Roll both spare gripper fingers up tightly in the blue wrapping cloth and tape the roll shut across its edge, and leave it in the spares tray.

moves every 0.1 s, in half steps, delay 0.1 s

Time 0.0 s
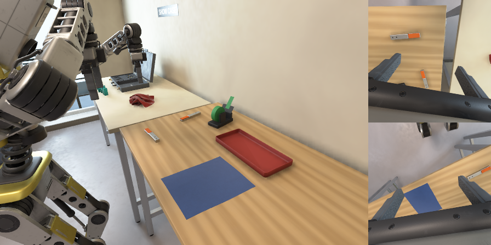C526 R434546403500600500477500597110e439524339 L444564505500600500477500597110e385538536

hold
R500494500 L500494500
R500480500e500482500 L500480500e500482500
R500464500e500464500 L500464500e500464500
R500452500e500454500 L500452500e500454500
R500450500e499454501 L500450500e501454499
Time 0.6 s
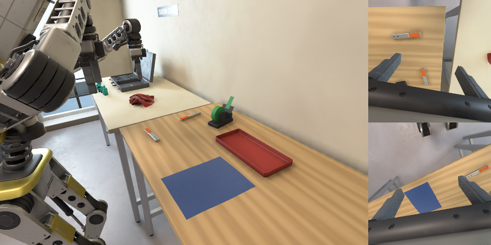C526 R434540403500600500477500597110e439520339 L444558505500600500477500597110e386534536

R500456500e499458501 L500454500e501458499
R500464500e500462500 L500464500e500462500
R500476500e503468497 L500476500e497468503
hold
R500500500
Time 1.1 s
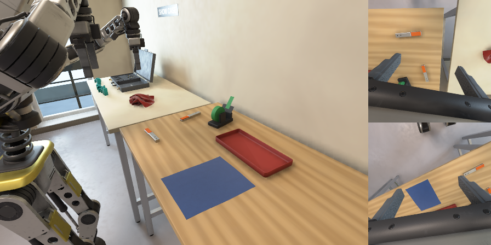C526 R434530403500600500477500597110e439509339 L444548505500600500477500597110e386523536

hold
hold
hold
B500500498
B500500491
B500500480
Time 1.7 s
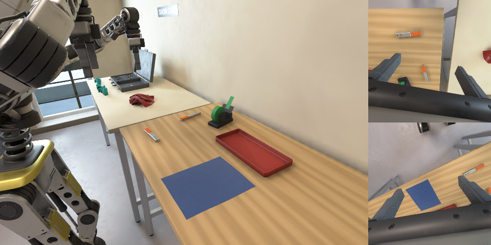C526 R433531402500600500477500597110e439509339 L444549505500600500477500597110e386522536

B500500469
L501500496 B500500458
B500500447
R500500497 B500500439
L501498499 B500500432
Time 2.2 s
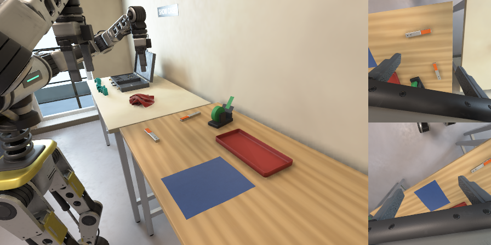C526 R431531392500600500490500600110e428509328 L455549491500600500490500599110e401522530

B500500427
B500500424
B500500422
L500500500 B500500422
B500500425
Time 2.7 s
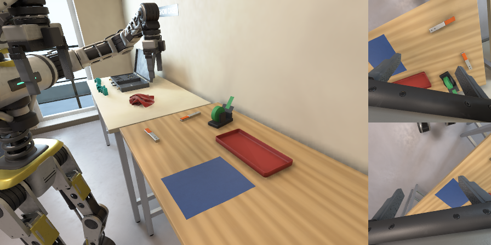C526 R421531370500600500518500598110e401509309 L472548459500600500517500599110e431522511

B500500429
B500500434
B500500442
B500500451
L500500503 B500500460
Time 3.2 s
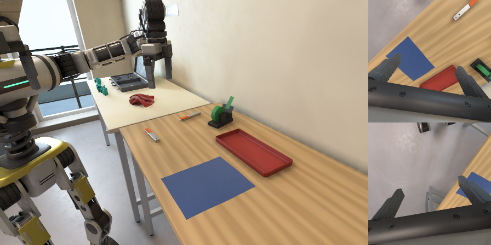C526 R407531353500600500542500591110e371509300 L479548426500600500542500591110e453522487

B500500471
R501500501 B500500483
L500500503 B501500494
B508500500
R501500501 B519500501
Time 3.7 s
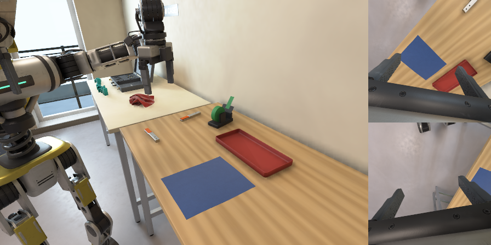C526 R401531348500600500551500586110e361509298 L479548414500600500550500586110e459522477

B532500500
B543500499
B551500499
B558500500
B563500500
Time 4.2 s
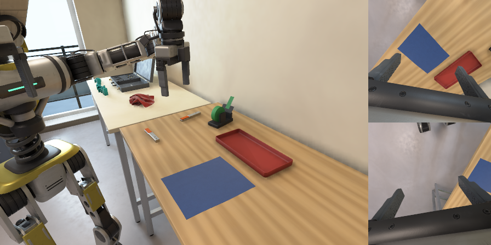C526 R417531339500600500551500586110e376509289 L495548405500600500550500586110e474522468

B565500500
B565500499
B562500500
B557500500
B550500500
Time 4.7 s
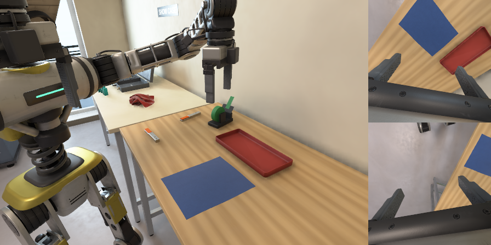C526 R447531321500600500551500586110e406509271 L525549388500600500550500586110e504522451

B541500500
B531500500
B520500500
hold
B501500505
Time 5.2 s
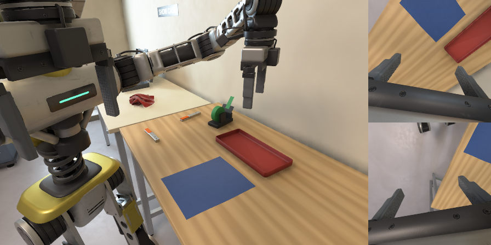C526 R465531310500600500551500586110e424509261 L543549377500600500550500586110e522522440

B499500514
B500500526
L503502503 B500500536
R501500501 B500500545
B500500553
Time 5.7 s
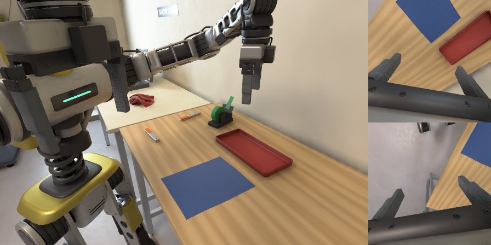C526 R469531314500600500545500589110e432509262 L543549387500600500544500590110e518522448

B501500561
R501500501 B501500568
B500500573
L499500501 B500500576
B500500579
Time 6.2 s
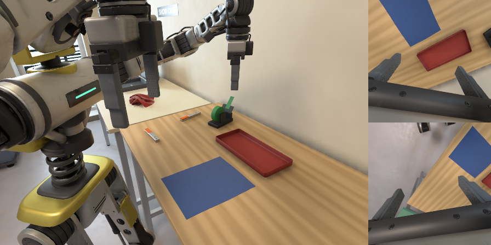C526 R483531330500600500522500597110e459509270 L537549417500600500522500598110e498522471

B500500580
B500500579
L499500501 B500500577
R500500500 B500500573
B500500569
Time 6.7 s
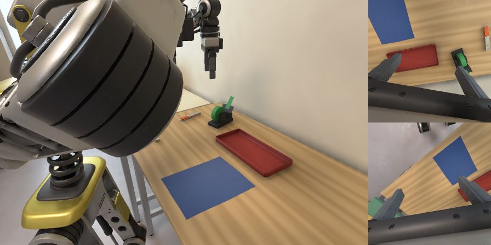C526 R494531353500600500493500600110e489509289 L520549452500600500492500600110e467522492

B500500563
L501500499 B500500555
B500500546
B500500537
L501500499 B500500528
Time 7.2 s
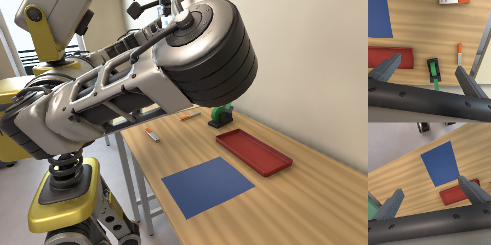C526 R498531372500600500471500596110e508509308 L501549474500600500470500595110e441522501

R500500497 B500500518
L503500497
hold
hold
hold
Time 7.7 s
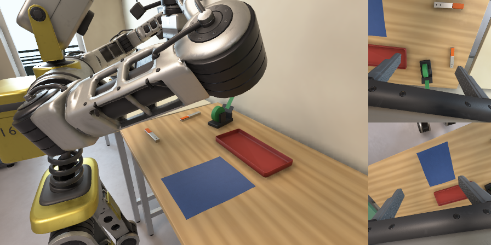C526 R498531376500600500465500594110e511509314 L496549479500600500465500594110e434522503

L499500501
hold
hold
hold
R481512521516508530495e494504473 L513526479471496496500e488508508
R464522543533518562490e495520455 L527548457443492492500e478530513
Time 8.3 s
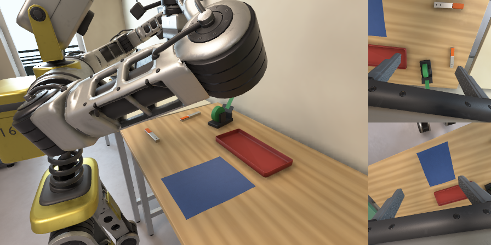C526 R498531376500600500465500594110e511509313 L496549479500600500465500594110e434522503

R465512554541526574500e502544456 L534548453433488488500e475546513
R473496557541532574496 L537534458433482485497
R486478555539536573500 L542518471435474485500
R503466554538540572495 L547508480437470484496
R524456551536544570500 L552498496440464483500
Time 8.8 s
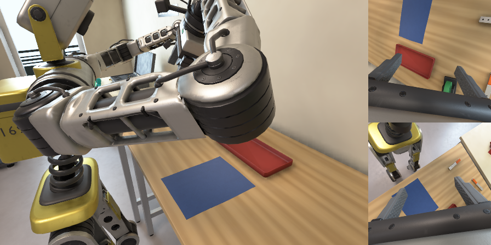C526 R491531389447576538503456590096e512520304 L505558468515584447456553572107e428533506

R544452547534548570495 L556492513442458483500
R566452540529552569500e485546463 L560488529447454484500
R587454532528552568495e486538468 L559486545451450486497
R606460523526554567500 L559484563453448487500
R620468513523556567496 L558486579455444487500
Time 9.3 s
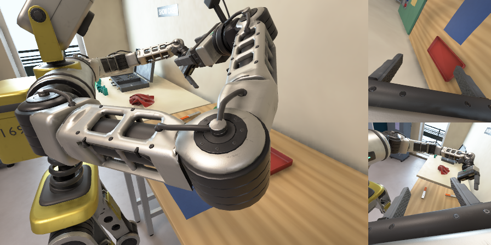C526 R505519401444519580569458559081e509534295 L520556473551545427449585516103e421544507

R633482501519558566500 L555492595458442490500
R641494490518558564495 L550494606461440492500e480516501
R646510478516558563500 L540500617463438494500e480512501
R648524466513558563495 L532508623466438496497
R646540454511558563500 L524516629466438499507
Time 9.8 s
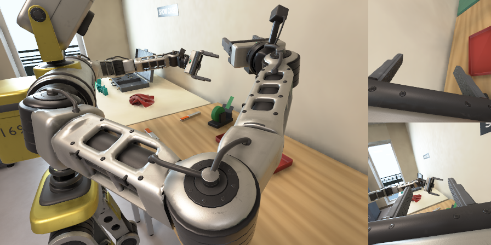C526 R541516400494482598600506507072e505543289 L534554499588514454465583458103e415549508

R640554446509556562495 L516524629469438502500
R630568439508554560500 L506530629469438505500
R617580436505554561495 L497536623468440506500
R600586434502550558500 L489542611468444509500
R583588432502548555496 L483548597471448511497
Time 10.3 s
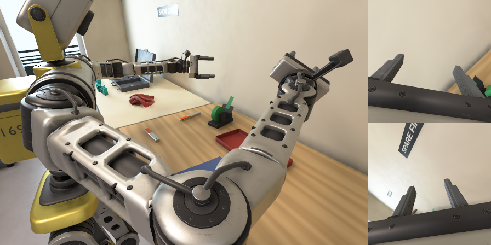C526 R577532386553490584571560463057e502544285 L537561534599510506498564423100e414551507

R564592434500544554500 L478548585472450513500
R549594439500542554500e503470503 L474552574471452514500e524446503
R536598439497540554495 L471560565468454517500e531450498
R521606441496540558500 L467572551466454520500
R506604446496538558495 L467570537464456522500
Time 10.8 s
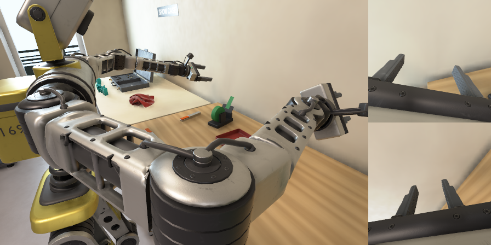C526 R594557368579525556513582445048e502535284 L530575556585529544529543414097e419538508

R487604451493536558500 L464572519463460526503
R474596458493534558495 L465566503463464526496e543466485
R458586465493530558500 L468564485460468526500e532490488
R445578472490526559496 L471566466459472528500e524516494
R432568477488524559500 L476560446456476528500e515522495
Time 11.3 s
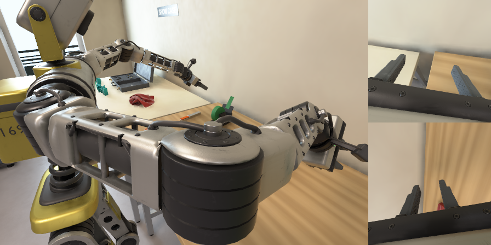C526 R590584355567568528452569446038e505532288 L521593561557562555553523418093e430529505

R421562480486522560495 L475554429454478531500
R411550485485518562500 L478542416454484534500
R404536487483516560495e513492522 L479530406454490534497
R399520490482512559500e514486526 L477520396452492532500
R413508492484508550500 L481510408459496528500
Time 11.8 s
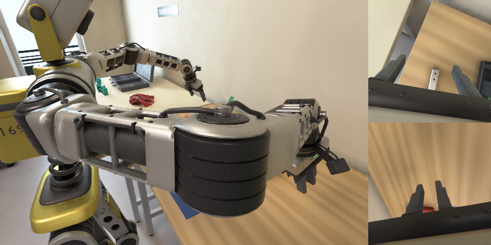C526 R568599350523597508415524453024e508530293 L515606541526592529563507422090e436532503

R453502495492504530500 L490504448478498515500
R487500499
L499500499499500501500
hold
hold
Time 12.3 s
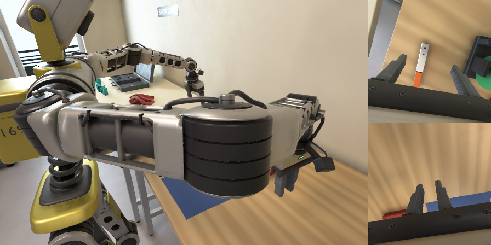C526 R556600349500600500411500455024e510529296 L513607529513598511564500423090e439533501

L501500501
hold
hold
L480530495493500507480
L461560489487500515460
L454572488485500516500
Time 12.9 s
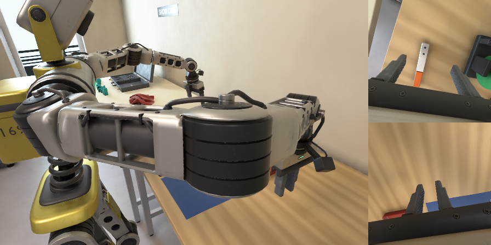C526 R556600349500600500411500455024e510529296 L511609528511599510564500423081e439534501

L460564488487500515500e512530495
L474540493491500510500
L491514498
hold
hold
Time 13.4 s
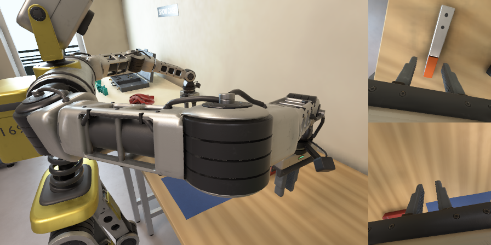C526 R556600349500600500411500455024e510529296 L503622526500600500564500423050e441541500

hold
L519500512
L540500525
L547498526
L529500515e552542448
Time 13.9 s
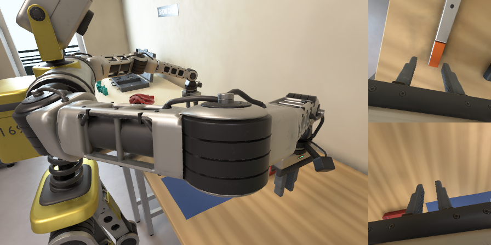C526 R556600349500600500411500455024e510529296 L507622529500600500564499423050e447544496

hold
L497502506
hold
hold
hold
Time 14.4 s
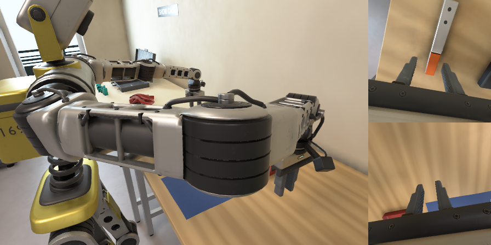C526 R556600349500600500411500455024e510529296 L510622531500600500564500423050e454550489

hold
L512504508511498491500
L525510514520498478500
L529512515523500472500
L528510514520502475500
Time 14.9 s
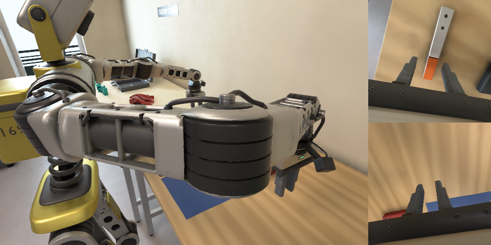C526 R556600349500600500411500455024e510529296 L513624532508599507564501423050e449548494

L519512509512502484500
L507514504
hold
hold
hold
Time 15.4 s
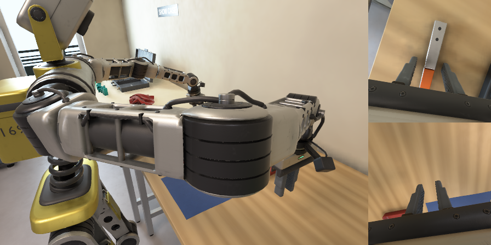C526 R556600349500600500411500455024e510529296 L517626534520597516563500423050e445548497

L500502500500500500460
L500502500500500500460
L499500499500500500460
L499500499500500500478
hold
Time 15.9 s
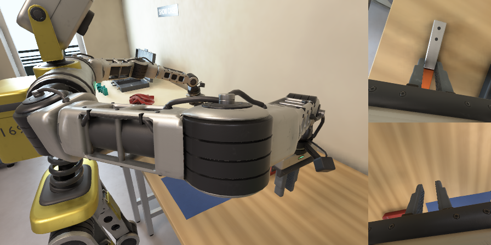C526 R556600349500600500411500455024e510529296 L517627534520597516563500423022e445548497

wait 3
L478474477496478502500
L452450454492456503500
L433446437490444505500
R499500499 L422460422489440506500
L418472415492438506500
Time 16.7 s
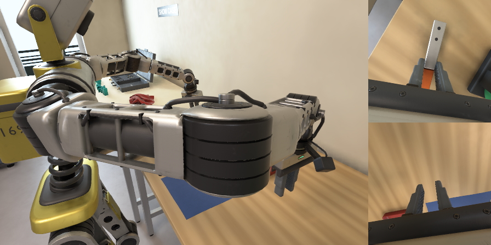C526 R556600349500600500411500455024e510529296 L508619526514598517581498442022e435540503

Re500500500 L415478413495436506500e446474519
L412484413497436506500e454480512
L412490413500436506500e459488509
L413496411503434505500e471494506
L413500411506434505500
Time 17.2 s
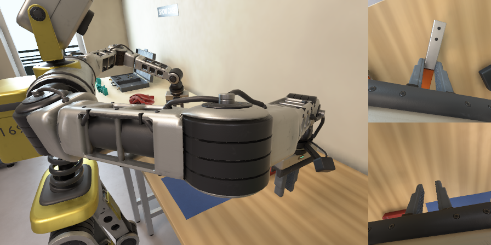C526 R556600349500600500411500455024e510529296 L486614503500598517600500497022e420534508

L415510415510436504500
L418524418514438502500
L440526441510454501500
L473512473504478501500
hold
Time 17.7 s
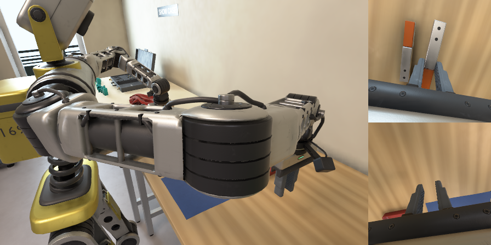C526 R556600349500600500411500455024e510529296 L465617482488597523587499549022e418536508

hold
L500504500
L499528499500498500500
L496548499500496500500
L497542500
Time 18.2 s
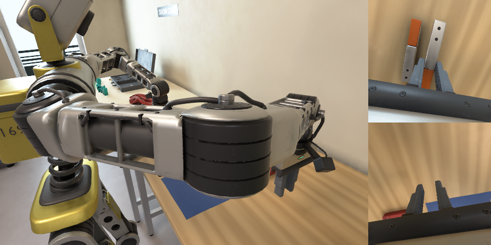C526 R556600349500600500411500455024e510529296 L464620481486596523585500552022e419537508

L500526500500498500514
L500510500500500500507
L500502500
hold
hold
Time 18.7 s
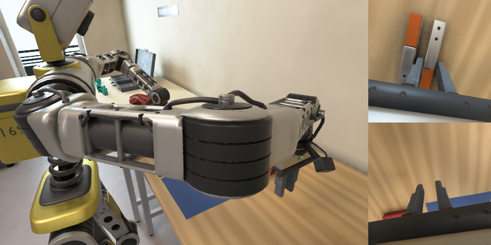C526 R556600349500600500411500455024e510529296 L464627481486596523585500553029e421540508

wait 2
L500480500
L497464500497500497528e483480504
L489472498487500491500
L479492497477500487540
L473502497472500483527
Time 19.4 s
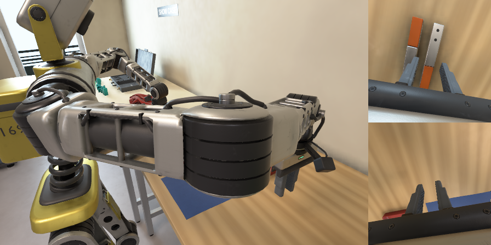C526 R556600349500600500411500455024e510529296 L463621480489598519585500553056e416537509

L476504497472500483500
L486516498482500490500
L496528499493500496478
L500524500
L500512503500500500467
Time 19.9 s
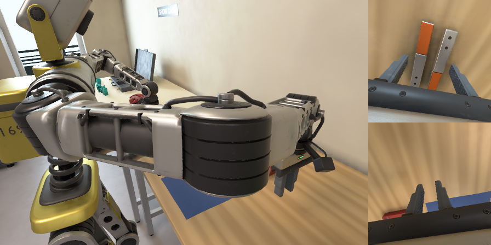C526 R556600349500600500411500455024e510529296 L458625480500600500585500553078e400538509

hold
L500504500500500500460
L501504499500500500460
L501506499500500500460
L500506500500500500460
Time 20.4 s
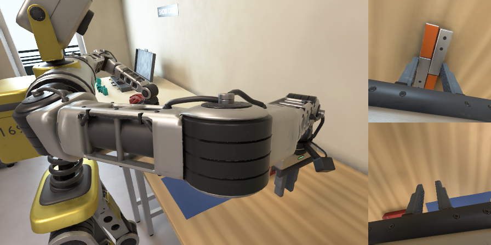C526 R556600349500600500411500455024e510529296 L458626480500600500585500553044e401539509

L500506500500500500460
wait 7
L518466471
L538428443500502500500
L555424421
L563444406500504500500e611480490
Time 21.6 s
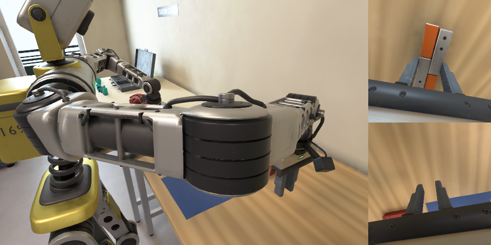C526 R556600349500600500411500455024e510529296 L463617472500600500585500553044e405538510

L570462398500504500500e629480476
L572472396500504500500e634484462
L571480394
L571482394499502499500
L571488394499504499500
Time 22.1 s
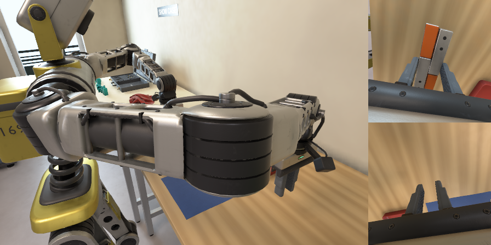C526 R556600349500600500411500455024e510529296 L482609445499600501587500550044e438534502

L572492393
L572496393500504500500e593504411
L572500393e584504403
L572506393500504497500e571510397
L572512396e559520395
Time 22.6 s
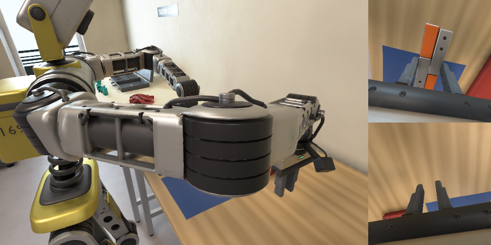C526 R556600349500600500411500455024e510529296 L502608415499600501588501547044e465535479

L571524400499504499500e548526393
L563534412e536530398
L538526446
hold
hold
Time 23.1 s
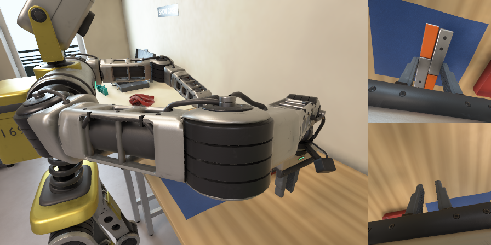C526 R556600348500600500411500455024e509529296 L516614394499600500589501546044e477542452

hold
L501500501
L501500501
hold
hold
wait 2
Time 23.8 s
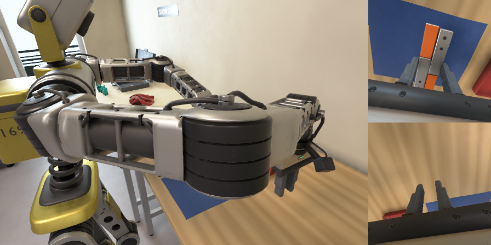C526 R556600349500600500411500455024e509529296 L516614395500600500589500545044e477542453

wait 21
L501520499
L501542499
L501550499500498500500
L503548497
L501538499
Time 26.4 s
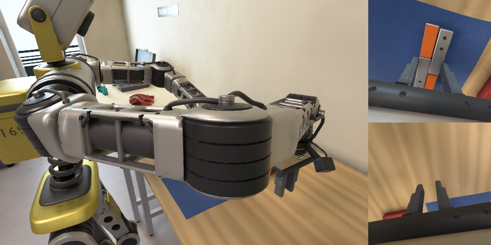C526 R556600349500600500411500455024e509529296 L517622394500600500589500546044e477546451

L500526500500500500514
L500514500500500500510
hold
hold
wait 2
R493510534 L500478500
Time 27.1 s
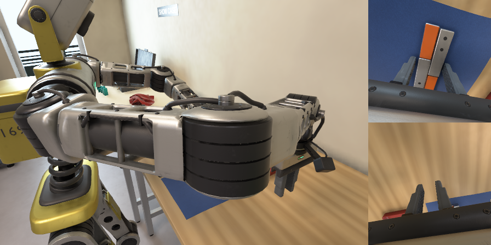C526 R556600349500600500411500455024e509529296 L517627394499600500589500546054e477550449

R485518567 L502458507500500500495e502470513
R482524580 L513456539e499466528
R483526579 L525466571500500500487
R483532576500498500500 L533480592
R483534573 L534498597500500500488
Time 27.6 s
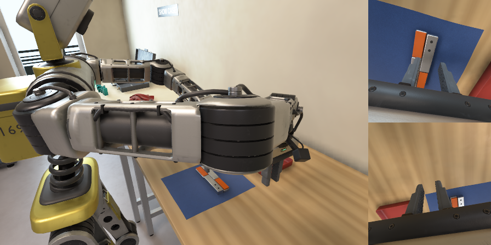C526 R553605364500600500411500455024e514531306 L520619402500600500589500546036e476544456

R483540570 L533516594
R482548568 L529526585
R485558556e509526553 L518520551
R485560543501498499500 L508508518
R490538523
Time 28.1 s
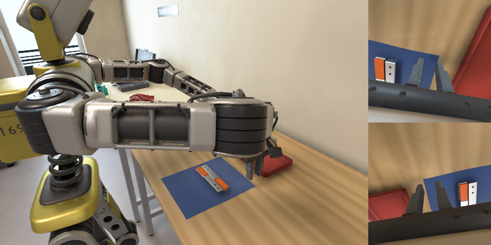C526 R548617382500600500411499455024e518537322 L527622424500600500589500546024e472546466

R498512509
hold
R500500500
R499502499 L499502499
R498518496 L497514497
R498532493 L497530497
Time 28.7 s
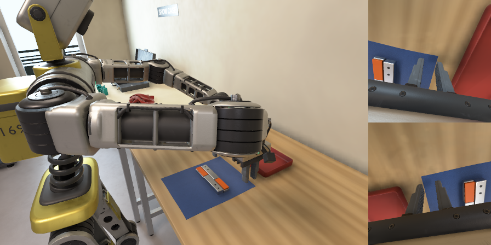C526 R547622386500600500411500454024e518540325 L527622424500600500589500546024e472547465

R500534494 L499532499e501512493
R500526497 L499524499e498506496
R500514500 L500512500e500504497
hold
hold
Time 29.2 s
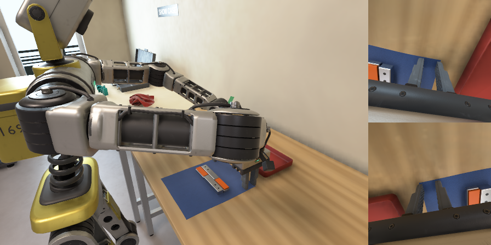C526 R547628385500600500411501454024e518543326 L527628424500600500589500546024e472549464

hold
R497506497500500500493 L496506499500500500493
R493506496500500500490 L494506497500500500490
R493506496500502500494 L493504496
R494506495500500500493 L491504498500500500493
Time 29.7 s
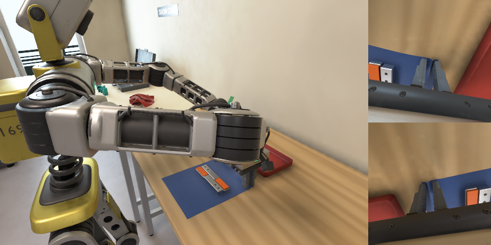C526 R546628384500600500411500454012e518543325 L526628423500600500589500546014e472549464

R494506495500500500497 L493506499
R494506495499500501495 L493506499500500500495
R493506496 L491504498
R493506496
L496506499
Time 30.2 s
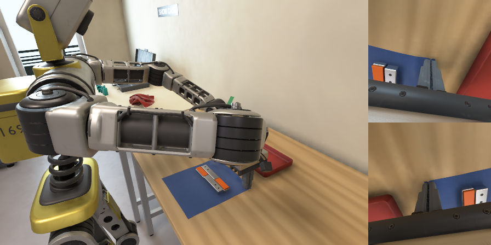C526 R544628384500600500411500454002e518543324 L524628422501600500589499546001e472549466

hold
hold
hold
hold
R496492496 L496490499
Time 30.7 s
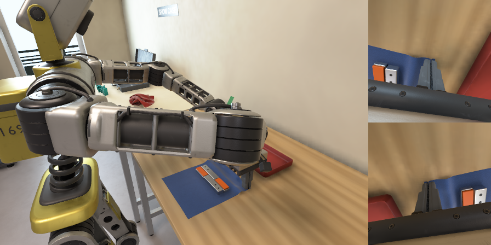C526 R544628384500600500411500454002e518543324 L524628422501600500589499546001e472549466

R493476493 L493476496
R488460492e501470484 L487458494
R478452488 L477452490
R468454482 L467452483
R458462478500500500500 L456460477
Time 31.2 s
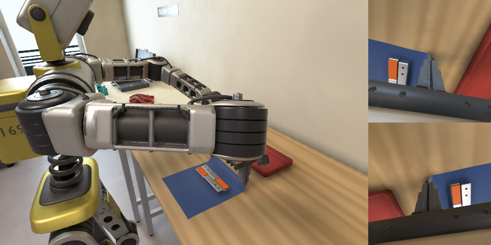C526 R540619381500600500411500454002e518537320 L520619420501600500589499546001e471544469

R452474476 L449474473e496478510
R448488475 L446488473e496480510
R452504476 L449504476
R456520477e493504475 L453520477
R468528482 L466530481
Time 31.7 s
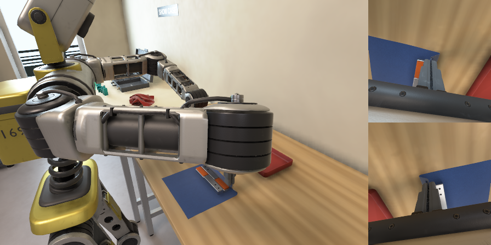C526 R527616375500600500411500454002e515534309 L507615413501600500589499546001e470540472

R474538487 L472540486
R484536491 L484536491
R491528495500500500514 L491528495500500500514
R497514497500500500512 L496516499500500500512
hold
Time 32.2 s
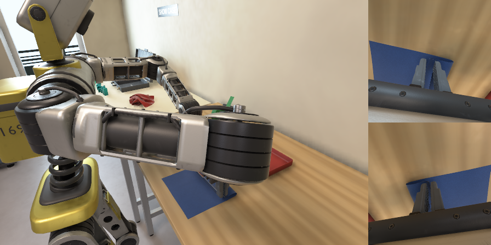C526 R522624372500600500411500454016e515537308 L501624410500600500589500546015e470544471

hold
hold
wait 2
R500486500500500500510 L500484500500500500510
R496472499 L497470497
R470468486 L472470486
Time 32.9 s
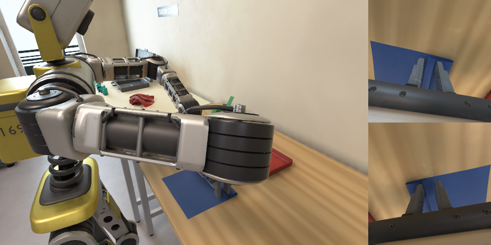C526 R522622372500600500411500454024e515537307 L502621410500600500589500546023e470543471

R442476472 L442480472
R427494464e484494464 L427494464
R421510462e485502465 L424508462
R420520463e489510471 L423520463
R426522466e487512475 L427522464
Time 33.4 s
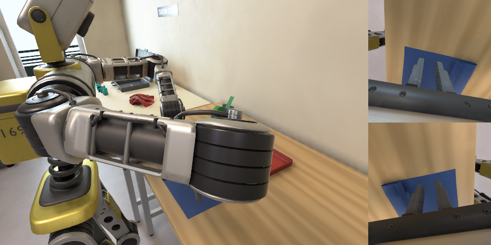C526 R506619364500600500411500454024e511535299 L485619402501600500589499546023e470543470

R453514477 L455514476
L485504492
L500500500
hold
R499504501 L500502500
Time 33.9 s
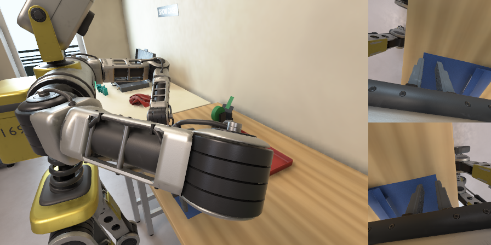C526 R498622360500600500411500454024e510537296 L477622398500600500589500546023e472545467

R501518501 L503518503
R504532501 L506532503500500503500
R503532500 L504532501
R501524499500500500496 L501524501500500500496
R503512503 L503514503
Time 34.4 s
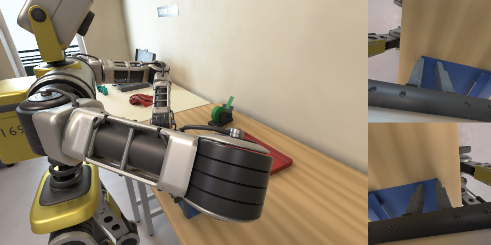C526 R498628360500600500411499454024e510540297 L478627399499600500589501546023e471548467

R506508503500500500490 L504506504500500500490
R509508502500500500490 L507506504
R509508502500500500497 L507506504500500500496
R510508504 L509506505
R509508502500500500495 L509506505501500501495
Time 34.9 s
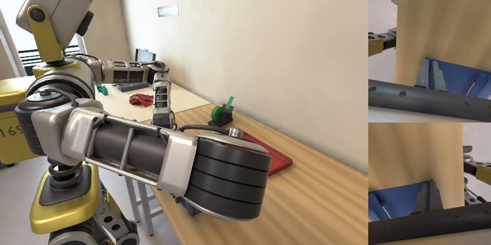C526 R499628361500600500411500454005e511540298 L479628399500600500589500546006e471549467

R509508502 L509506505
R509508502 L506506505
L504506504
L504506504
hold
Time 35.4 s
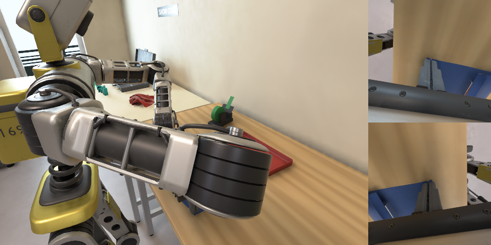C526 R500628362500600500411500454002e511540298 L480628400500600500589500546001e471549467

hold
hold
R506490500 L504488504
R509470502 L507468507
R517444508 L515446508e501458511
R526430513 L526432513
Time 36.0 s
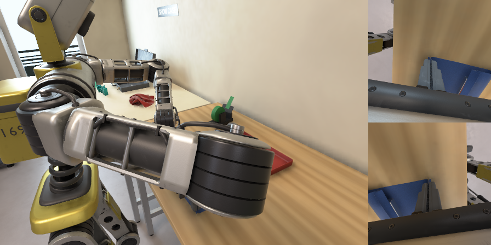C526 R502623362500600500411500454002e511538298 L482623401499600500589500546001e471547468

R541430520 L541430520
R554438527 L554438527
R564452533e511470529 L564454533
R571466537 L570468536
R573484539 L573486539
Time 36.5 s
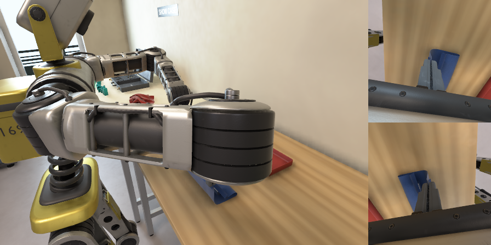C526 R515607369500600500411500454002e512529300 L495607408499600500589501546001e470536472

R571504537 L573504536
R568524535 L567524533
R561538531 L560538532499500499500
R550550526 L550550526
R536558519e511528539 L535558518
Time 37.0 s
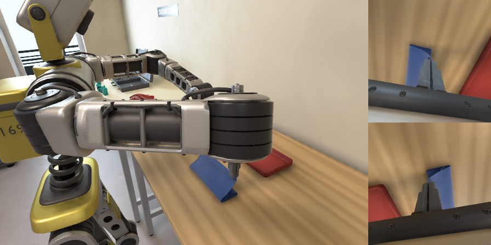C526 R533612378499600500411499454002e516532312 L513612417499600500589501546001e470539472

R522560512e507526528 L520558510e508528483
R512554505e504526520 L513552506e504524487
R504542501 L504540501e502518491
R499532499 L497530497
R494520497 L494520497
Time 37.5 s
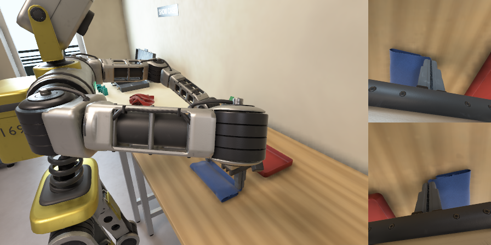C526 R537625381500600500411500454002e517539319 L517625419499600500589501546001e471546469

R493512496 L493512496
L494506497
hold
hold
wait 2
R506504503500500500514 L506504503500500500514
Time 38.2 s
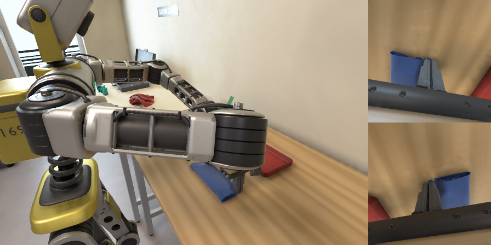C526 R536628380500600500411500454002e517541318 L516628418500600500589501546001e471548469

R512504505500500500524 L510506507500500500524
R515504508 L515506508
R516504509 L516506509
R522504512 L523506513
R528504511 L526506516
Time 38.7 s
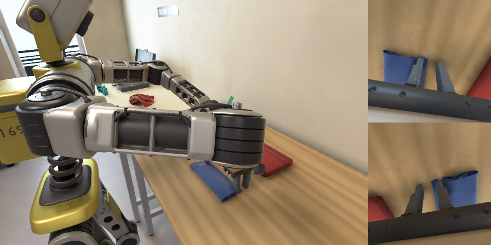C526 R540628382500600500411500454026e518541321 L519628420499600499589501546026e471548468

R529504513 L528506517
R530504514 L529506518
R532504515 L529506518
R529504513 L528506517
R519504506e501498517 L518506510
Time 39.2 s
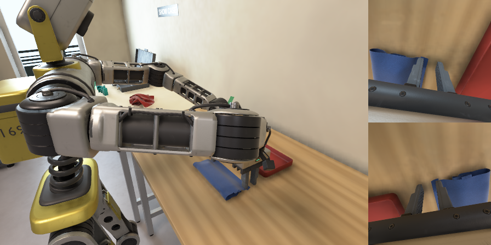C526 R547628385500600500411500454026e518543326 L527628424499600499589501546026e472549465

R509504502 L507506507
hold
hold
hold
R507476501 L506478505
R509450502497500503504 L509452502503500500516
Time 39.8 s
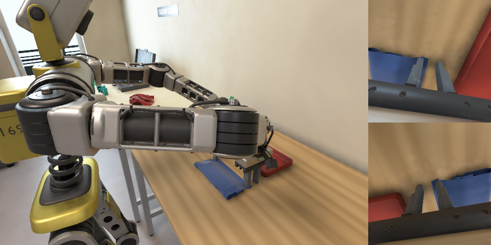C526 R549628386500600500411500454026e518543328 L528628425499600499589501546026e472550464

R494438497490500518500 L496440475
R472444486481500536504 L477448445500500500517e507466493
R456450480477500547500 L469472424e513478477
R446456476477500547504 L466496415500500500516
R442464472477500547500 L468522415
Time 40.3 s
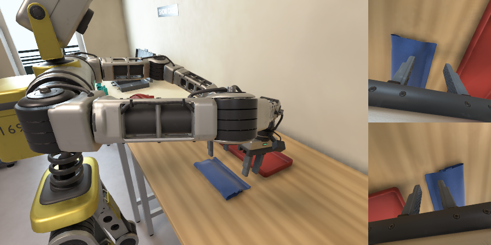C526 R545614384477597488414475456034e518539334 L525616416500600500589500546058e474542463

R440468471474500547504 L473534428
R436474469474500547500 L485528457
R442478472477500544500e496516523 L495510485
R464486484486500528500
R487494494
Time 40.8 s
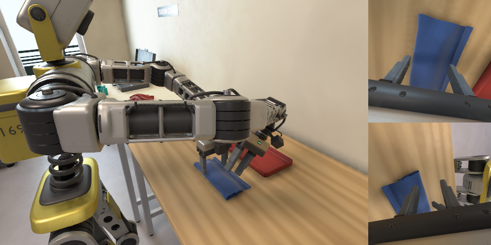C526 R529605376440574469434433466042e518543340 L520621401500600500589500546074e476546454

hold
hold
hold
hold
L497506492
L494512486
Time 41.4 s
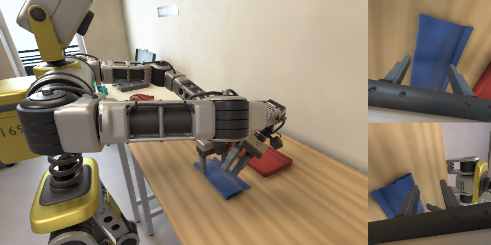C526 R527605375437571468437429467042e518543341 L520621401500600500589500546074e476546455

L495518488
L498522496500500500490
L500524500
L500520500
L500512500
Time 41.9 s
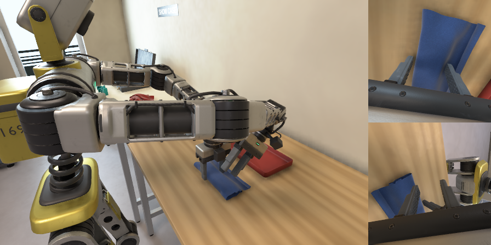C526 R527605375437571468437429467042e518543341 L519627399499600500589500546064e476549452

hold
hold
L500500500500500500490
L500502500
hold
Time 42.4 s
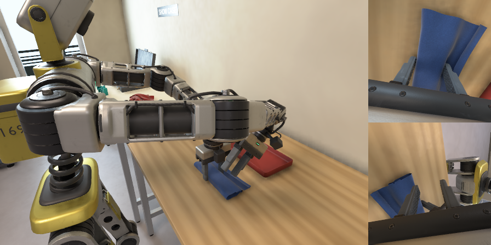C526 R527605375437571468437429467042e518543341 L519627399500600500589500546054e476550452

L499502499499500501497
hold
hold
L500502500500500500490
L500502500500500500490
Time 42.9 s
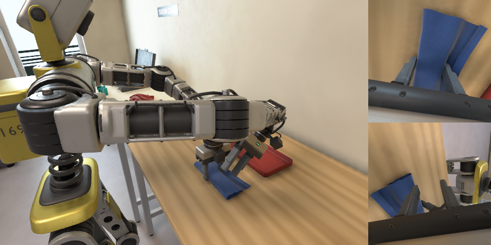C526 R527605375437571468437429467042e518543341 L519628399499600500589501546047e476550452

L500502500500500500490
L500502500500500500490
L500500500500500500490
L500500500
L500500500500500500500
hold
L497498500503500497500e501488501
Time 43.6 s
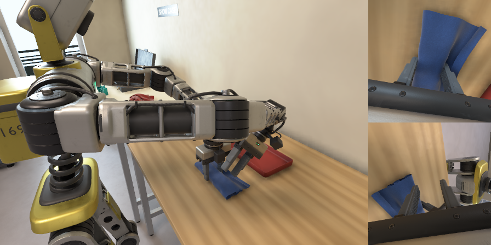C526 R527605375437571468437429467042e518543341 L519628399499600500589501546047e476550452

L489490501512500481500
R497500503 L479478500519500464500
R484500518 L473474500522500455500
R469502534 L473476500522500455500
R463504542 L473482500523500456500
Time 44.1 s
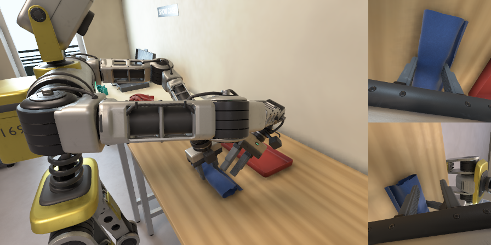C526 R526605377437571468437429467042e518543341 L515624399522597512586475544047e477543453

R461504543 L473482500524500455500
R461504543 L473482500524500455500
R461504543 L474484499522500458500e505522453
R463504542e494500524 L484490499513500474500e500528476
R465506539e493500526 L494496500504500490500e501514493
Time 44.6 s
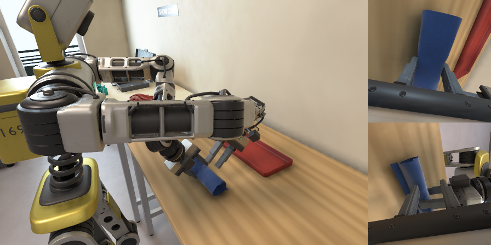C526 R516606388437571467437429467042e516545346 L508620399559575531567433534047e479542443

R484516526
R502532513
R509534505
R506532503
R491534495
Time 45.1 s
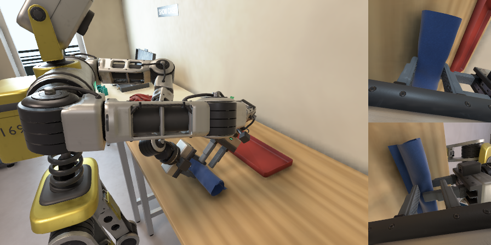C526 R512611394437571467437429467042e514548353 L507619399562571532564430532047e479543443

R474538487
R469536483
R471530485500500500468
R484518491
hold
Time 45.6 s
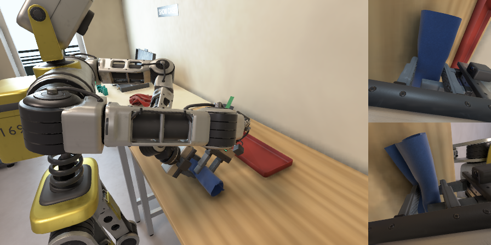C526 R507620391437571467437429467040e514553349 L507619399562572532564430532047e479543443

hold
hold
hold
L500500500500498500515
L499498499
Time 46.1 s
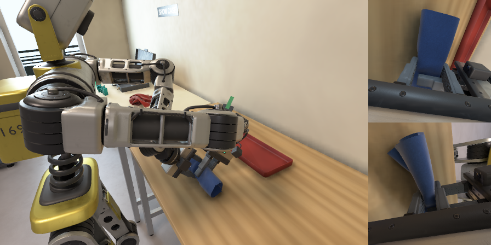C526 R506621391437571467437429467019e514553349 L507619399562571532564430532048e479543443

hold
hold
L494496500
L486486498
L469474505
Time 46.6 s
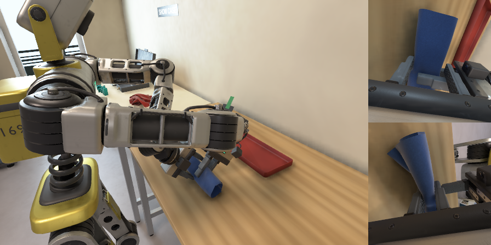C526 R506621391437571467437429467019e514553349 L506618398562571533563430533062e479543443

L452466521
R502496507506500487500e508478488 L442468544
R508490518518500465500 L440480570
R513484528526500450500 L454480593500492500503e486472573
R514480532530500446500 L473470610499480504500
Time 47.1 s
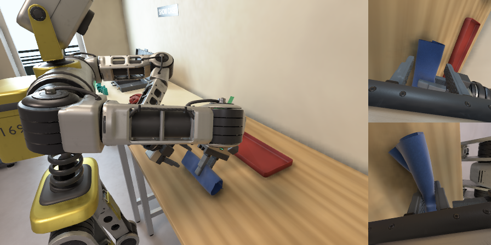C526 R507620393451583474426444462019e516548345 L493611410562572533563430533062e478539451

R514478532530500446500e509440463 L483462621498470509493
R513478530530500446500 L480462627495466512500
R513478530528500445500 L473466626495466512500
R514478529528500445500 L467470624492468512497
R514476529530500446500 L464470621491470513495e387458608
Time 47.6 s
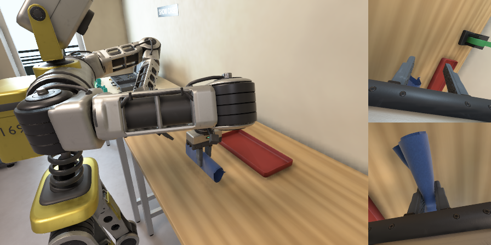C526 R511615402500600500411500454019e518534336 L486602443545578544557437553055e464527480

R513476530528500447500 L461472621489470512500e369464598
R513474530528500445500 L458474621489470512500e357478581
R516472530528500445500 L455476619486470512500e341504572
R513470530528500445500 L454476617484472512496e336528554
R513470530529500443500 L453476619484472512500
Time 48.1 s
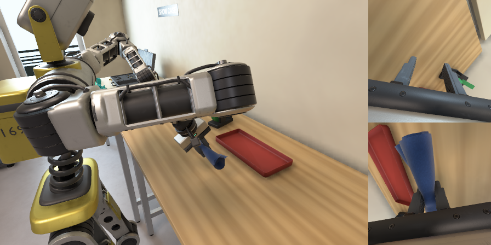C526 R515608410549584525426555461019e518529339 L475594475523587543546451574049e427521505

R513470530529500443500 L451480617482472511500
R513470530531500444500 L451480615481474510500
R511468529531500444500e485536559 L449480613479474508495
R509466529528500445500e481532563 L448480612478474507500
R506466529528500445500e482546551 L451480612479476505500
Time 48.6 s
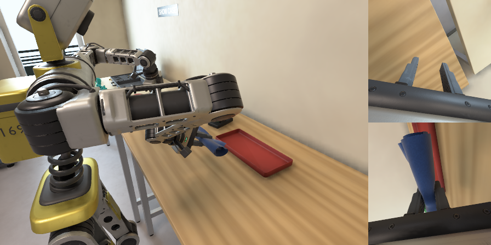C526 R518601417582539542465592482019e516536352 L462589506506596529529471591044e390532508

R507466528529500443500e482572529 L451482612478478504500
R504474520523500456500e488562511 L449482610476476503496
R500486508510500480500e493532502 L449480610477476501500
R499496501503500494500 L459484584483482501500
L481492539
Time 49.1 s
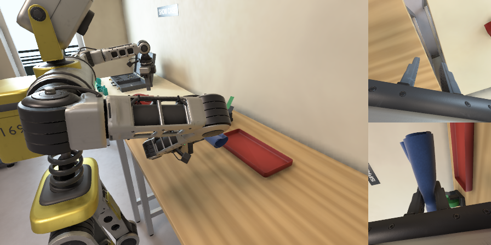C526 R519594423589500546500600500019e512550359 L448583536500600507508493599040e381537506

R501500499 L498498509500498500500
hold
hold
hold
B500500499
B500500494
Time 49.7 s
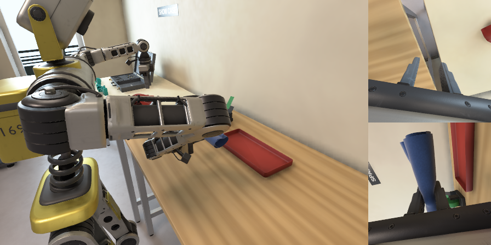C526 R519594423589500546500600500019e512550359 L447583539500600505506495600040e381536506

B500500485
B500500473
L503500500 B500500462
B500500452
R501498499 L501500499 B500500443
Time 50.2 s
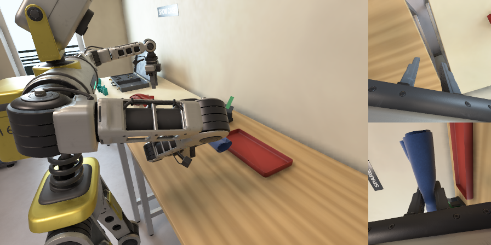C526 R522594414592500539500600500019e510550351 L459583536500600505514495599040e391536508

R500498497 L501500499 B500500435
L501500499500502500500 B500500430
B500500426
R500500500 L500500500 B500500423
B500500421
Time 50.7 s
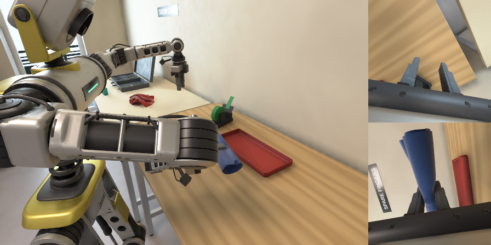C526 R527594386599500515500600500019e500550328 L496583519502600505539495592040e424536509

B500500422
B500500424
B500500428
B500500434
B500500441
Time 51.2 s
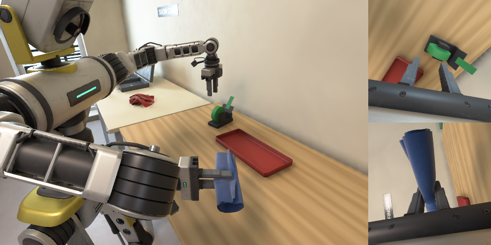C526 R525594353599500486500600500019e482550305 L533583489503600504563495577040e461536501

B500500450
B500500459
L499500501 B500500469
B500500480
R500498503 L497500503 B500500492
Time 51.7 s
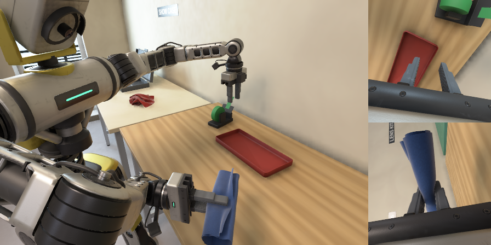C526 R519594333595500469500600500019e468550294 L551583466504600504576495565040e482536490

L499500504500498500500
hold
L500498500
R500500500
hold
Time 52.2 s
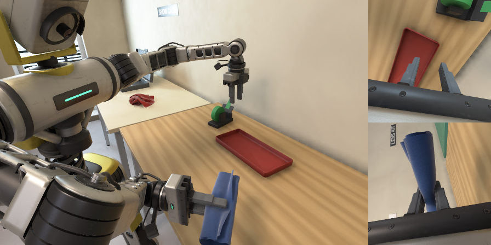C526 R518594332595500468500600500019e467550293 L552583465504600504576495564040e483536489

hold
hold
L498500541
L493502583
L493504601
L495504598
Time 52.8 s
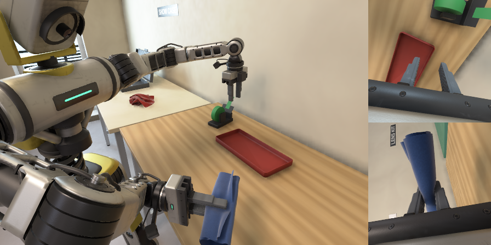C526 R518594332595500468500600500019e467550294 L551583474504600504576495564040e480538491

L500504596
L501506598
L505508599501498499500
L512510594
L523514585500500500500
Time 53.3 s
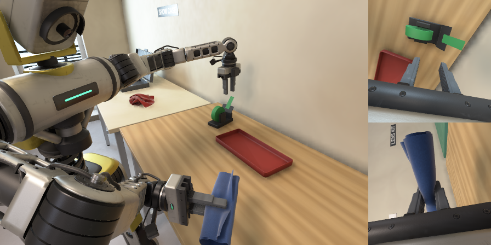C526 R518594332595500468500600500019e467550293 L551585500504600503576495565040e477539492

L534516576
L528510549501500499500
hold
L503500503
hold
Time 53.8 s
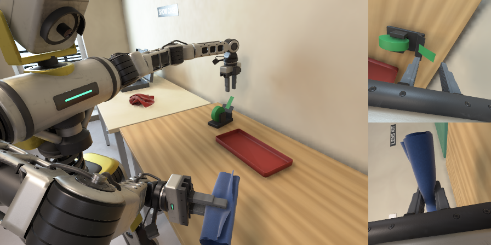C526 R518594332595500468500600500019e467550294 L556587516504600503576495565040e487534487

hold
L503524497501498499500
L504548496
L501556499500498500500
L501548501
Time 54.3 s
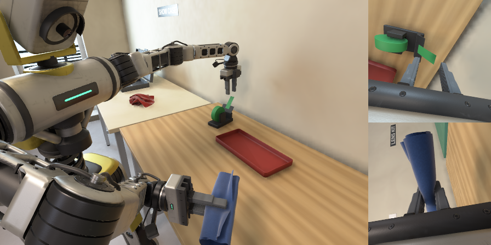C526 R518594332595500468500600500019e467550293 L557593516505600504575494565040e487535487

L501530501
L501510499500500500500
hold
L500498500500500500460
hold
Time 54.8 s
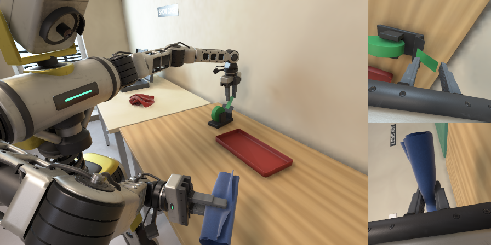C526 R518594332595500468500600500019e467550294 L557599516504600504575494566040e489535486

hold
hold
hold
hold
L494492495
L488482489
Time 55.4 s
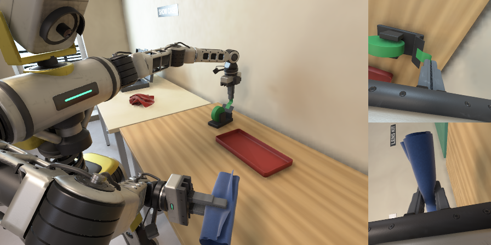C526 R518594332595500468500600500019e467550294 L557599516504600504575494566001e489535486

L487478488
L487476491
L493452493
L497424489500502500500
L496418453499510504500
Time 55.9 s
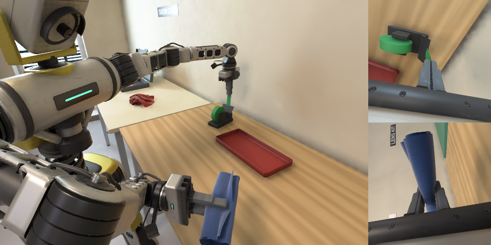C526 R518594333595500468500600500019e467550294 L554590513505600504575494566001e483536489

L493428415496516510500
L487446392495520512500
L481462381495522512500
L478472375495522512500
L476478374495520512500
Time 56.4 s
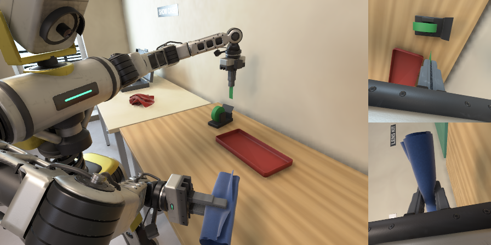C526 R518594332595500468500600500019e467550294 L551574488498600501585502553001e482535490

L475482372495520512500
L473484371496522513500
L472486370496522513500
Re500502500 L472488370495522512500e537472474
L470490371495522512500
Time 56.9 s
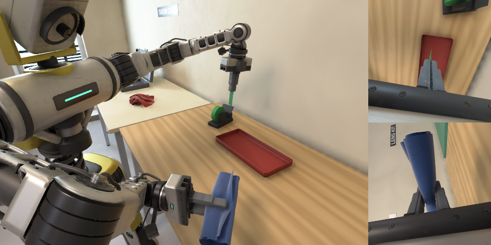C526 R518594332595500468500600500019e467550294 L545569454488599500593511536001e488533486

L471490374495522512500
L469496373496522513500
L470496371496520513500
L470496371496520513500e555466436
L469496373496522513500e555462423
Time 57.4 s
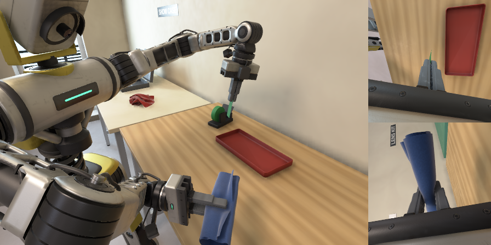C526 R518594332595500468500600500019e467550293 L537566420478598501596521517001e500524475

L469496373498522511500
L469498373498522511500
L469500373498520511500
L469502376498520511500e538484395
L469502376496522510500e531486388
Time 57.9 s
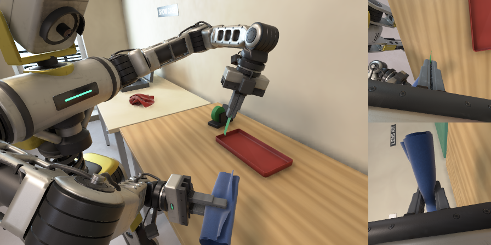C526 R518594332595500468500600500019e467550293 L529565386469595505595531497001e514517452

L468504377496522510500e523494384
L468506377499522510500e515502379
L469508378499520510500e506508371
L469514378498520509500e494516371
L468522388499520507500e485524379
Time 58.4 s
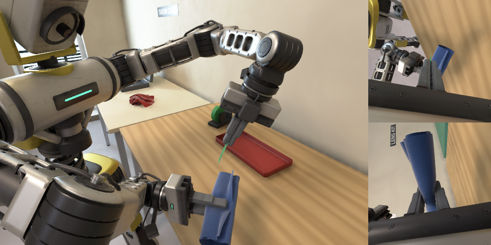C526 R518594332595500468500600500019e467550293 L521567353462592511589540478001e520516419

L478532432499514504500e489524426
L493538478e499520475
L501528501
hold
hold
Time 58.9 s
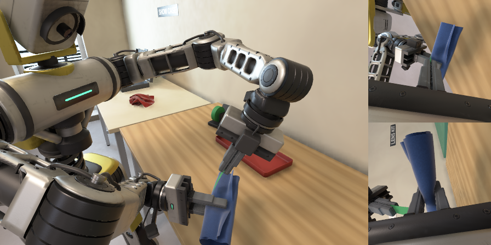C526 R518594333595500468500600500019e467550293 L518574341460591514586542471001e518521402

hold
hold
L506514500
L508526497
L508530497
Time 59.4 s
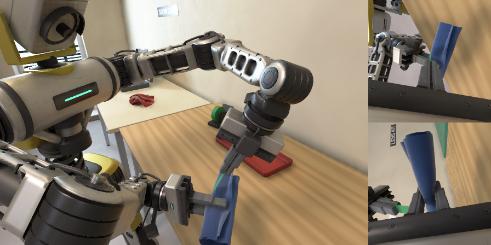C526 R518594332595500468500600500019e467550293 L518576341460591514586542471001e518521402

L510524498
L510518498
L511516497
L511514497
L508512497
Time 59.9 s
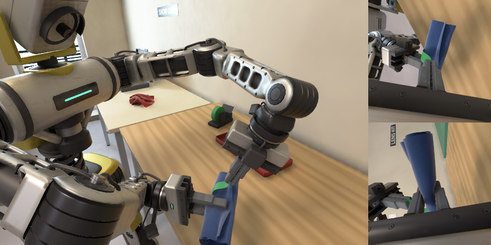C526 R518594332595500468500600500019e467550293 L521582340460591514586542471001e518525400

L505508497
hold
hold
hold
L508502500
L514506496499500499500
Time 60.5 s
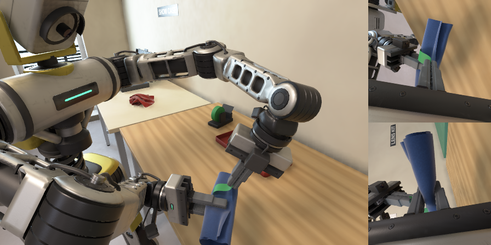C526 R518594332595500468500600500019e467550293 L522583340460591514586542471001e518527399

L514514496495500488500
L511518497492500479500e505484518
L507510498493500483500
hold
hold
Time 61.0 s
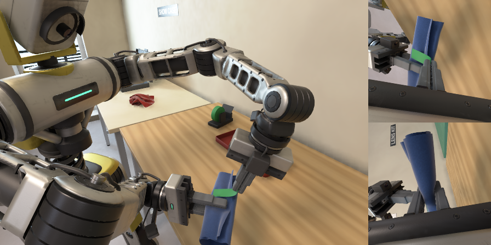C526 R518594332595500468500600500019e467550293 L525586339470595510590532469001e518525401

hold
L501510499497500489500
L504518498493500478500
L506520500491500474500
L507520498489500474500
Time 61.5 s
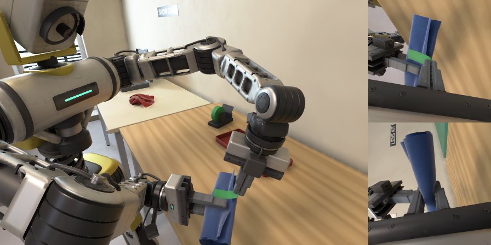C526 R518594332595500468500600500019e467550293 L526588339476597508592525469001e519524403

L505518497489500474500
L504516498492500476500
L503510500495500485500
hold
hold
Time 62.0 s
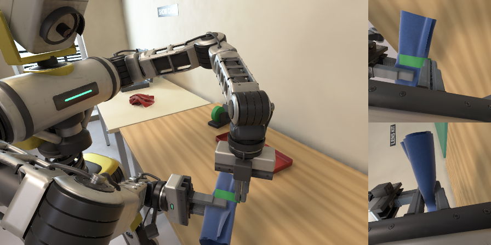C526 R518595332595500468499600500019e467550293 L527592338499600500595501468001e520521408

hold
L510502498500500500519
L518502495501500499540
L524502492501500499528
L525502490500500500533
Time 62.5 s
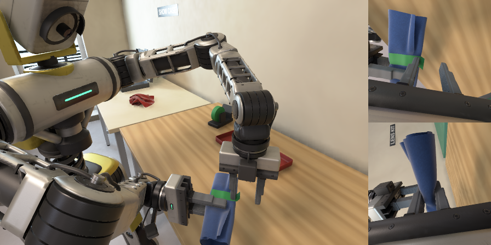C526 R518595333595501468499600500019e467550293 L530592337500600500595500468046e520522408

L528502490e496500483
L525502490e496502483
L519502493
L511504497
L504508498
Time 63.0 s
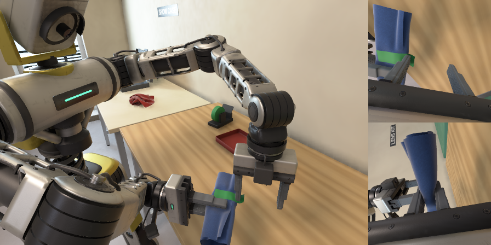C526 R518594332595500468500600500019e467550293 L536593335499600500595500468074e519523404

L501512499
L499516499
hold
L500482500
L497456503
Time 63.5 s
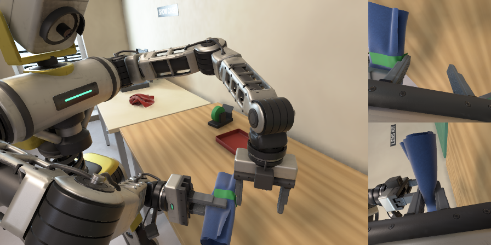C526 R518594332595500468500600500019e467550293 L536595335500600500595500468074e519525404

L471464511
L446488519e501476525
L457510515
L482518505
L496504502501500501500
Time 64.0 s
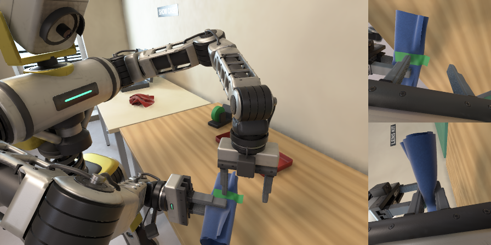C526 R518594332595500468500600500019e467550293 L528591338500600499595500468074e519520408

L496484502
L497482500
hold
L500500500
hold
L497500500500500500503
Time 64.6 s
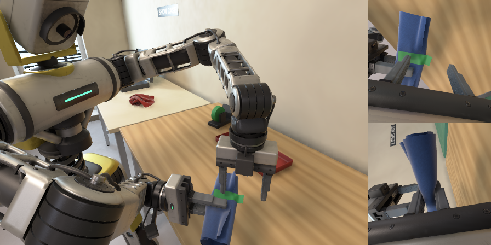C526 R518594332595500468500600500019e467550293 L528589338500600500595500468074e519519408

L479502503
L459504506500500500495
L452504508
L455508508
L469516505e500498500
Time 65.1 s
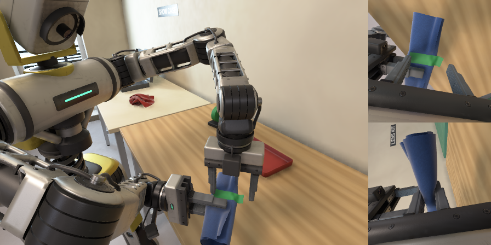C526 R518594332595500468500600500019e467550293 L521590339500600500595500468072e519519410

L489526501e500502494
L499530501e501510496
L501528501500500500486
L506516500
L508506497
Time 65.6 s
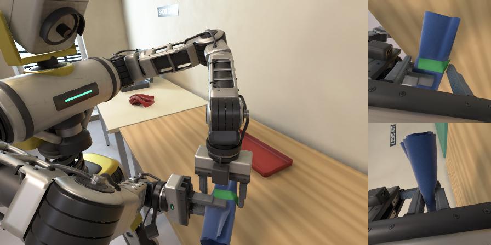C526 R518595332595500468500600500019e467550293 L517596340500600500595500468067e520520409

L505502497
hold
hold
L500500500500500500477
hold
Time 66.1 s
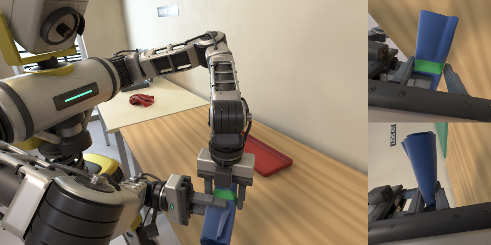C526 R518594332595500468500600500019e467550293 L518597339500600500595500468058e520521408

hold
hold
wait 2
R497500503500500500523
Re497506497 L503498500
hold
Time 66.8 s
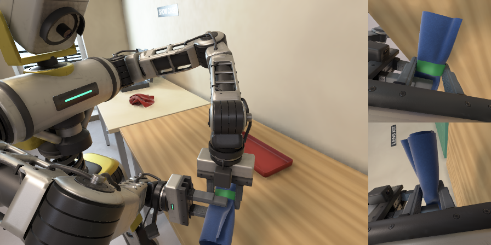C526 R518594332595500467500600500042e467550293 L518597339500600500595500468048e520521408

hold
hold
hold
L511498497
L531498490
L550500483
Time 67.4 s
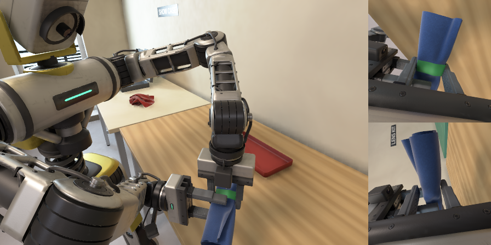C526 R518594332595500467500600500042e466551293 L519597339500600500595500468048e520521408

L564498477
L569502500500494500500
L568512550499484499500e511508539
L559520593499476499500e514498580
L544520612499474499500e512500597
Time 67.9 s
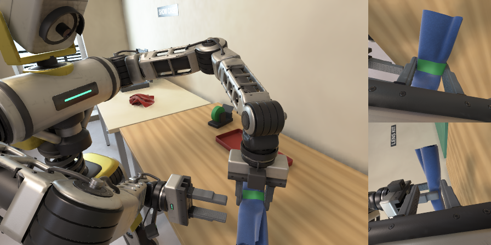C526 R518594332595500467500600500042e466551293 L535598340500600500596500473047e520525409

L533520616500474500500e506502602
L528522619501472501500e498502598
L525522619500472500500e490502601
L524522621500474500500e483504600
L521522621500474500500e477508595
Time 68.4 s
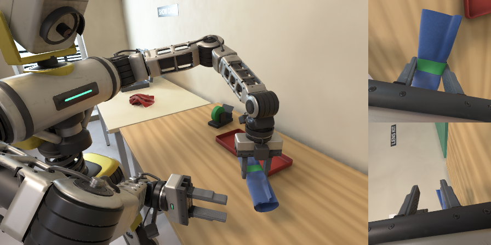C526 R518594332595500467500600500042e466551293 L545604372500600500600500499047e521525436

L521522621501474501500e472510588
L521520621501474501500
L519520619500472500500
L518522621500472500500
L518522621500474500500
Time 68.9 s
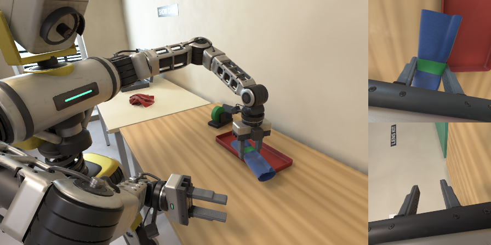C526 R518594332595500467500600500042e466551293 L550610401500600500598500521047e513529460

L518522621501474499500
L516522619501474499500
L512516594501480501500
L505506545500490500500
L502500507
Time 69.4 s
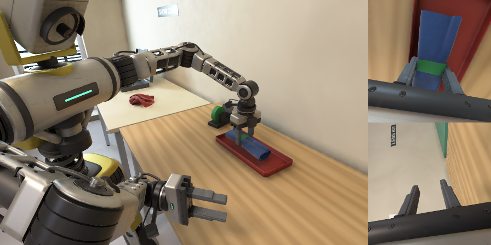C526 R518594333595500467500600500042e467551293 L555617436500600500589500545047e501534476

hold
L501498499
R500500500
hold
hold
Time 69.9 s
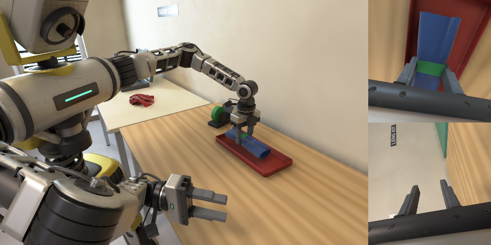C526 R518594333595500467500600500042e467551293 L555617437500600500589500546047e501534476

L501516499
L504540498500502500500
L506548500
L504538498500502500514
L500520500
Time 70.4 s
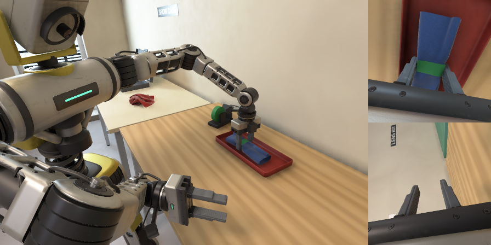C526 R518594332595500467500600500042e466551293 L556625437500600500589500545047e503536474

hold
hold
hold
hold
L500486500
L500474500
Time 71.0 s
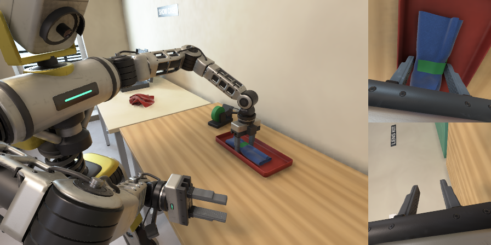C526 R518594332595500467500600500042e466551293 L556626437500600500589500545061e504536473

L500468500
L497464500
L482444505
L463428515
L436434526
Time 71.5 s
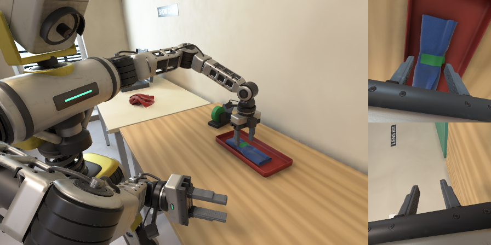C526 R518594332595500467500600500042e466551293 L554616437500600500589500545061e500534477

L420452533
L410470535
L413482534
L443492522
hold
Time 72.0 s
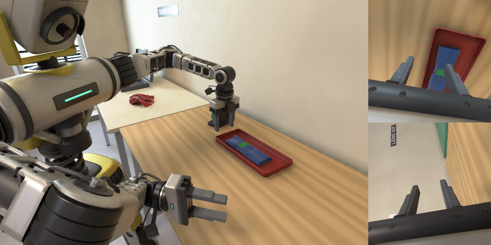C526 R518594332595500467500600500042e466551293 L534604445501600500589499545061e479538491

hold
hold
L499500501
hold
L500500500
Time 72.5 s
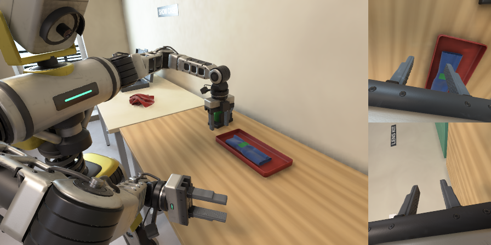C526 R518594332595500467500600500042e466551293 L531604446500600500589500545061e476538492

hold
hold
hold
hold
hold
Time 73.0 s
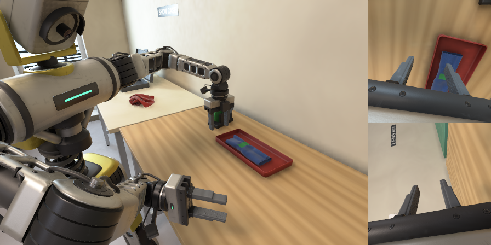C526 R518594332595500467500600500042e466551293 L531604446500600500589500545061e476538492

hold
hold
hold
hold
hold
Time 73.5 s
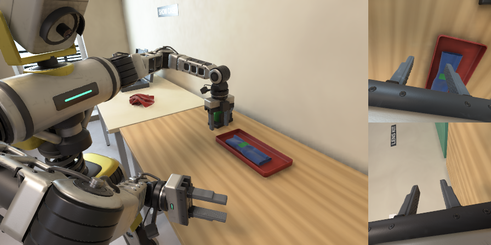C526 R518594332595500467500600500042e466551293 L531604446500600500589500545061e476538492

done
